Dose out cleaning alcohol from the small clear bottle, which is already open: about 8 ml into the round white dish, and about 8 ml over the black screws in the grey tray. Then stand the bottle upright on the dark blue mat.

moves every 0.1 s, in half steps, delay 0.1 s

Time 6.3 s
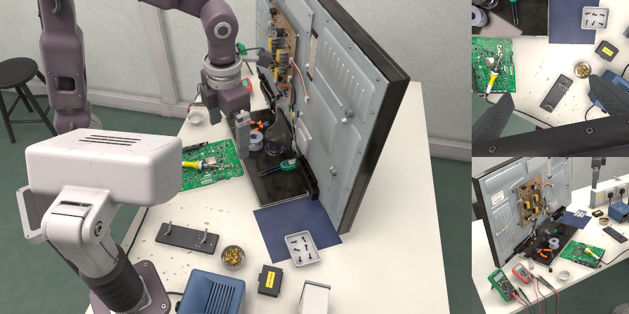C549 R485637387500600500550500414110e428544385

hold
R499504506
R499508516502500498500
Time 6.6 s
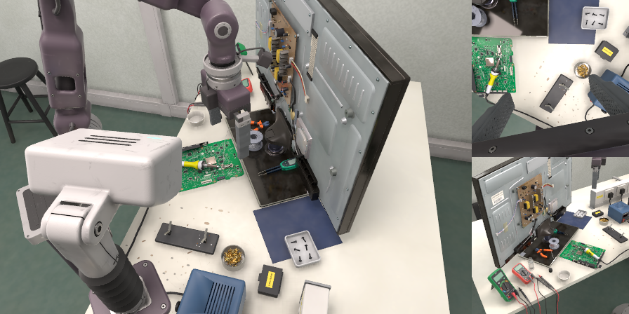C549 R485637387500600500550500414110e428544385

R499516535504498497500
R498526553505496495500
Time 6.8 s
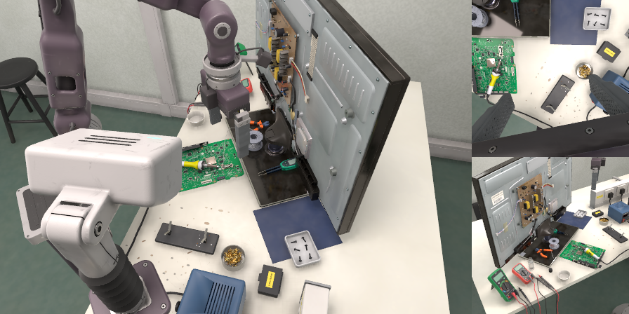C549 R485638389501600501550500414110e428544385

R498538573507494493500
R496546590509494491495
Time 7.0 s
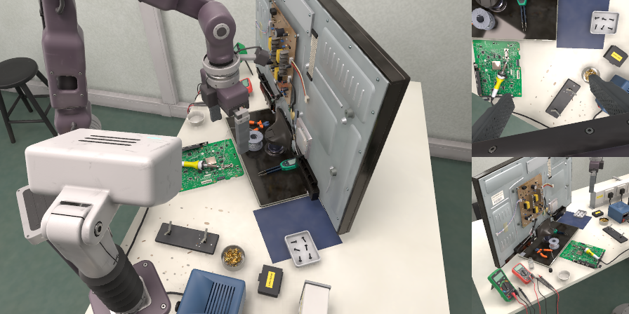C549 R485641395502600502552501414110e429544386

R496550600511494490500
R496552604511494490496
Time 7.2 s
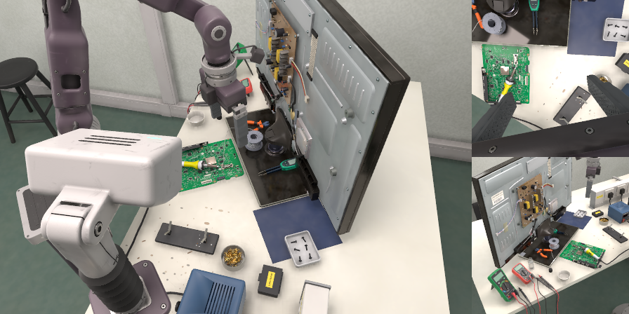C549 R484647407506600506554501416105e430545390

R496552604511492490500
R496550604512492488494
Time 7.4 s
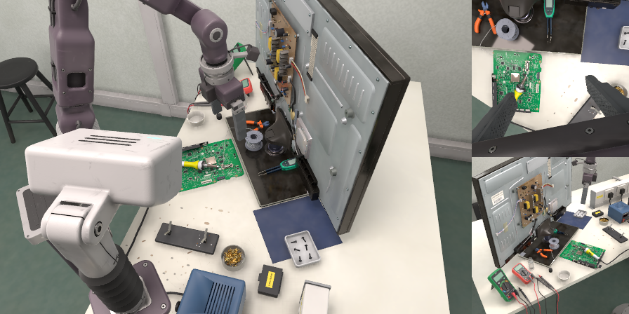C549 R484652417509599509556502417101e433546394

R497552606512492488500
R496552604512492488494
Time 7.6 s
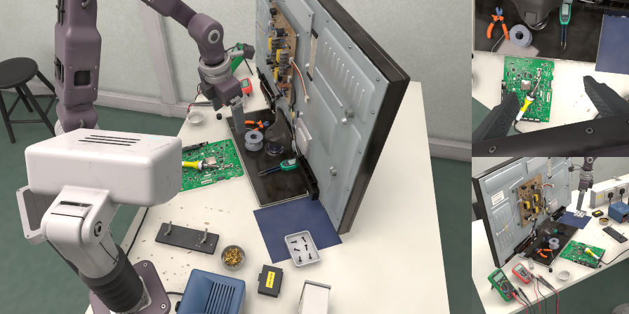C549 R484657427513598513558503419095e435548399

R498554604514492488500
R498554604514490488492
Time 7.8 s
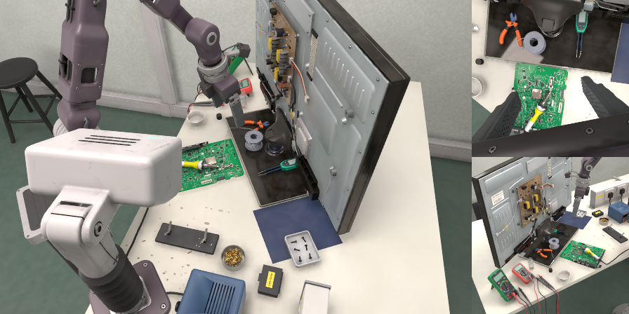C549 R483661435516597516560503420089e436549402

R498554604514490488500
R500552601514490486492
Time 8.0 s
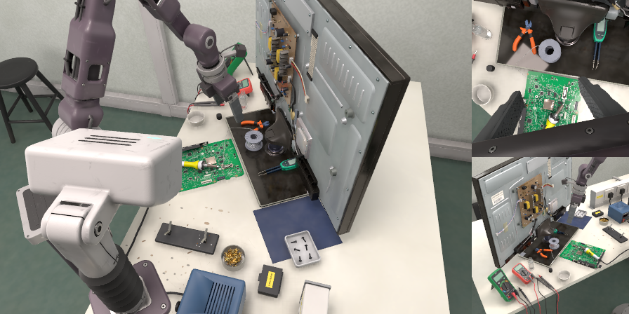C549 R483667445519596520563504422081e438553410

R502554601516490485500
R502554601518490483492
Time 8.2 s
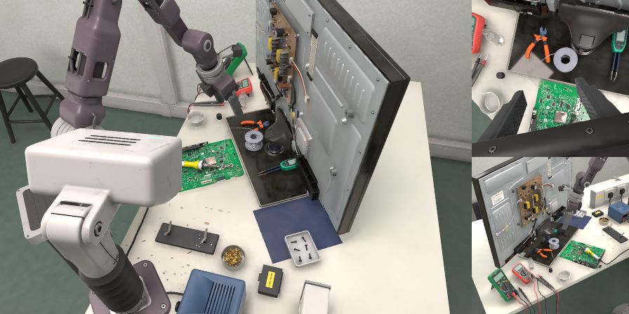C549 R483672455523594525566504425073e438557418

R502556603518490483500
R502556603517488481494
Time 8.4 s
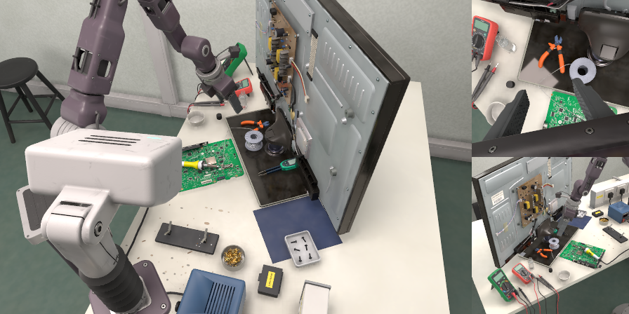C549 R483678466527591531568505427065e438562427

R506558600519486481500
R508560600521486478500
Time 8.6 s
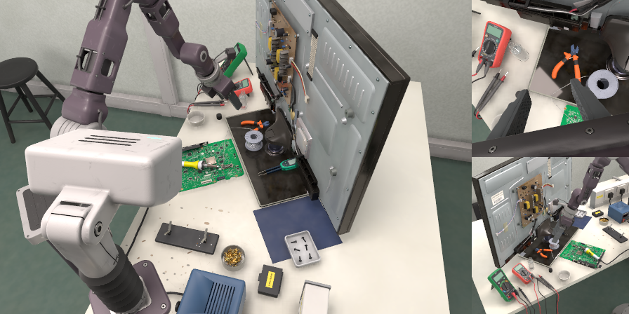C549 R484685478531586539573505431059e436573440

R509560594522484476500
R510558589524484474500
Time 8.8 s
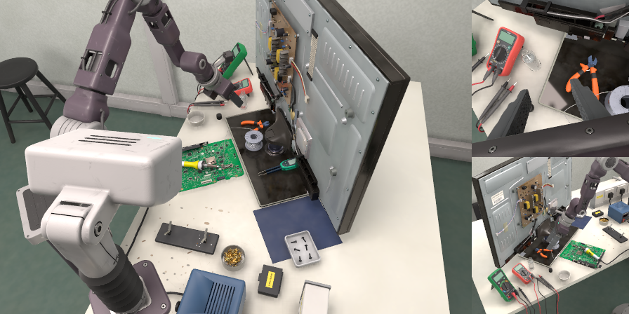C549 R484690486535582545575504434059e436577443

R512550573524484476500
R513540553523486478500
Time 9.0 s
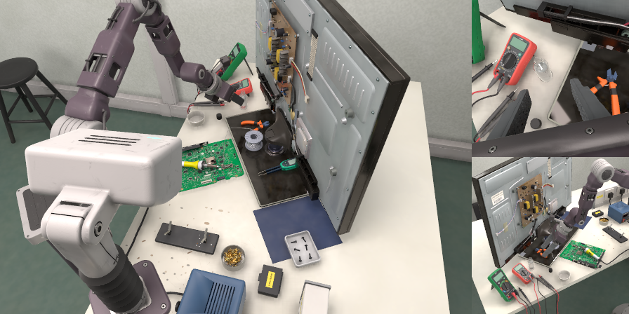C549 R485696494539575553579503439059e435587450

R511528533518488483500
R507516517512492488500
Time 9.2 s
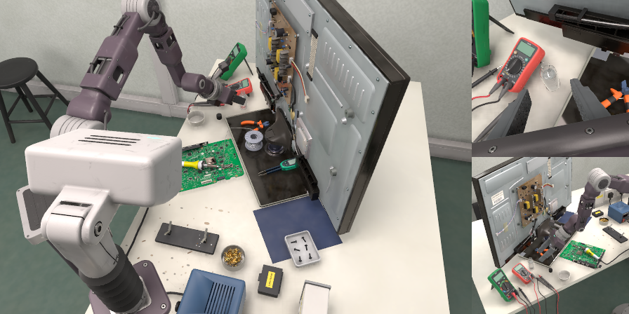C549 R486700499541569560582501443059e435595454

R506508509507496493500
hold
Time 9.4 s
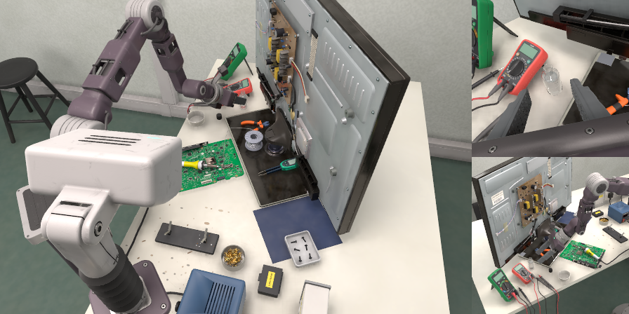C549 R486701500542565564584501445059e436599455

hold
hold
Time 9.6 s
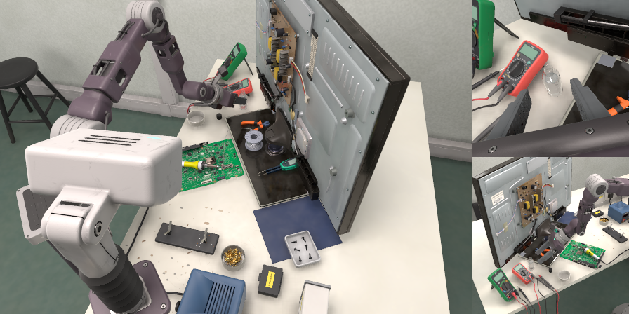C549 R487701500542564564584500445059e436600456

R504506501500500500497
R509514505500500500487
R516526514
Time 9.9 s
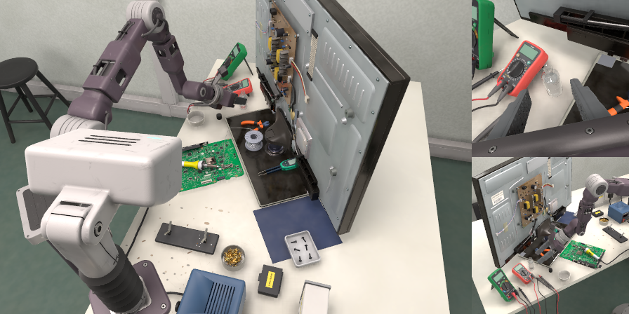C549 R487701501542564564584500445059e436601456

R522532525
R525538532
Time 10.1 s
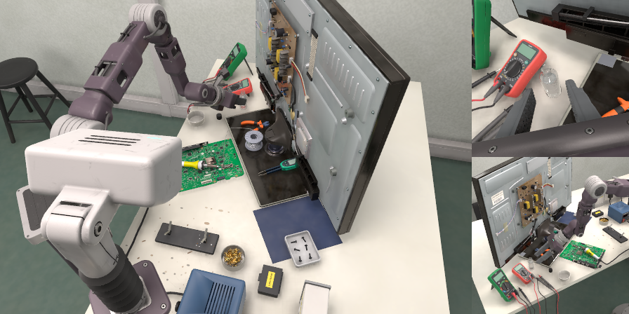C549 R489705502542564564584500445046e438605457

R524536533
R516528526
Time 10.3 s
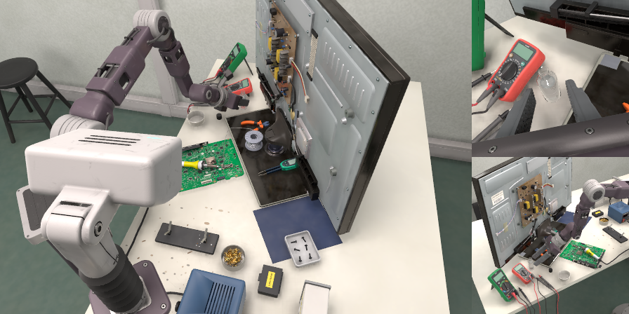C549 R491707505542564564584500445046e439608457

R511516516
R506508509
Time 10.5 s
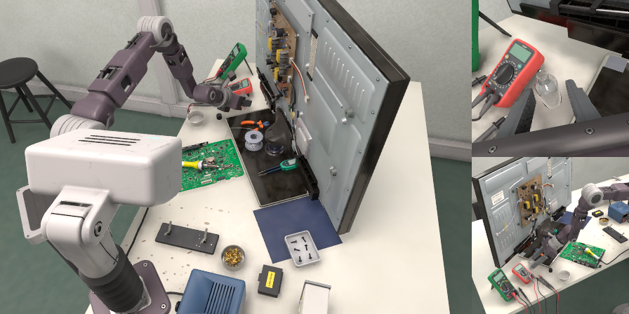C549 R493711508542564564584500445046e439612458

hold
R500500500
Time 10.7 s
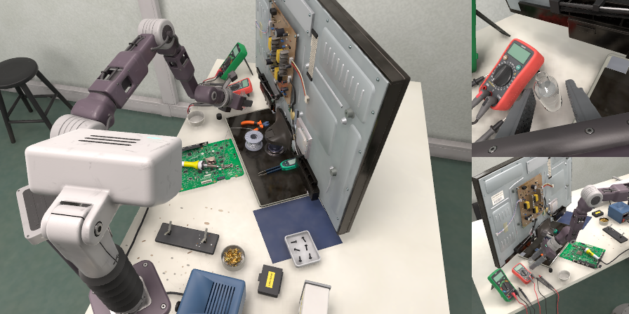C549 R494712509542564564584500445046e440613458

R500500500500502500481
R500500500
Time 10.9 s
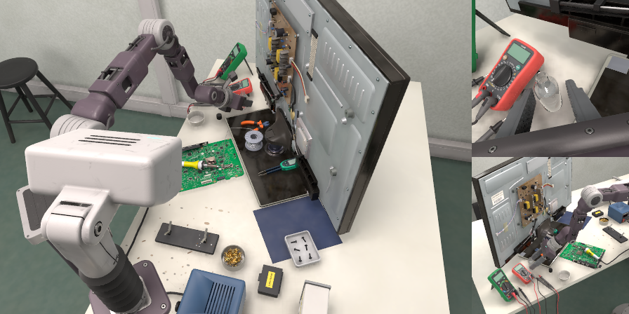C549 R494712509542564564584500445046e440613458

hold
hold
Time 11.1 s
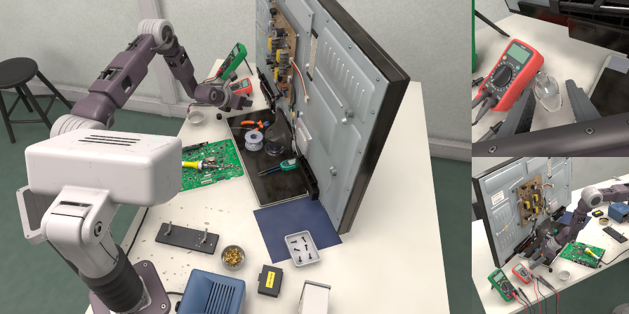C549 R494712509543564564583500444046e439613458

hold
hold
hold
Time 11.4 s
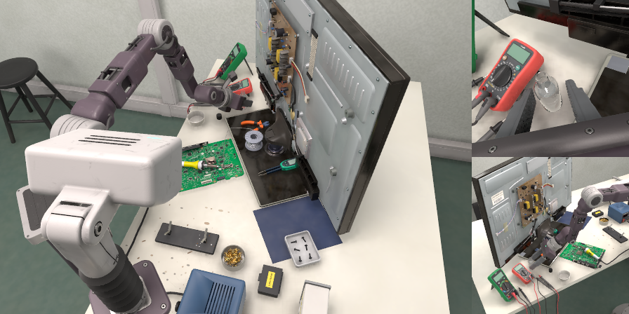C549 R494712509543564564583500444045e439613458

hold
hold
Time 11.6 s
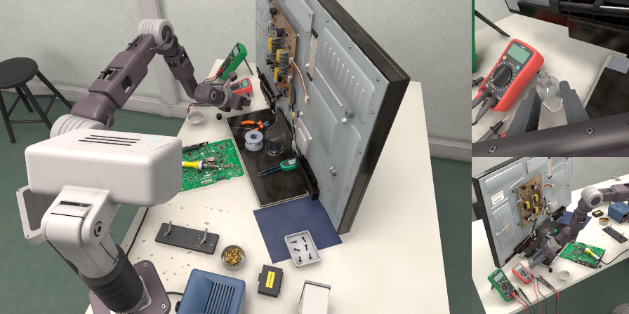C549 R494712509543564564583500444030e439613458

R500500500500500500496
hold
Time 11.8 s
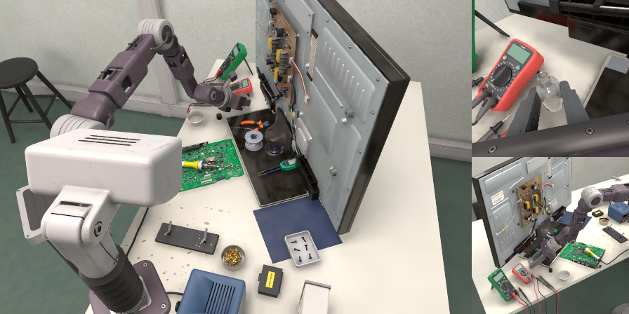C549 R494712509543564564583500444030e439613458

hold
R498490498498500500500
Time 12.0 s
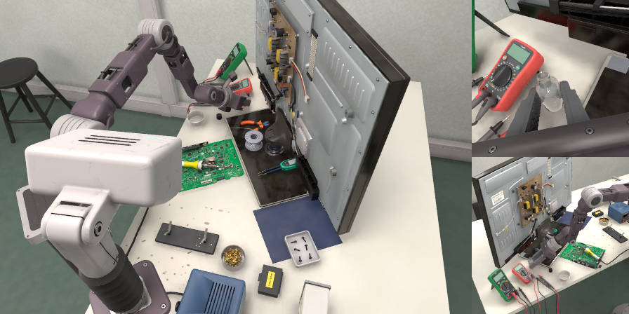C549 R494712509543564564583500444030e439613458

R495478495494500503500
R486462486484498511500
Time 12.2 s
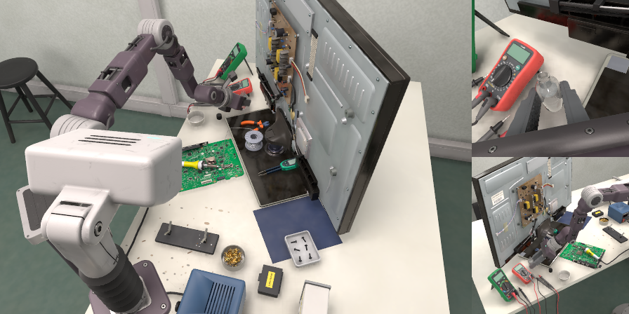C549 R494711509542564564583500444030e439612458

R474452478473498519500
R456452467461492524500
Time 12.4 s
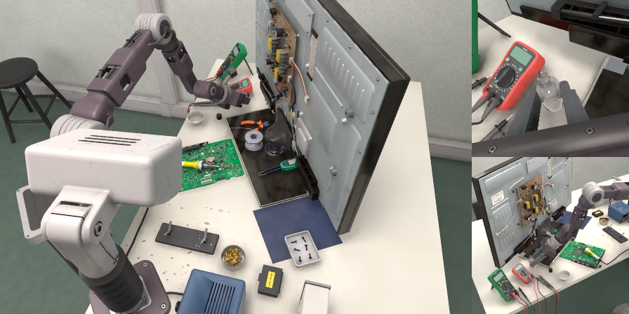C549 R492708508540568561583500445030e439607457

R444460456455484525500
R440474455455472521500
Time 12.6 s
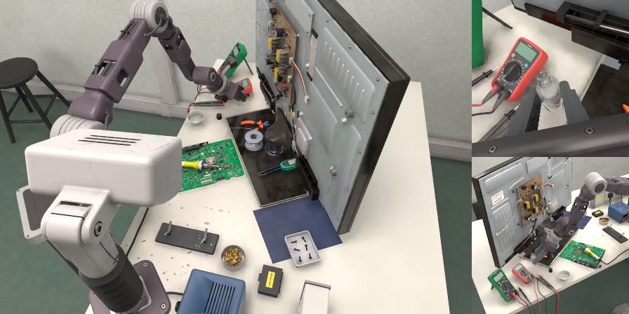C549 R489703505534578553584500446030e438597454

R443486459458462517500
R449496462461454510500
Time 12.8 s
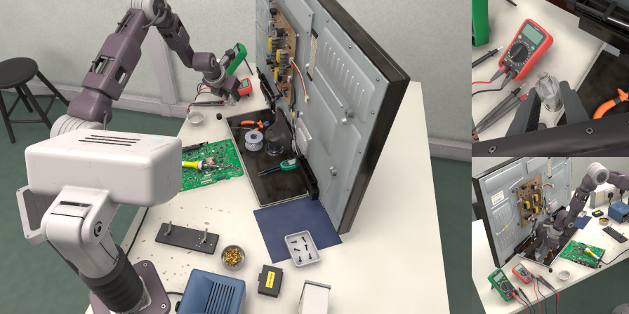C549 R481700499521589540590498457030e442588448

R456500465464450506500
R460502468465448499500
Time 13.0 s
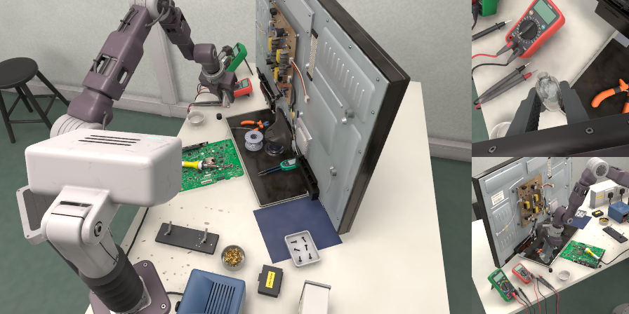C549 R477700496514593533595497468030e444587446

R465506469467448495500
R467510471470448493500
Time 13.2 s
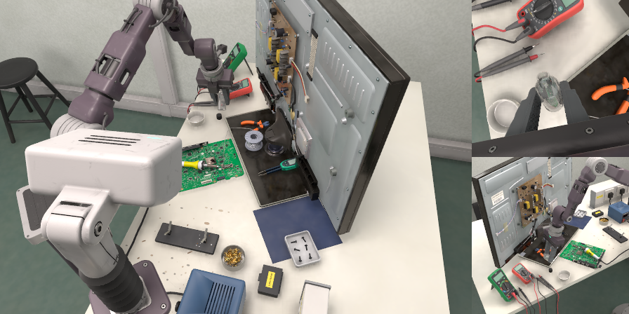C549 R473700493509597524599494486030e446586444

R467514473474448490500
R470514475477448485500
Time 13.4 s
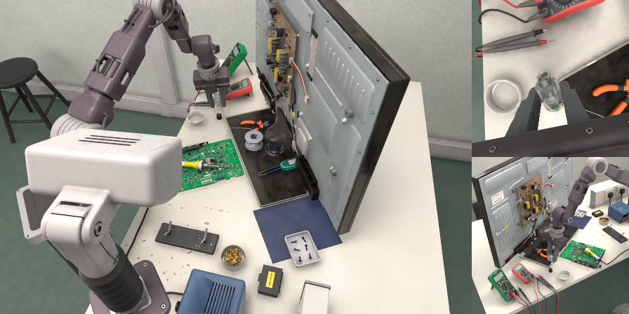C549 R470701490508599515600491505030e446586445

R474516476479446483500
R476518478481446483500
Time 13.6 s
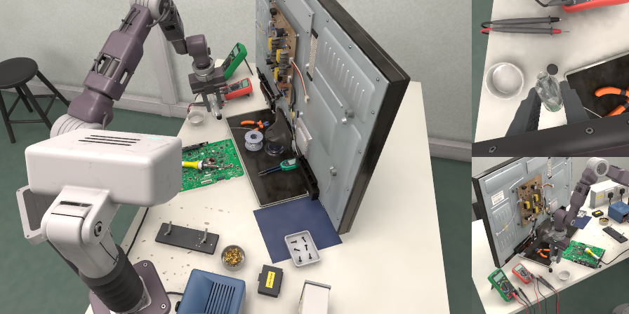C549 R466702487512599507595487528030e440586448

R476522479485446482500
R479522483491452483500
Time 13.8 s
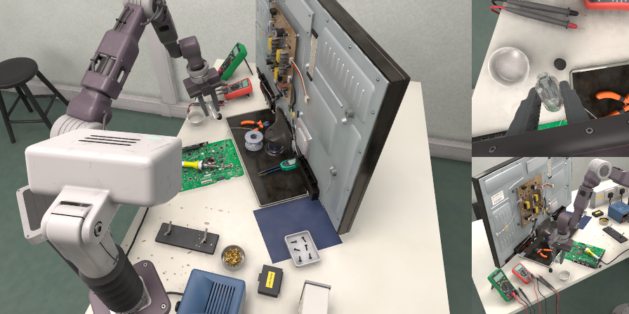C549 R464704485517599504587484547030e435587450

R484522486495460485500
R489520492498472490500
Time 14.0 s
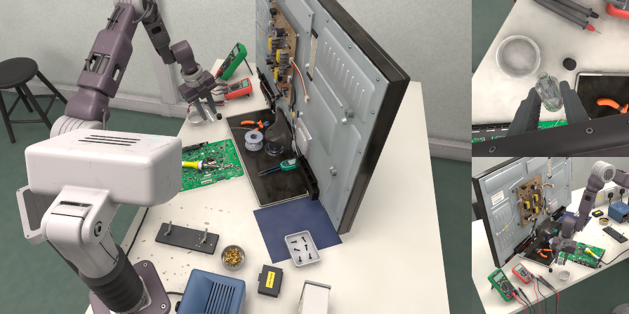C549 R462706483520598504579481558030e431587452

R493518497499482496500
R498510498
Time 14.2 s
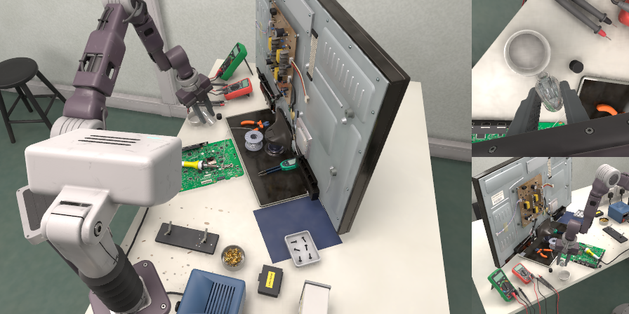C549 R461708482524597506572479566030e425589454

hold
hold
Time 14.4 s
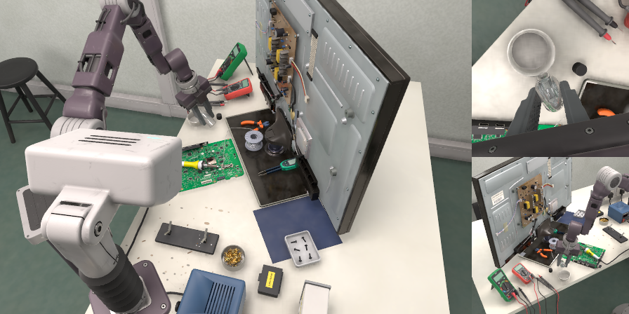C549 R461710482524597506569478569030e423590455

R500500500
hold
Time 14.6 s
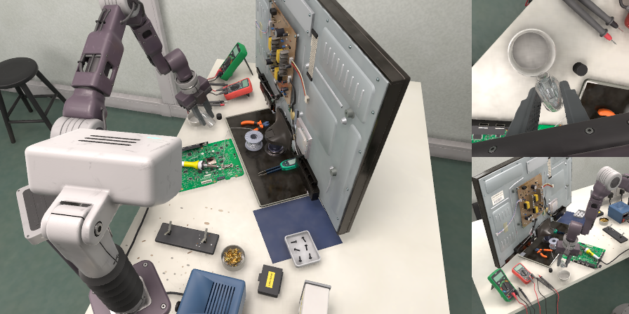C549 R461710482524597506569478569030e423590455

hold
R504506501492500487500
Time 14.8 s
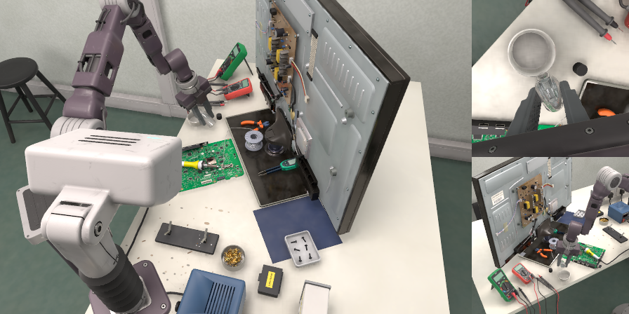C549 R461710482524597506569478569030e423590455

R507512503481500473500
R506508501469500458500e436552529
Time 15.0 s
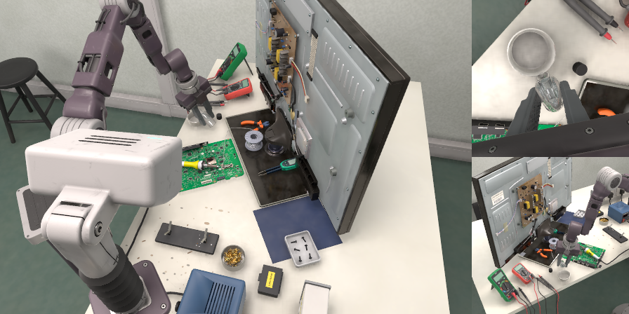C549 R461710482526596505569478569030e422591456

R506500497464500453500e454556526
R506494497469500456500e475554520
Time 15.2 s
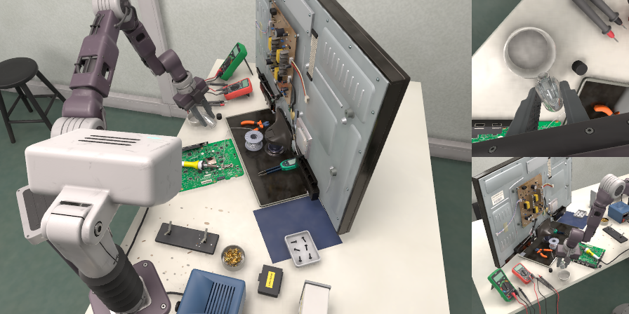C549 R462711482539592495566476571030e416596459

R504492497474500464500e488548514
R502492500484498478500e495530509
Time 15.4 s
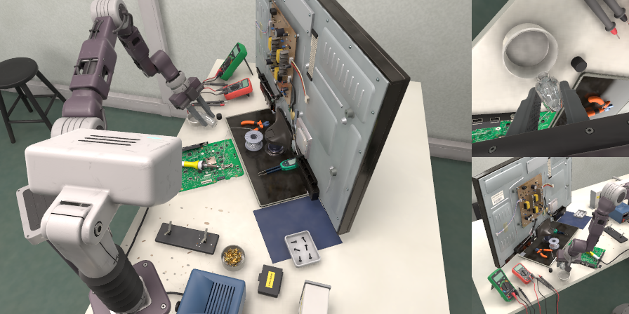C549 R462711482552584485562475574030e413602461

hold
hold
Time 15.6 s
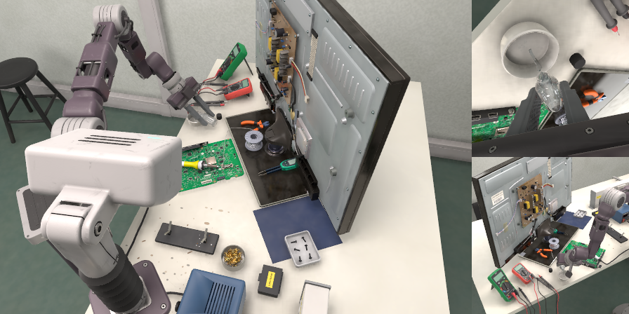C549 R462710482560577479560474576030e412605462

hold
hold
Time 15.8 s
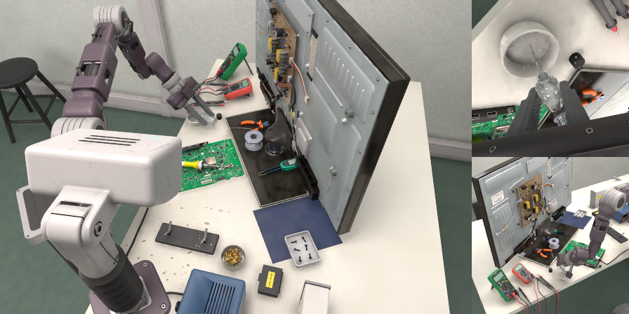C549 R462710482560577479559474577030e412605462

hold
hold
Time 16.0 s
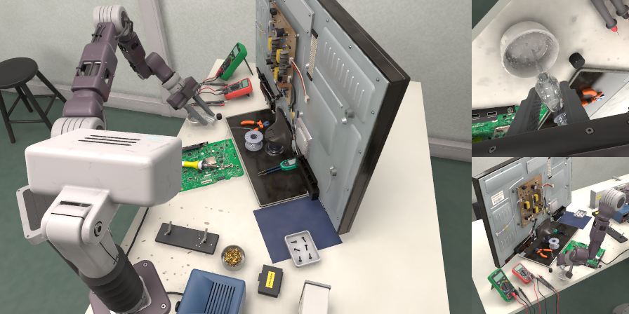C549 R462710482560577479559474577030e412605462

hold
hold
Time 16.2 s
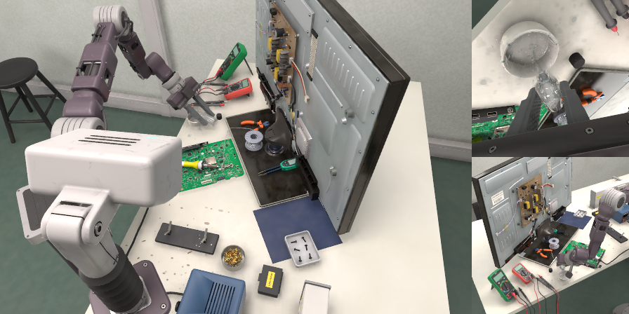C549 R462710482560577479559474577030e412605462

hold
hold
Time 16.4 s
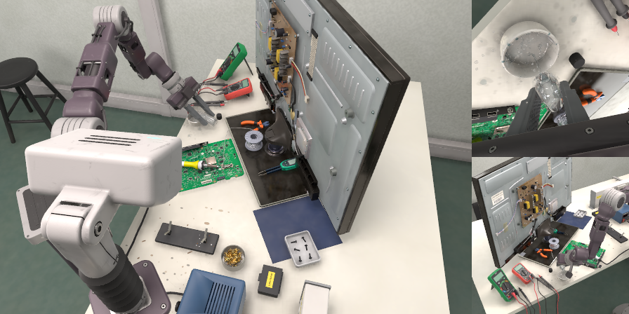C549 R462710482560577479559474577030e412605462

hold
hold
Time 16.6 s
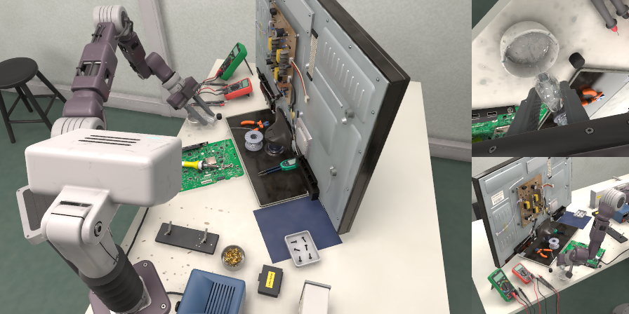C549 R462710482560577479559474577030e412605462

R500502500502500502500
R500506502513500516500e531472491
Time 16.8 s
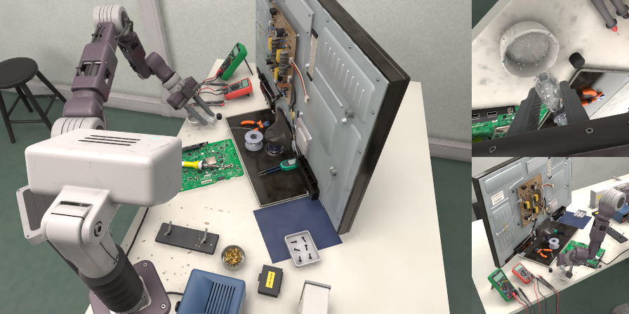C549 R462710482560577479559474577030e412605462

R498508502523500531500e551448480
R496506503531500542500
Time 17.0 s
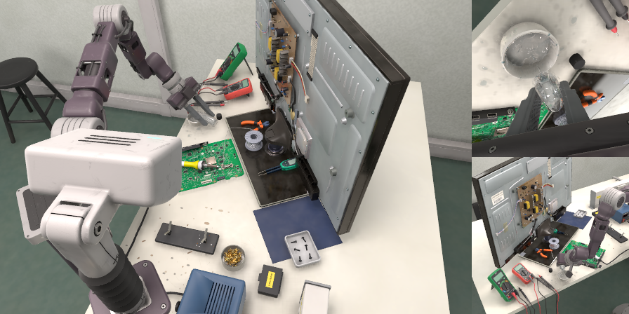C549 R463710482558580482560474576030e414604461

R494504503531500542500
R496500501521502527500
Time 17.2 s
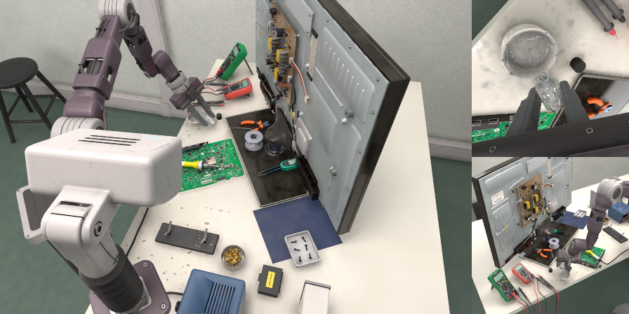C549 R462711482546588491563475573030e419597459

hold
R498500500500500502500
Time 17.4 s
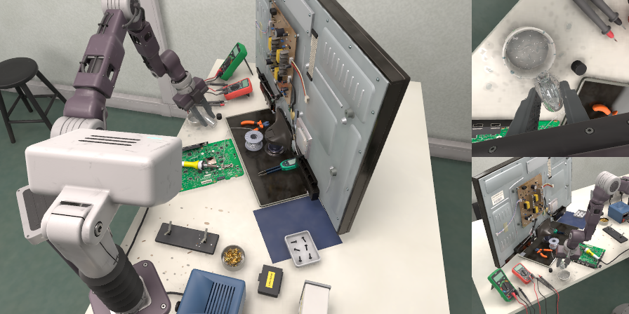C549 R462711482536593498566476571030e423593457

hold
R500500500
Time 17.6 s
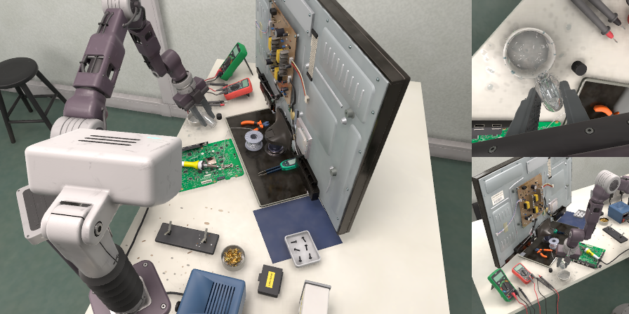C549 R462711482535594499567476571030e424593456

hold
hold
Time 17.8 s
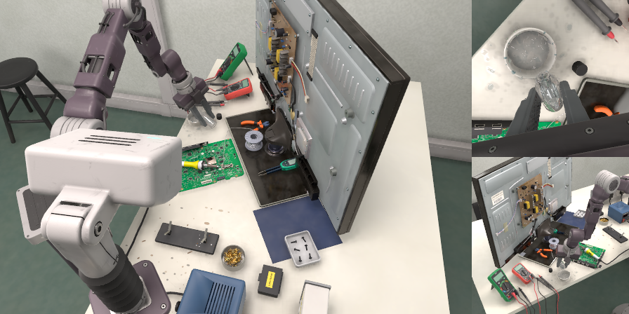C549 R462711482535594499567476571030e424593456

R502494498500502500500
R505486491500504500500
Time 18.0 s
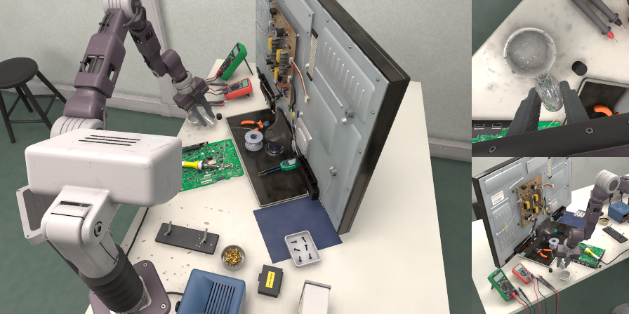C549 R462711482535594499567476571030e424593456

R514476473500508500500
R521468454500512500500
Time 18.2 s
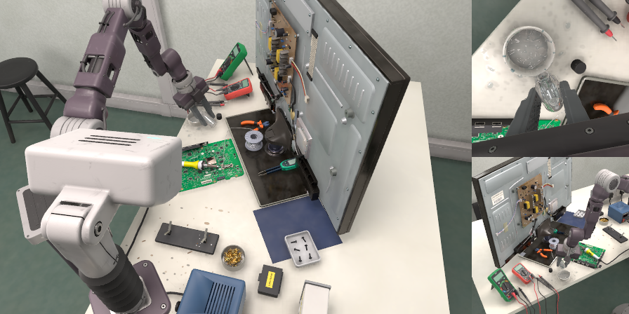C549 R462710482535594498567476570030e424592456

R533462430500516500500
R544462406498518498500
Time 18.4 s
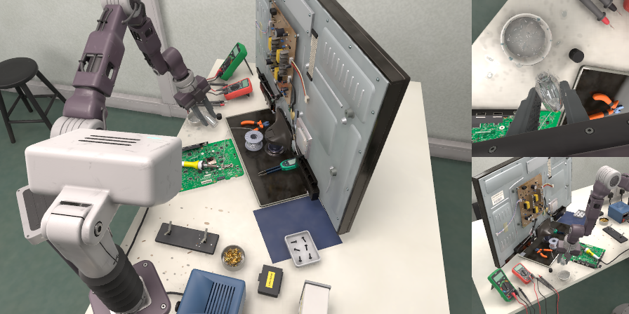C549 R464707478535594497570476567030e424588454

R555468386498518498500
R559474375498518500500
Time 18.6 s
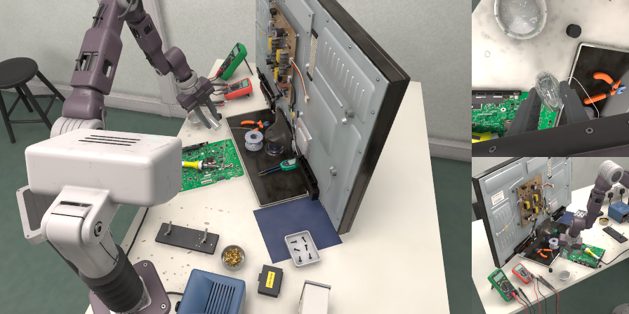C549 R468703469534594495574476563030e424584452

R559478373498516500500
R561482373498516498500
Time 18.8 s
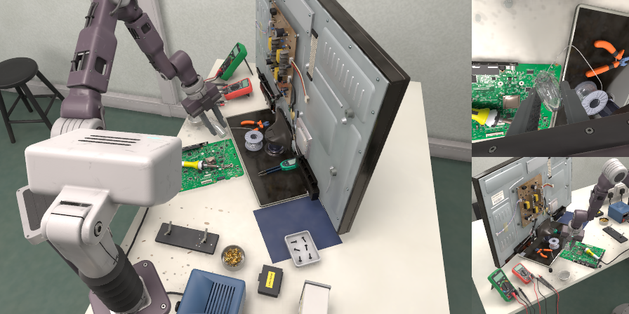C549 R475700454533594493579477557030e418585453

R562486370498514498500
R564490372498514498500
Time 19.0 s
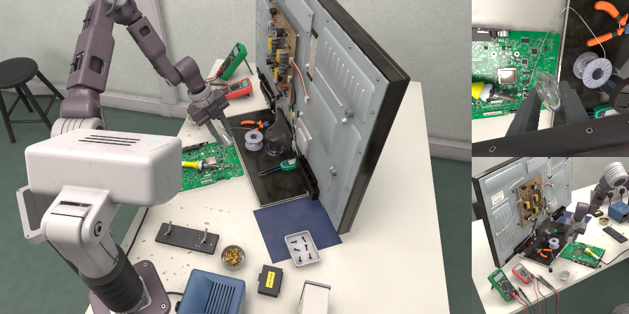C549 R480698444533594491581476554030e418586454

R564494372498514498500e570538505
R564496372498514498500e585540497
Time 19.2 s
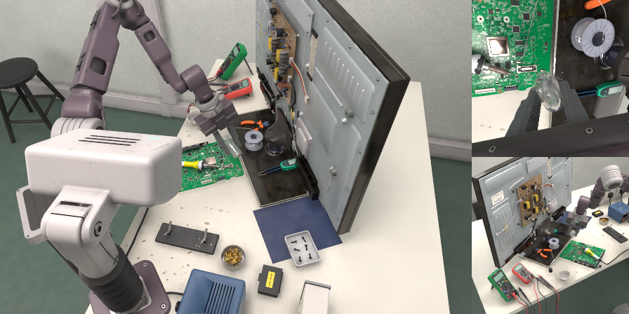C549 R486697432533594490583476551030e422590455

R564498372498514498500e597536484
R565500374498512498500e609532470
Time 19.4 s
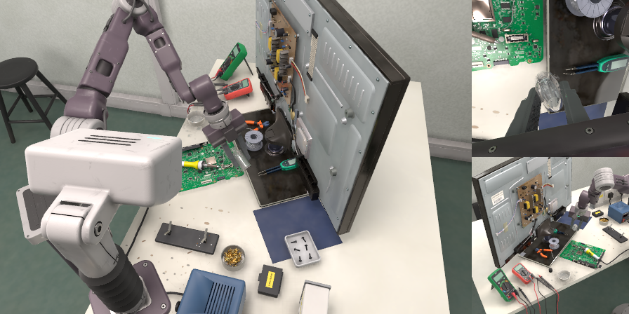C549 R493697419533594488585476546030e431593455

R565502374498512498500e613530458
R567504374498514500500e615528445
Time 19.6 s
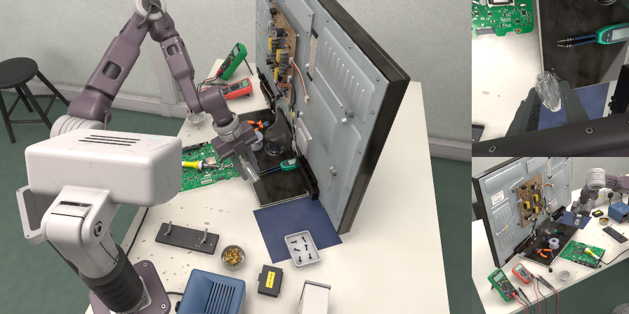C549 R499697406532594486587476543030e442596452

R567508376498514500500
R567510376498514498500
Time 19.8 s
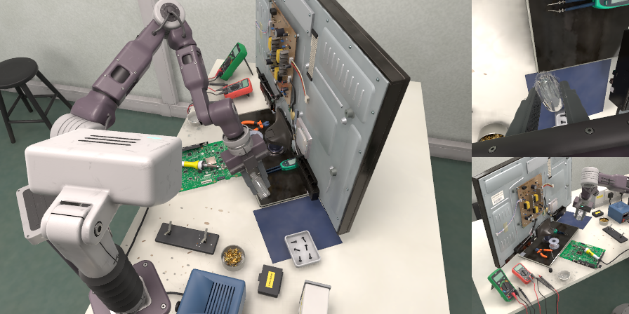C549 R505697394531594485589476539030e454599446

R567514378498514498500
R570516379500516498500e589530409
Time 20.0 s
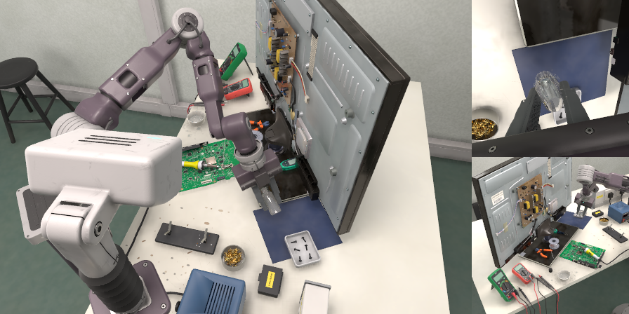C549 R512698381530594483591477535030e465601439

R568522384500516498500e578534408
R567526390498518498500e567536410
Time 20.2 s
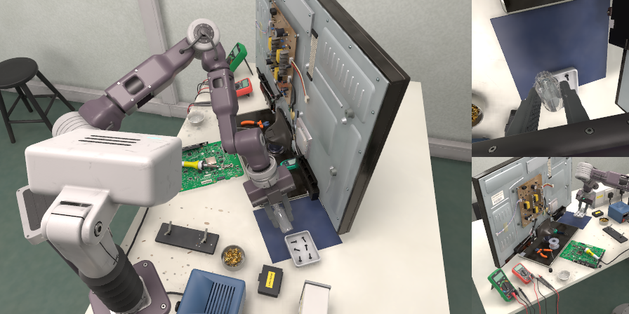C549 R520700366529594481593477528030e478605424

R560530407498518498500e552536419
R551530429498516498500
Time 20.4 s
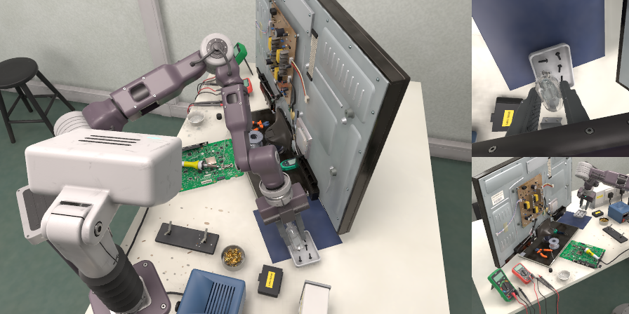C549 R525702357528594479594477524030e481607419

R537528454498512498500
R524524476500510498500
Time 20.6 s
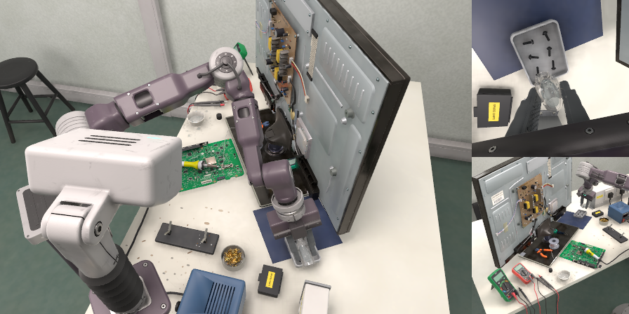C549 R530705350527594477595477519030e485610412

R513514492
hold
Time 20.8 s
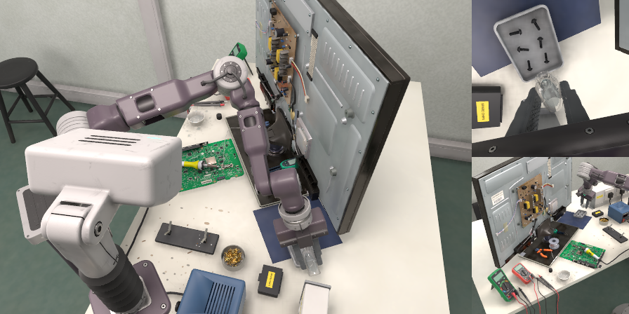C549 R533708346527593476596477515030e487613409

hold
hold
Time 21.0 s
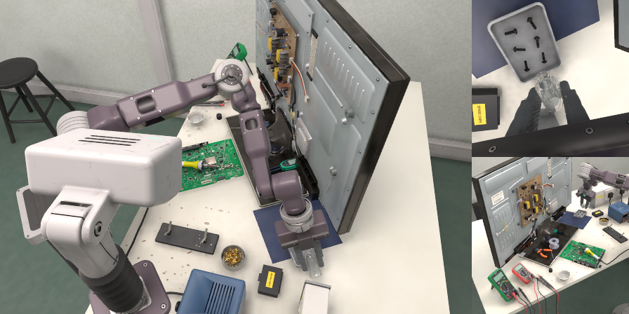C549 R534709346527593476596476515030e487613408

hold
hold
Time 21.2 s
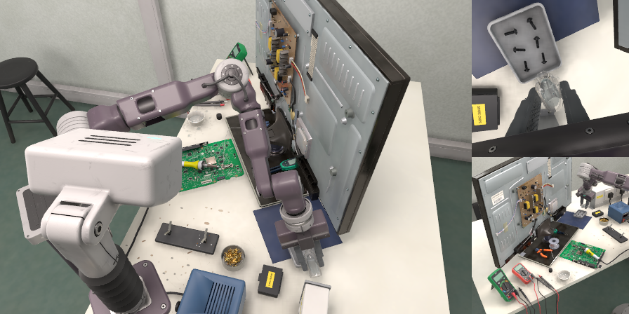C549 R534709346527593476596476515030e487613408

hold
R502506498487500496500
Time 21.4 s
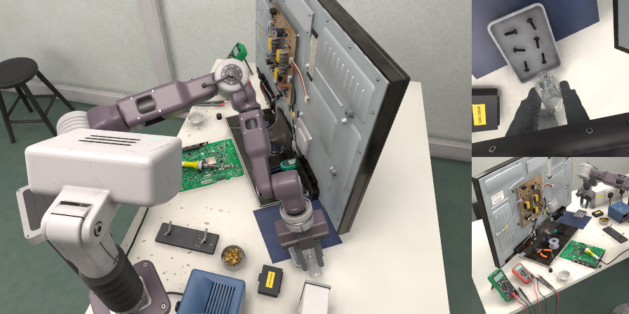C549 R534709346527593476596476515030e487613408

R501510496472500492500
R501512496462500490500
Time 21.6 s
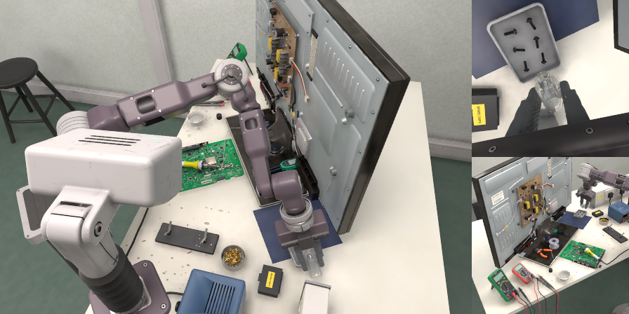C549 R534709346527593474596476515030e487614410

R501510496460500490500
R502508498466500491500
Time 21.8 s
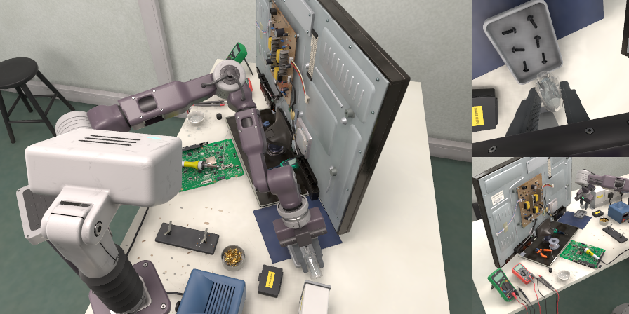C549 R534710346530588463595475518030e484621417

R500504498475500494500
R500502500487500496500
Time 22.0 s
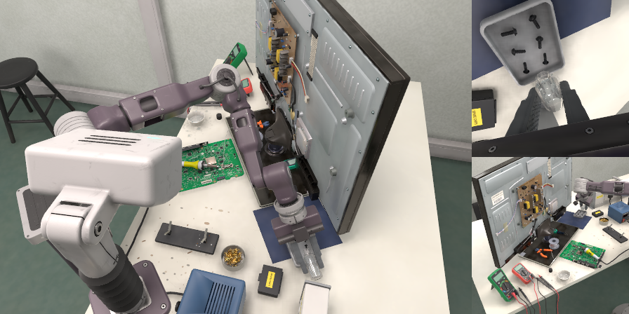C549 R534711345533580450594474522030e479630426

R500502500493500497500
hold
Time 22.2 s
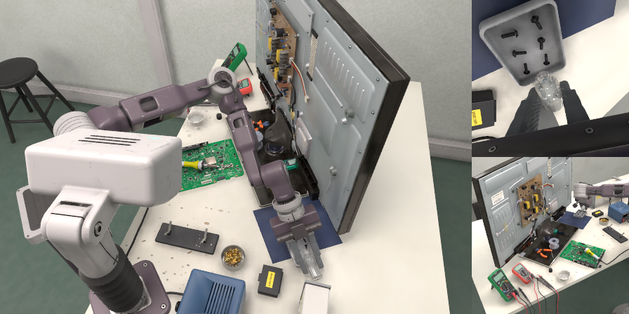C549 R534711345534578447594474523030e479631427

hold
hold
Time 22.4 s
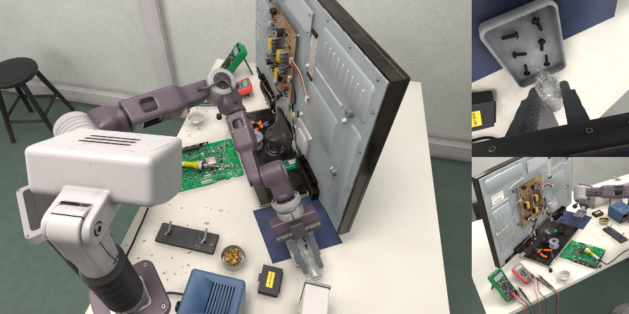C549 R534712345535577447594474523030e478633428

hold
R500500500498500500500
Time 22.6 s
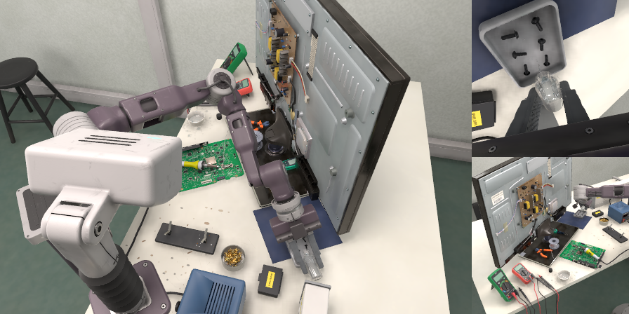C549 R534711345535577447594474523030e478633428

hold
R500500500
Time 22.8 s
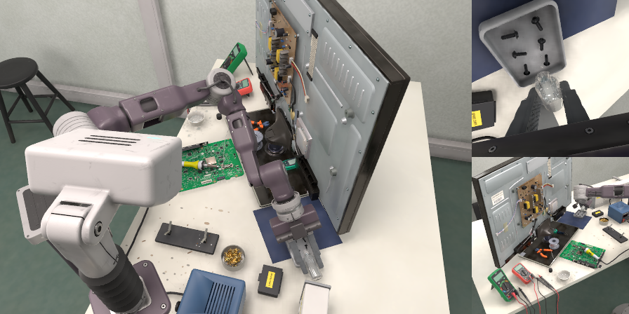C549 R534711345535577446594474523030e478633428

hold
R500500500498502498500
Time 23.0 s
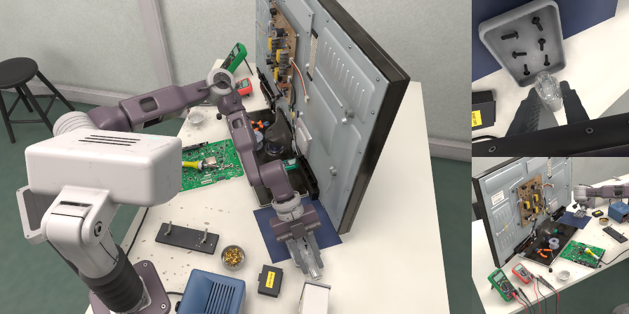C549 R534711345535577446594474524030e478633428

hold
hold
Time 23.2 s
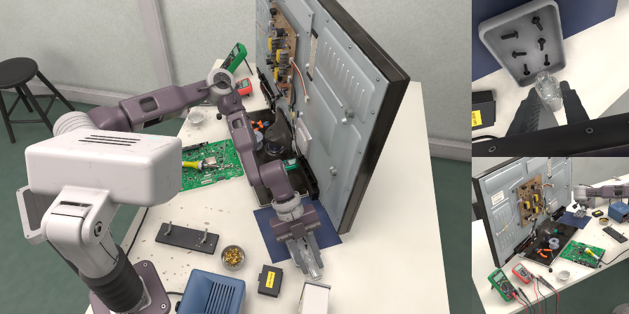C549 R534711345535576445594474523030e478633428

hold
R500500500498498500500
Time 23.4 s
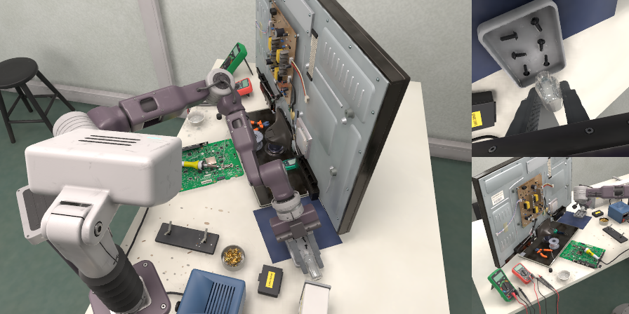C549 R534711345535576445594474523030e478633428

hold
R500500500498500500500
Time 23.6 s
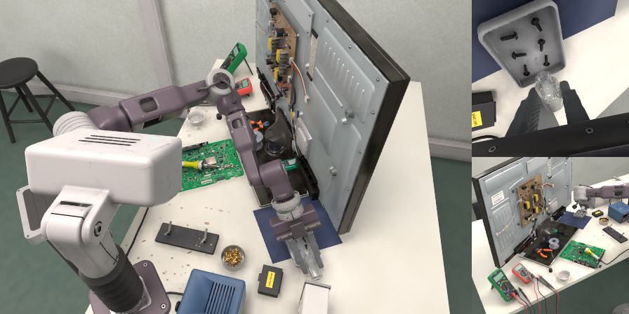C549 R534711345535576445594474523030e478634429

hold
hold
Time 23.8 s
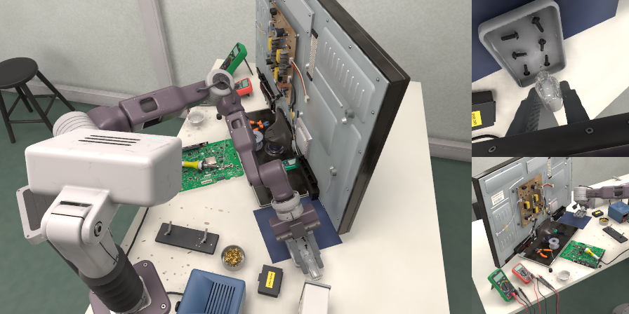C549 R534712345535575444594474524030e477634429

hold
R500498500498500498500
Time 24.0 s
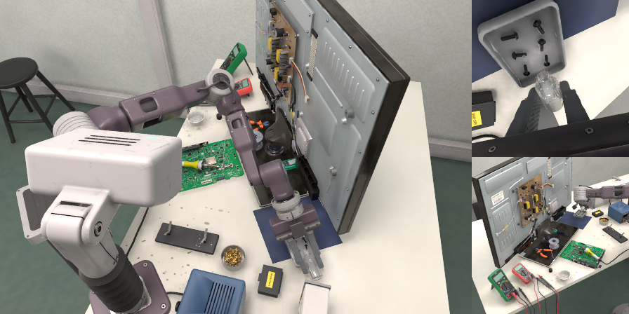C549 R534711345535575444594474524030e477634429

hold
hold
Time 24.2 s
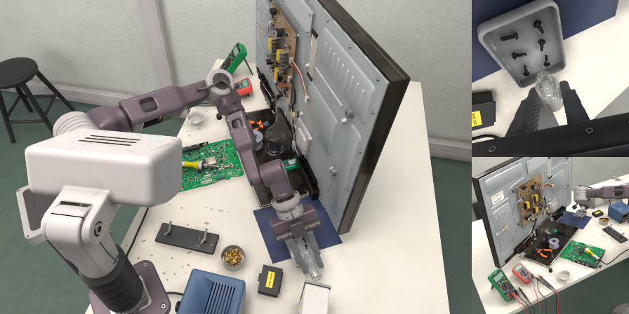C549 R534711345535575444594474524030e477634429

hold
R500500500498500500500
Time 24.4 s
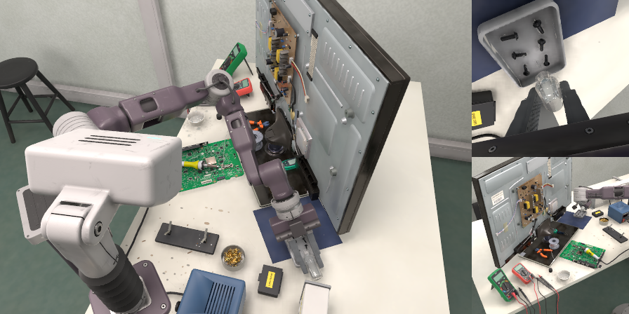C549 R534711345535574443594474524030e477635429

hold
hold
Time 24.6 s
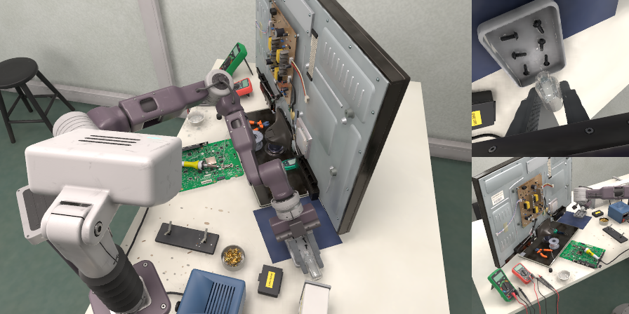C549 R534711345535574443594474524030e477635429

hold
R500500500498500500500
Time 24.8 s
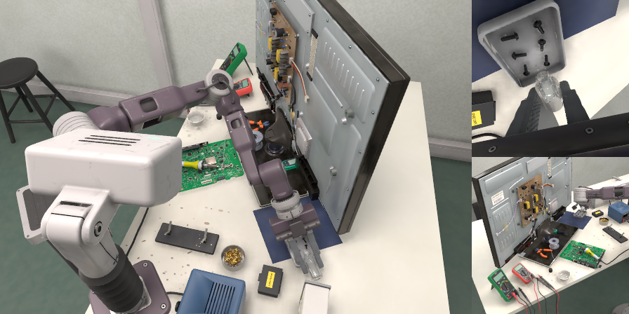C549 R534711345535574443594474524030e477635430

hold
R500500500498500498500
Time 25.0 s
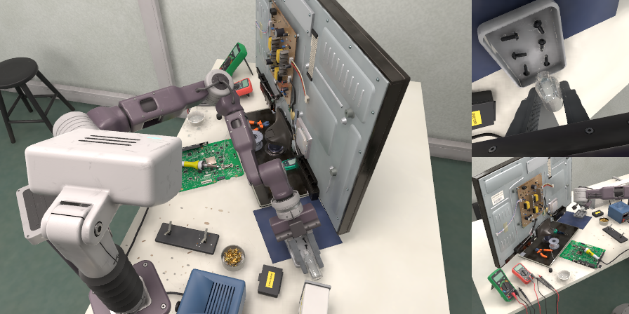C549 R534711345535574442594474524030e477635430

hold
hold
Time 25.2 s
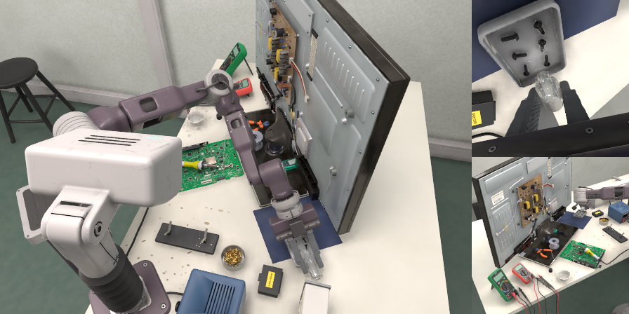C549 R534711345536573442593474524030e476636430

hold
R500500500498500500500
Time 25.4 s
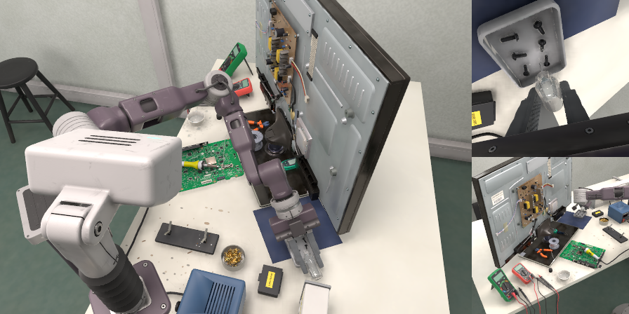C549 R534711345536573442593474525030e476636430

hold
hold
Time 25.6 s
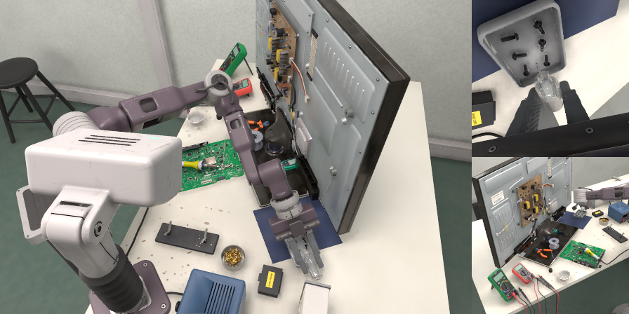C549 R534711345536573441593474525030e476636430

hold
R500500500498500500500
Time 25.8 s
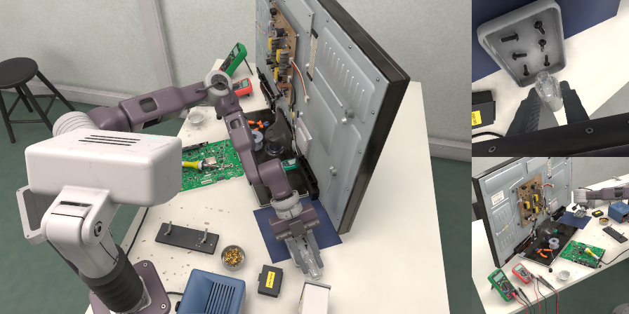C549 R534711345536572441593474525030e476636430

hold
R500500500498500498500
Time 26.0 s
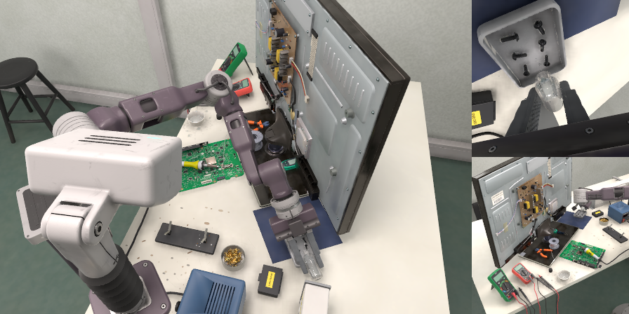C549 R534711345536572440593475525030e476636430

R500500500502500500500
R500498500519500505500e521470478
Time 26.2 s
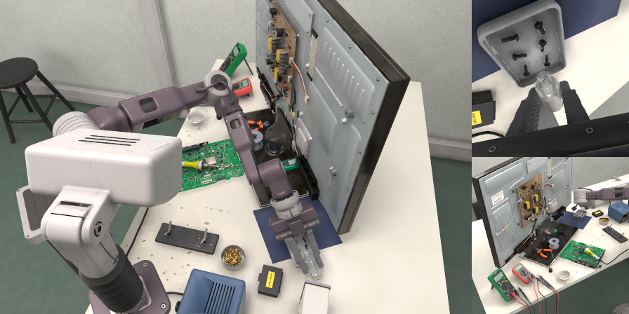C549 R534711345536572440593474525030e476636431

R500498502536500510500e544428446
R498494502547500513500
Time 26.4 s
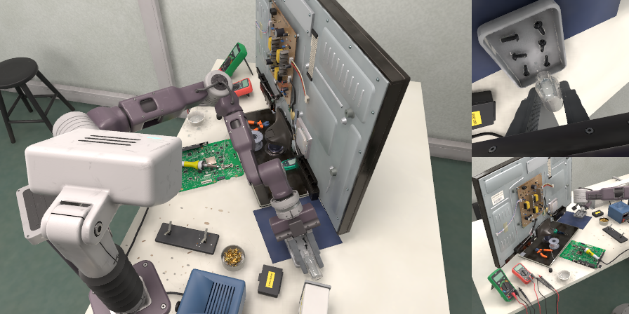C549 R534711345535574443594474524030e477635429

R499490504546500511500
R498490502532500507500
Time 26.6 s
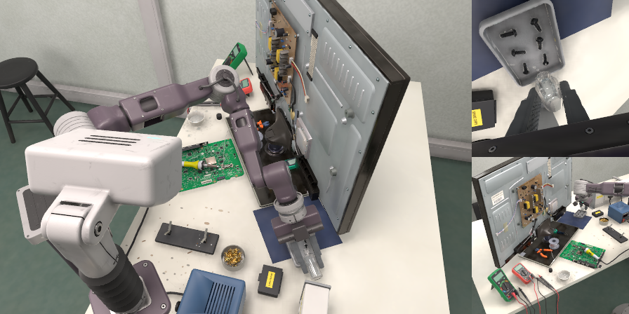C549 R534711345532584455595475520030e482626422

hold
hold
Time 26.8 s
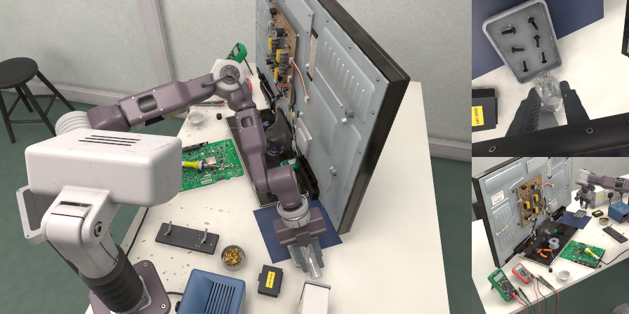C549 R534710346529590468595475517030e486617414

R500500500
hold
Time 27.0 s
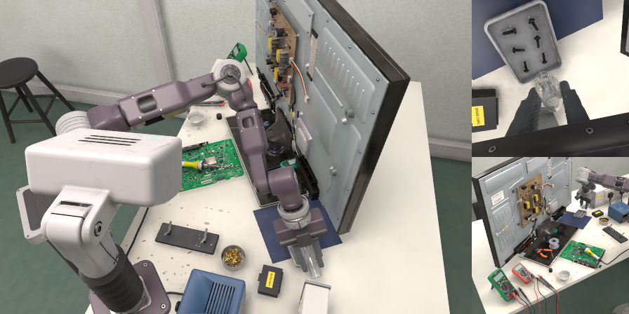C549 R534710346529590468595475517030e486617414

R500500500500502500500
R500496500504504497500
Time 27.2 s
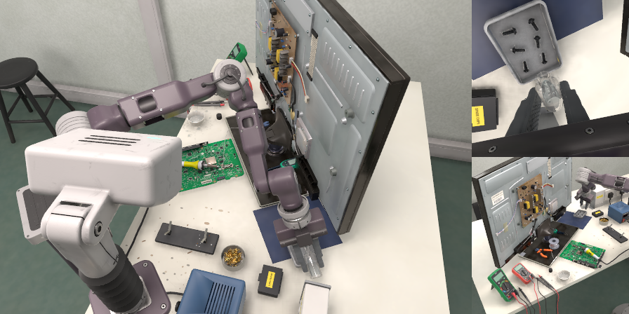C549 R534710346529590468595475517030e486617414

R500492502507508495500
R497486505513518490500
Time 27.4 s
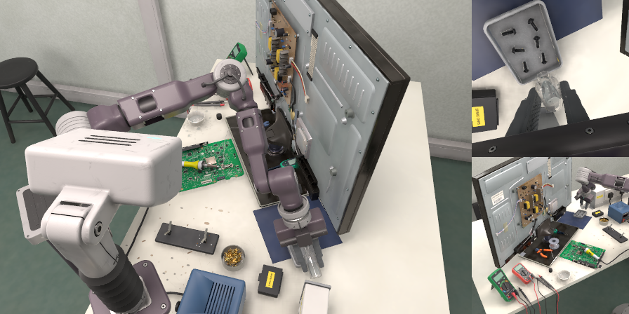C549 R534710346529590468596475515030e486617413

R496480511516526485500
R491474520523534480500
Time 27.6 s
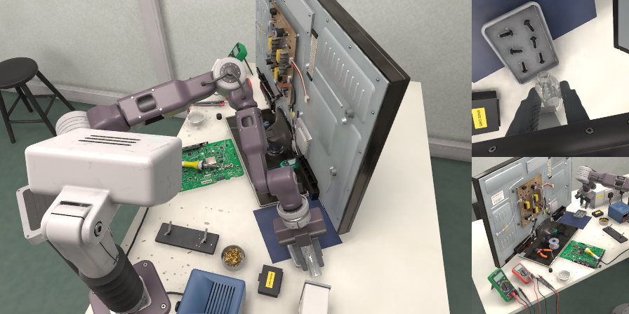C549 R534708346530590470595471509030e486615413

R489470530527540477500
R488470536528544475500
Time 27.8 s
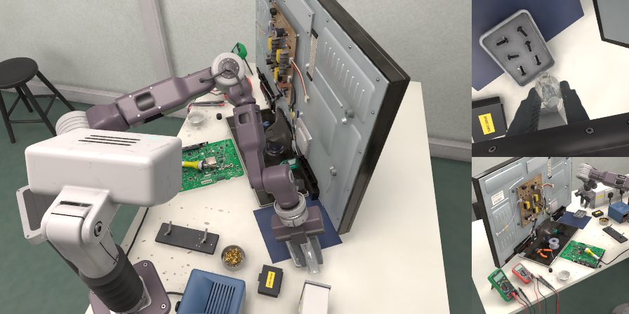C549 R533706348533590473593465496030e485611413

R487474545530544475500e481468521
R486478549530544475500e478474528
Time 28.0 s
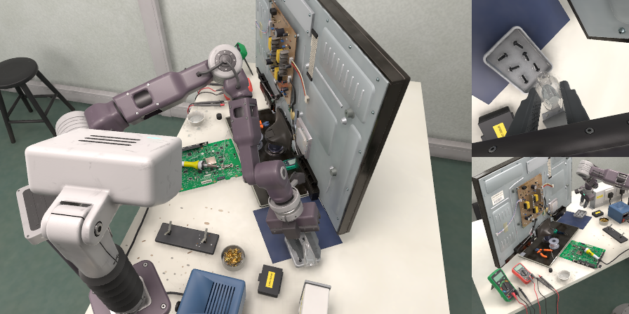C549 R532703352537590476588458478030e484607414

R484480553530546475500e477476532
R485484555530546475500e475480534
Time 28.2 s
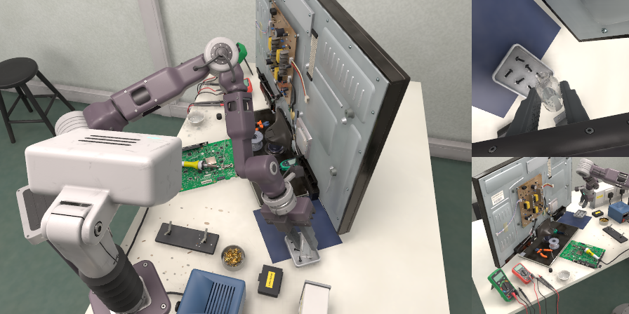C549 R530700358543588480576453456030e480603419

R485486555530544475500e474488537
R485490555530544475500
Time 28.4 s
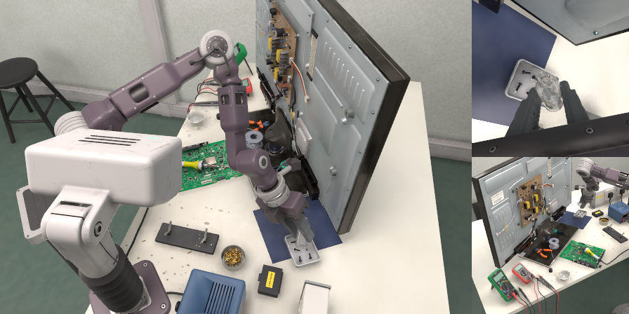C549 R528698362547586482567452444030e479602421

R485494555530544475500
R486498551530546475500
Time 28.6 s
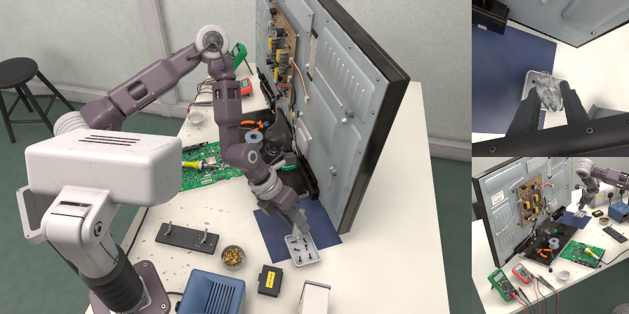C549 R527697367552584483553453429030e476601425

R487502547530546473500
R489506542530544473500
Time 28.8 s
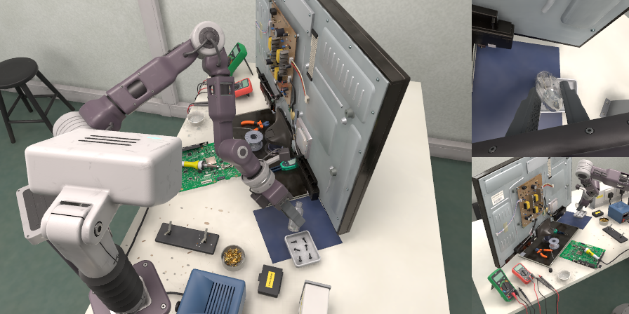C549 R525697373557581483537457417030e473602429

R492508538530544475500
R493512534530544475500
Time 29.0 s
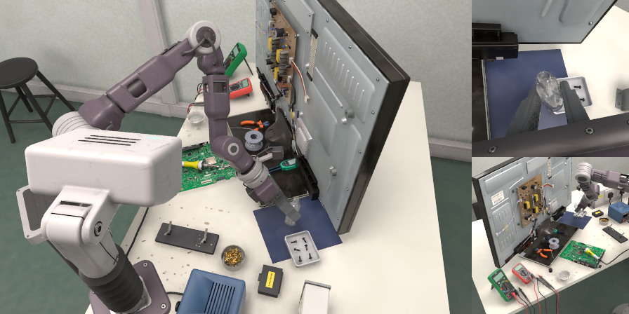C549 R524697378563576482515466407030e469604435

R494516527530544475500
R493518521530544473500
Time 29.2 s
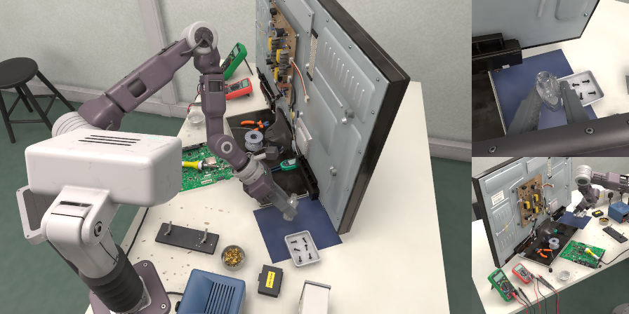C549 R523698381565573480501473404030e468606436

R495522517528544475500e479540532
R496528515525538480500
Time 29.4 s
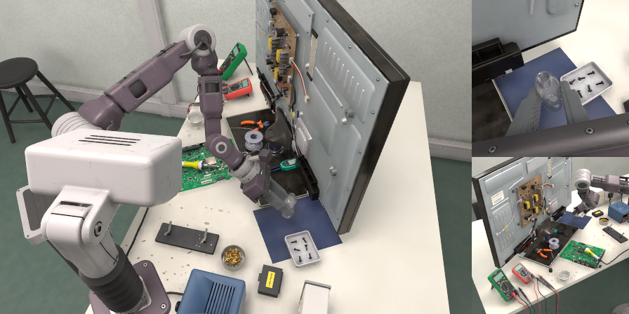C549 R523700383569569477484484403030e467609439

R496534511518528485500
R497538507509514491500
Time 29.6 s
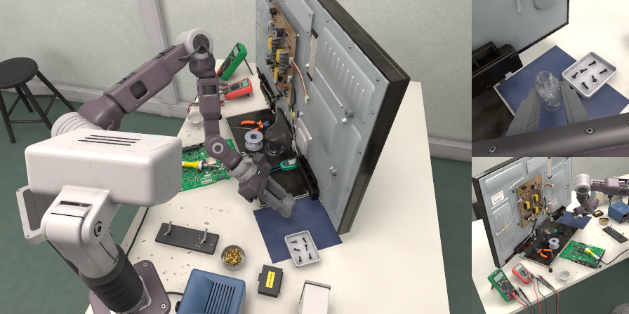C549 R522703384570566474470494405030e465613442

R499536504504504497500
R500530502
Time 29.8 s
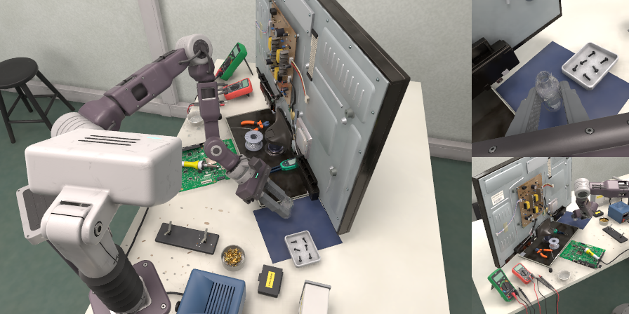C549 R522706385571564472464499407030e464618444

R500522500
R500514498
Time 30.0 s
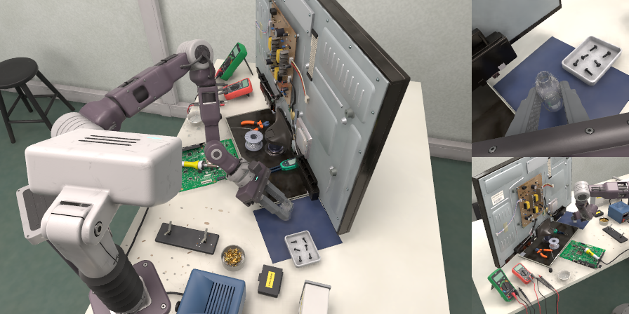C549 R522710385571564472464500407030e464621444

hold
hold
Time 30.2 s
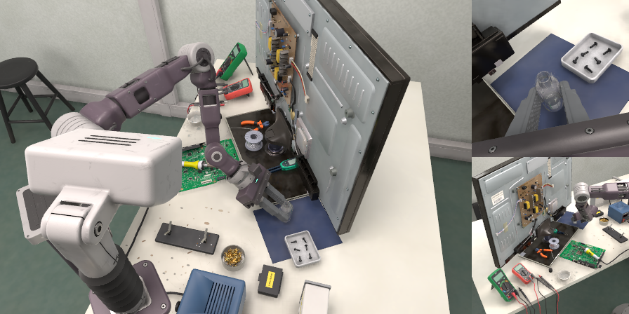C549 R522711385571564472464500407030e464622444

hold
R500500500
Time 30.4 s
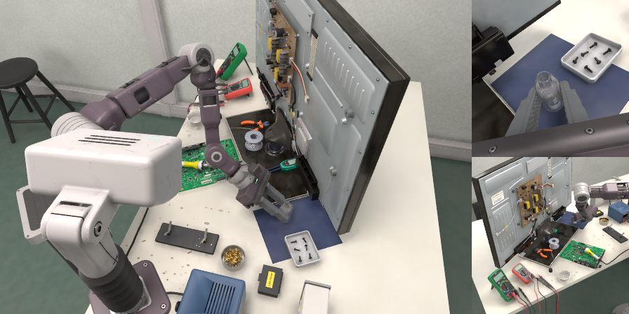C549 R522711385571564472464500407030e464622444

hold
hold
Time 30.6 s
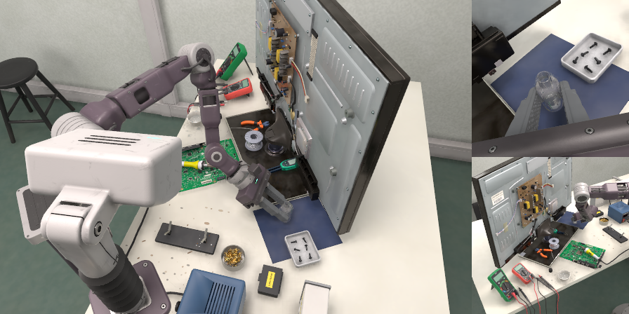C549 R522711385571564472464500407030e464622444

hold
R500500500500500500528
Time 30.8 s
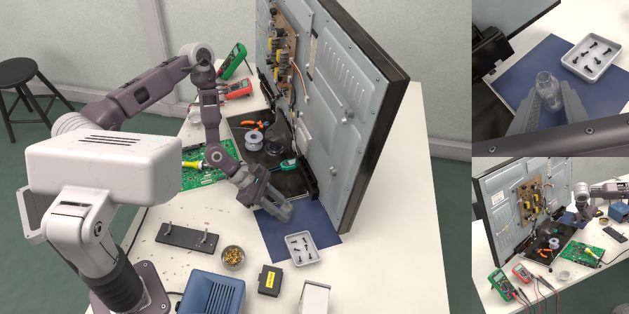C549 R522711385571564472464500407030e465622443

hold
hold
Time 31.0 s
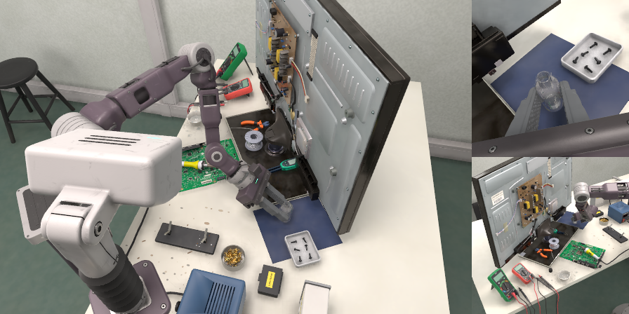C549 R522711385571564472464500407030e465622443

hold
hold
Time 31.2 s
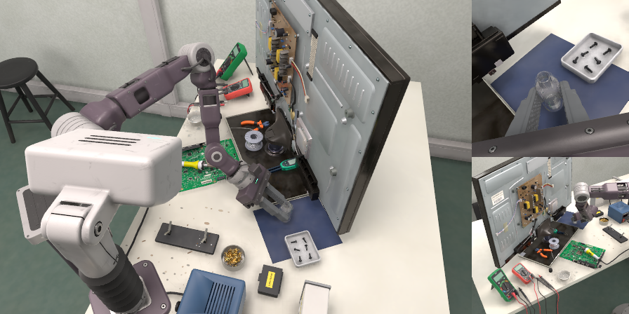C549 R522711385571564472464500407038e465622443

hold
hold
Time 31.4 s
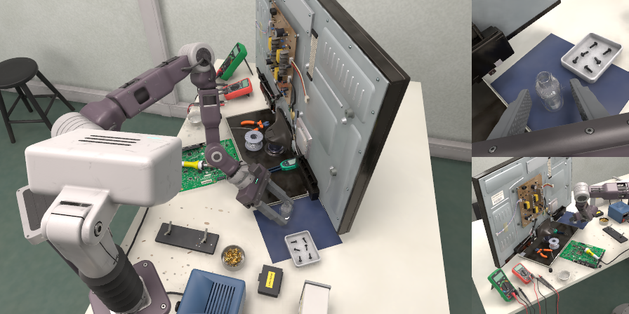C549 R522711385571564472464500407058e465622443

R494496503
R487490506
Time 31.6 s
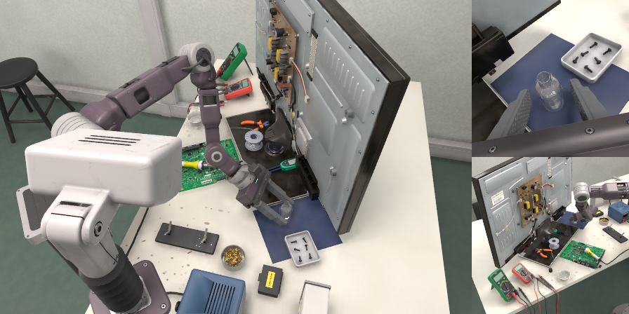C549 R522711385571564472464500407058e465622443

R472474513
R458460517500502500510
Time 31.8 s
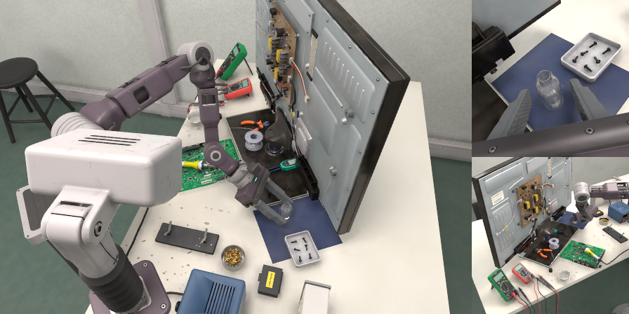C549 R521710386571564472464500407058e464621444

R447444521
R441432522500500500540
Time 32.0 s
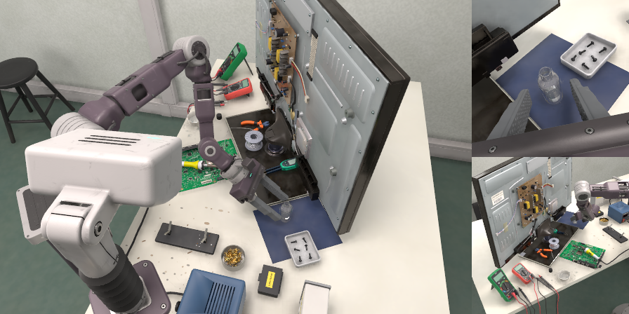C549 R517706387571564472463500407058e461617446

R445432521500500500540
R452440518500500500531
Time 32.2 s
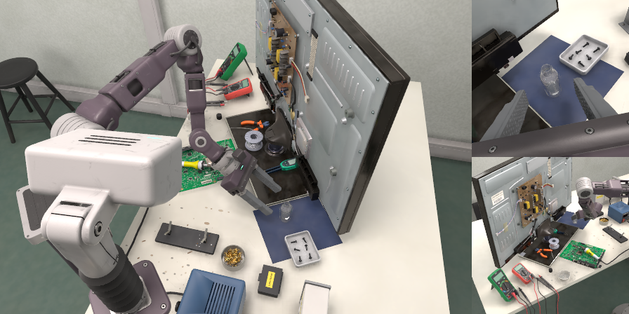C549 R511700390571565472463500407079e456611448

R468456513
R481470507
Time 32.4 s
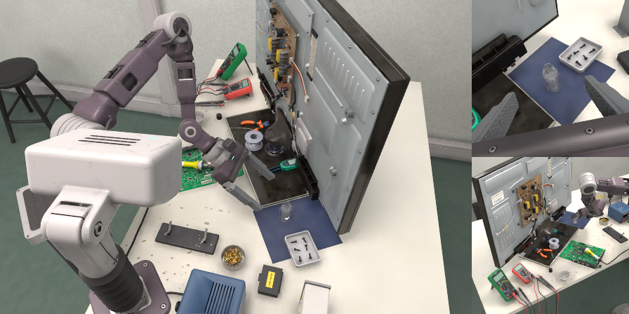C549 R505692392571565472463500407098e449602450

R492486503
hold
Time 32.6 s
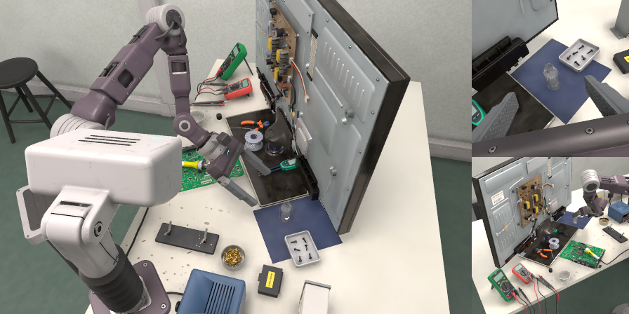C549 R504690393571565472463500407098e448600450

R500500500
hold
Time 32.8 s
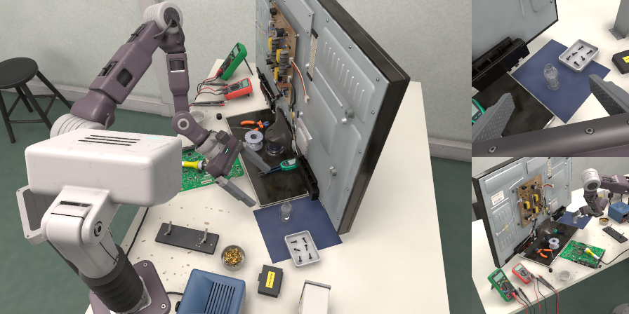C549 R503690393571565472463500407110e447600451

hold
hold
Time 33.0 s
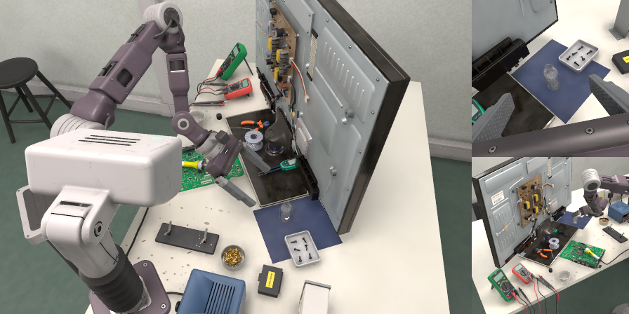C549 R503690393571565472463500407110e447600451

hold
hold
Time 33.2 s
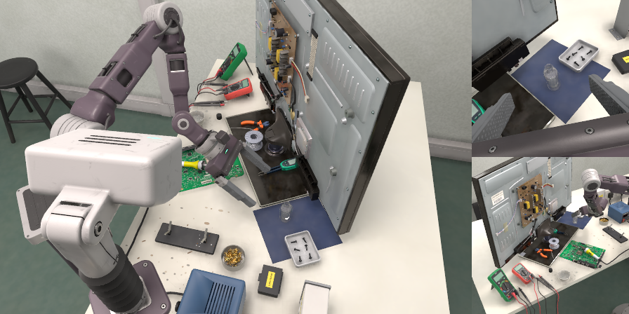C549 R503690393571565472463500407110e447600451

hold
hold
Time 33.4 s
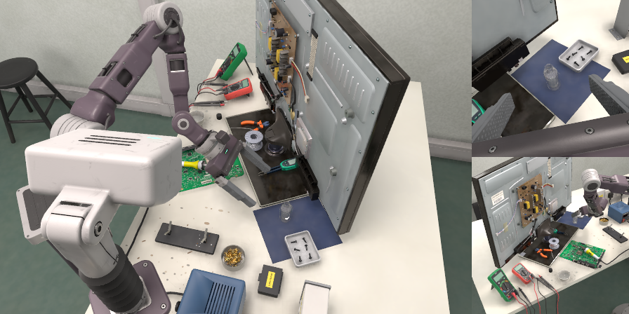C549 R503690393571565472463500407110e447600451

hold
hold
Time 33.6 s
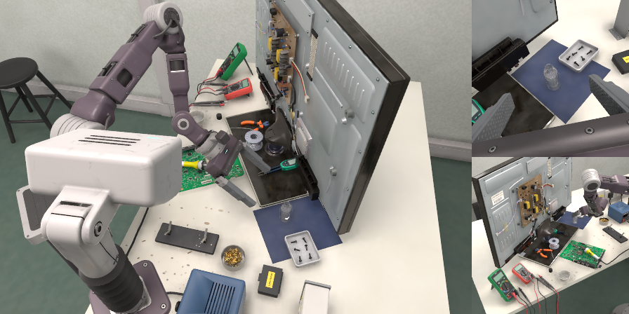C549 R503690393571565472463500407110e447600451

hold
hold
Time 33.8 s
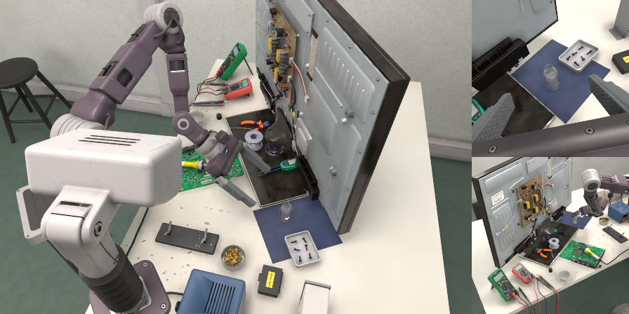C549 R503690393571565472463500407110e447600451

hold
hold
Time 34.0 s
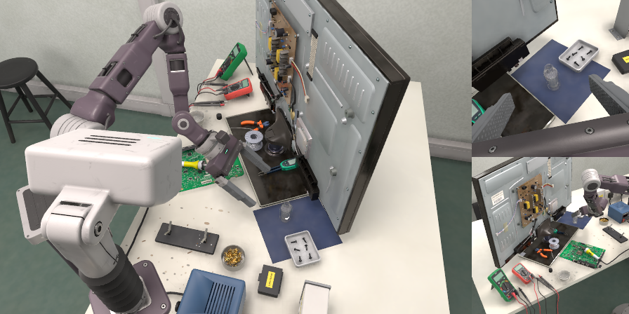C549 R503690393571565472463500407110e447600451

hold
hold
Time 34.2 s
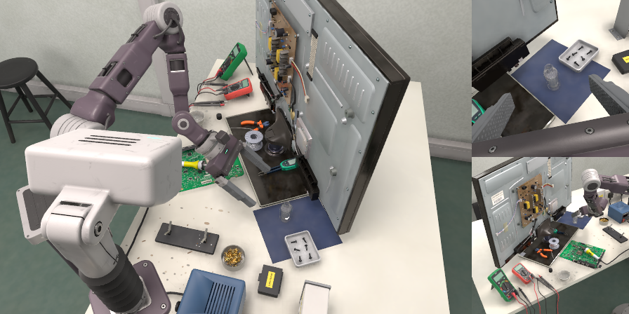C549 R503690393571565472463500407110e447600451

hold
hold
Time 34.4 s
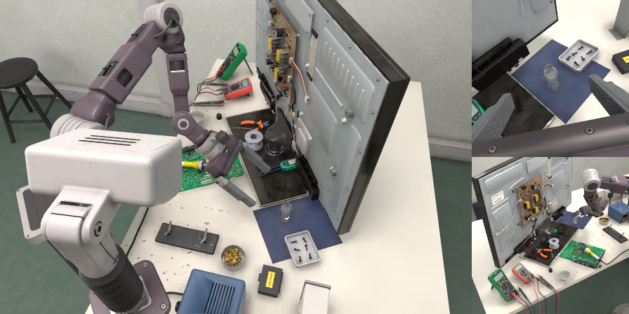C549 R503690393571565472463500407110e447600451

hold
hold
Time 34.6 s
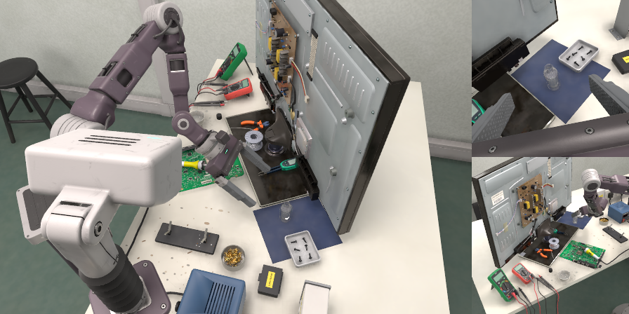C549 R503690393571565472463500407110e447600451

hold
hold
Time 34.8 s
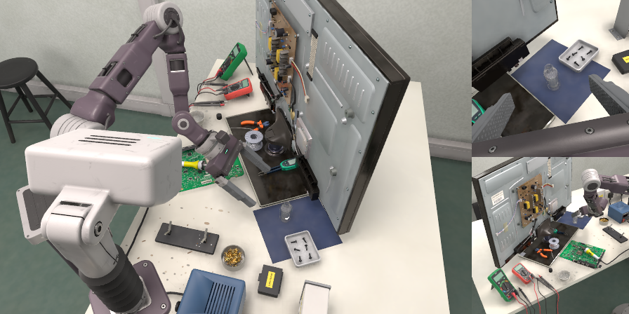C549 R503690393571565472463500407110e447600451

hold
hold
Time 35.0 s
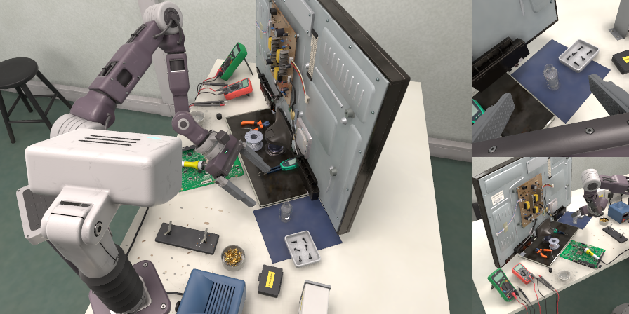C549 R503690393571565472463500407110e447600451

hold
hold
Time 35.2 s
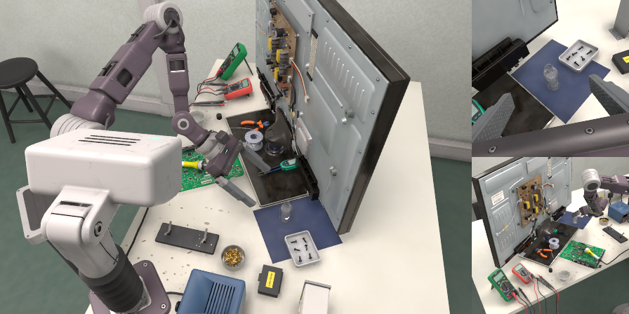C549 R503690393571565472463500407110e447600451

hold
hold
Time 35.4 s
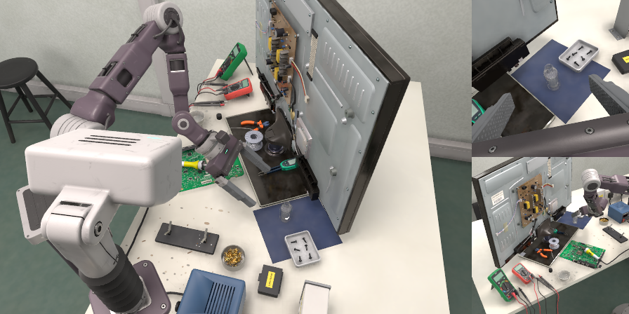C549 R503690393571565472463500407110e447600451

hold
hold
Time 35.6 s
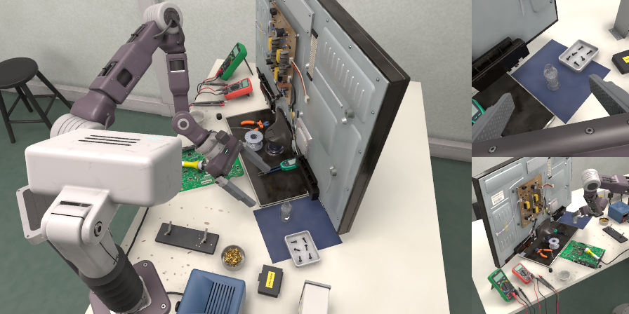C549 R503690393571565472463500407110e447600451

hold
hold
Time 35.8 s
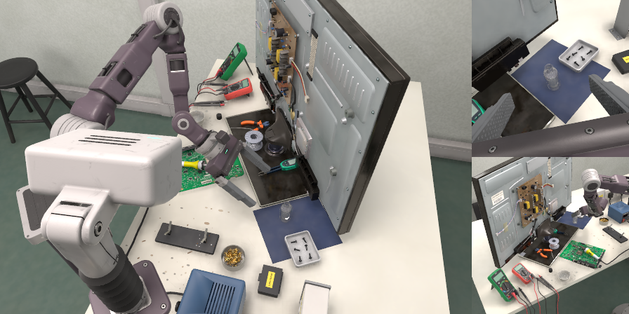C549 R503690393571565472463500407110e447600451

hold
hold
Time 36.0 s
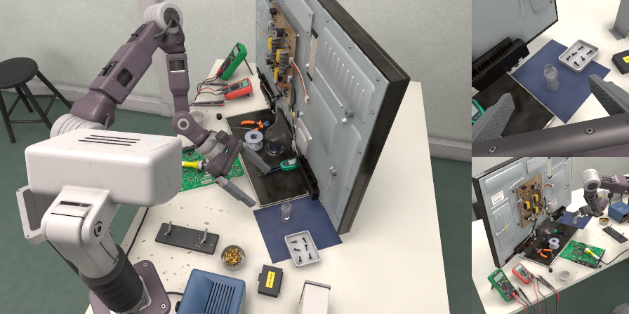C549 R503690393571565472463500407110e447600451

hold
hold
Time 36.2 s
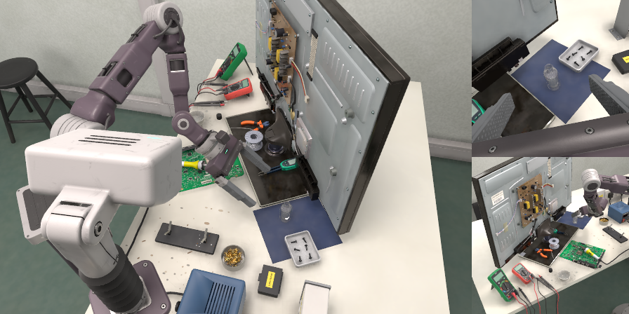C549 R503690393571565472463500407110e447600451

hold
hold
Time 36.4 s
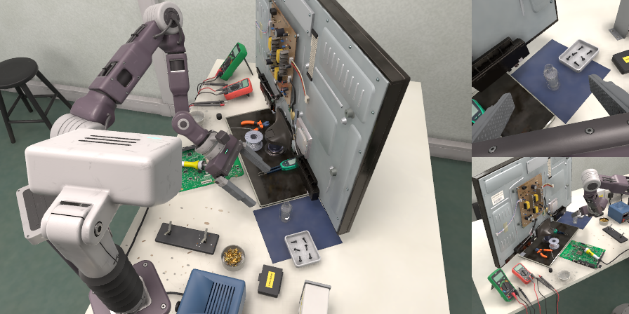C549 R503690393571565472463500407110e447600451

hold
hold
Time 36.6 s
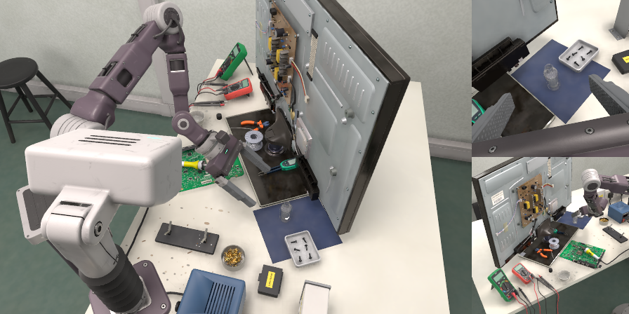C549 R503690393571565472463500407110e447600451

hold
hold
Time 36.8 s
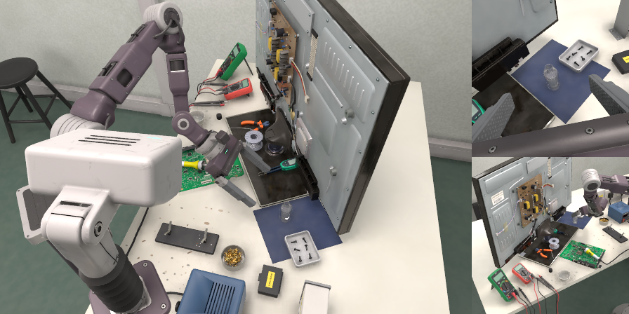C549 R503690393571565472463500407110e447600451

hold
hold
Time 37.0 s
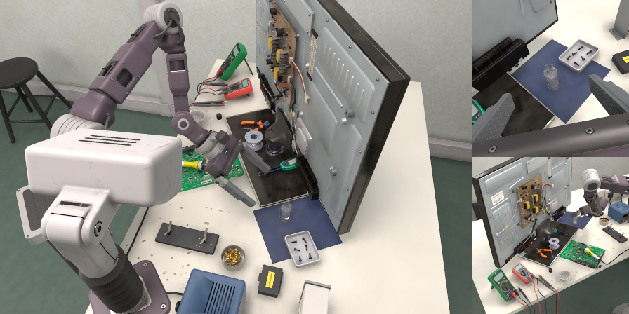C549 R503690393571565472463500407110e447600451

hold
hold
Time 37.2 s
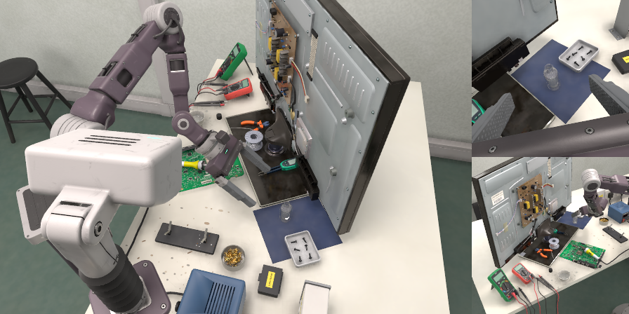C549 R503690393571565472463500407110e447600451

hold
hold
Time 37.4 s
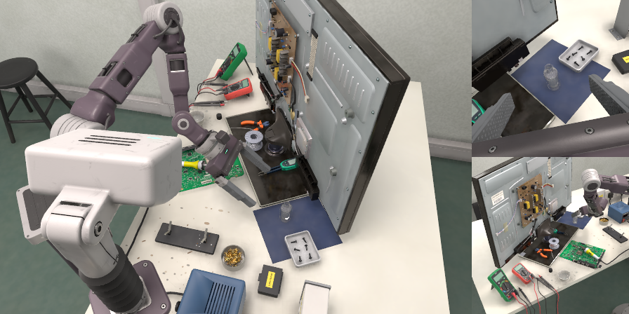C549 R503690393571565472463500407110e447600451

hold
hold
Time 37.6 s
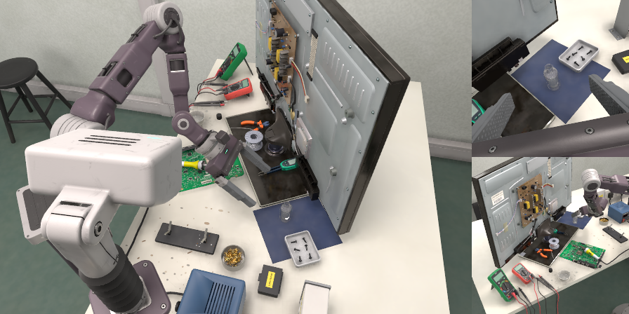C549 R503690393571565472463500407110e447600451

hold
hold
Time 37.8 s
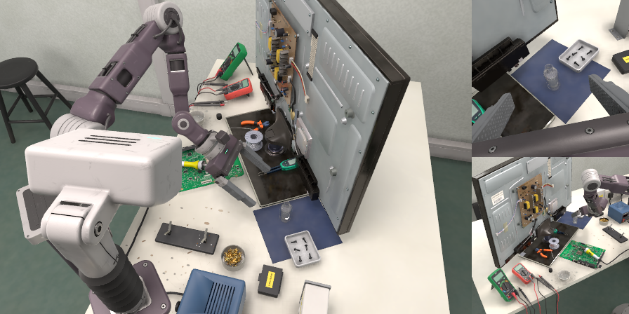C549 R503690393571565472463500407110e447600451

hold
hold
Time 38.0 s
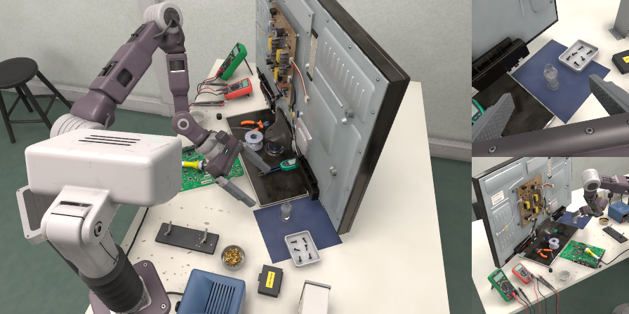C549 R503690393571565472463500407110e447600451

hold
hold
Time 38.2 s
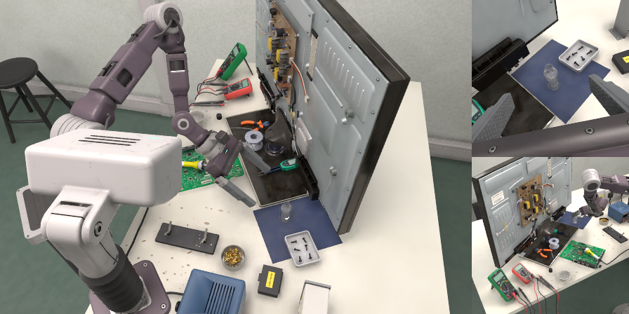C549 R503690393571565472463500407110e447600451

hold
hold
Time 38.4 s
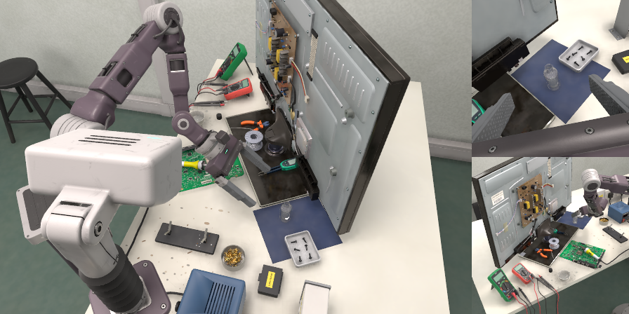C549 R503690393571565472463500407110e447600451

hold
hold
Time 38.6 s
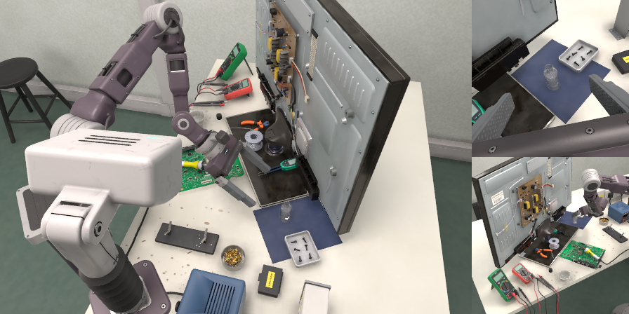C549 R503690393571565472463500407110e447600451

hold
hold
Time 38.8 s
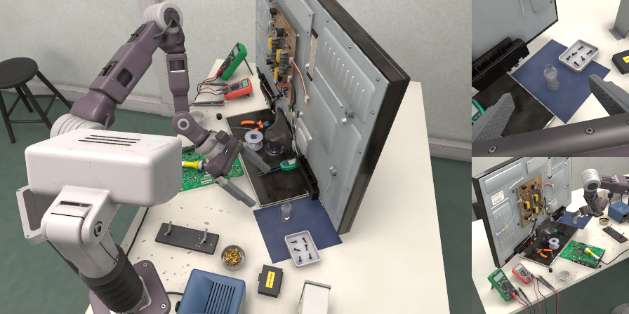C549 R503690393571565472463500407110e447600451

done
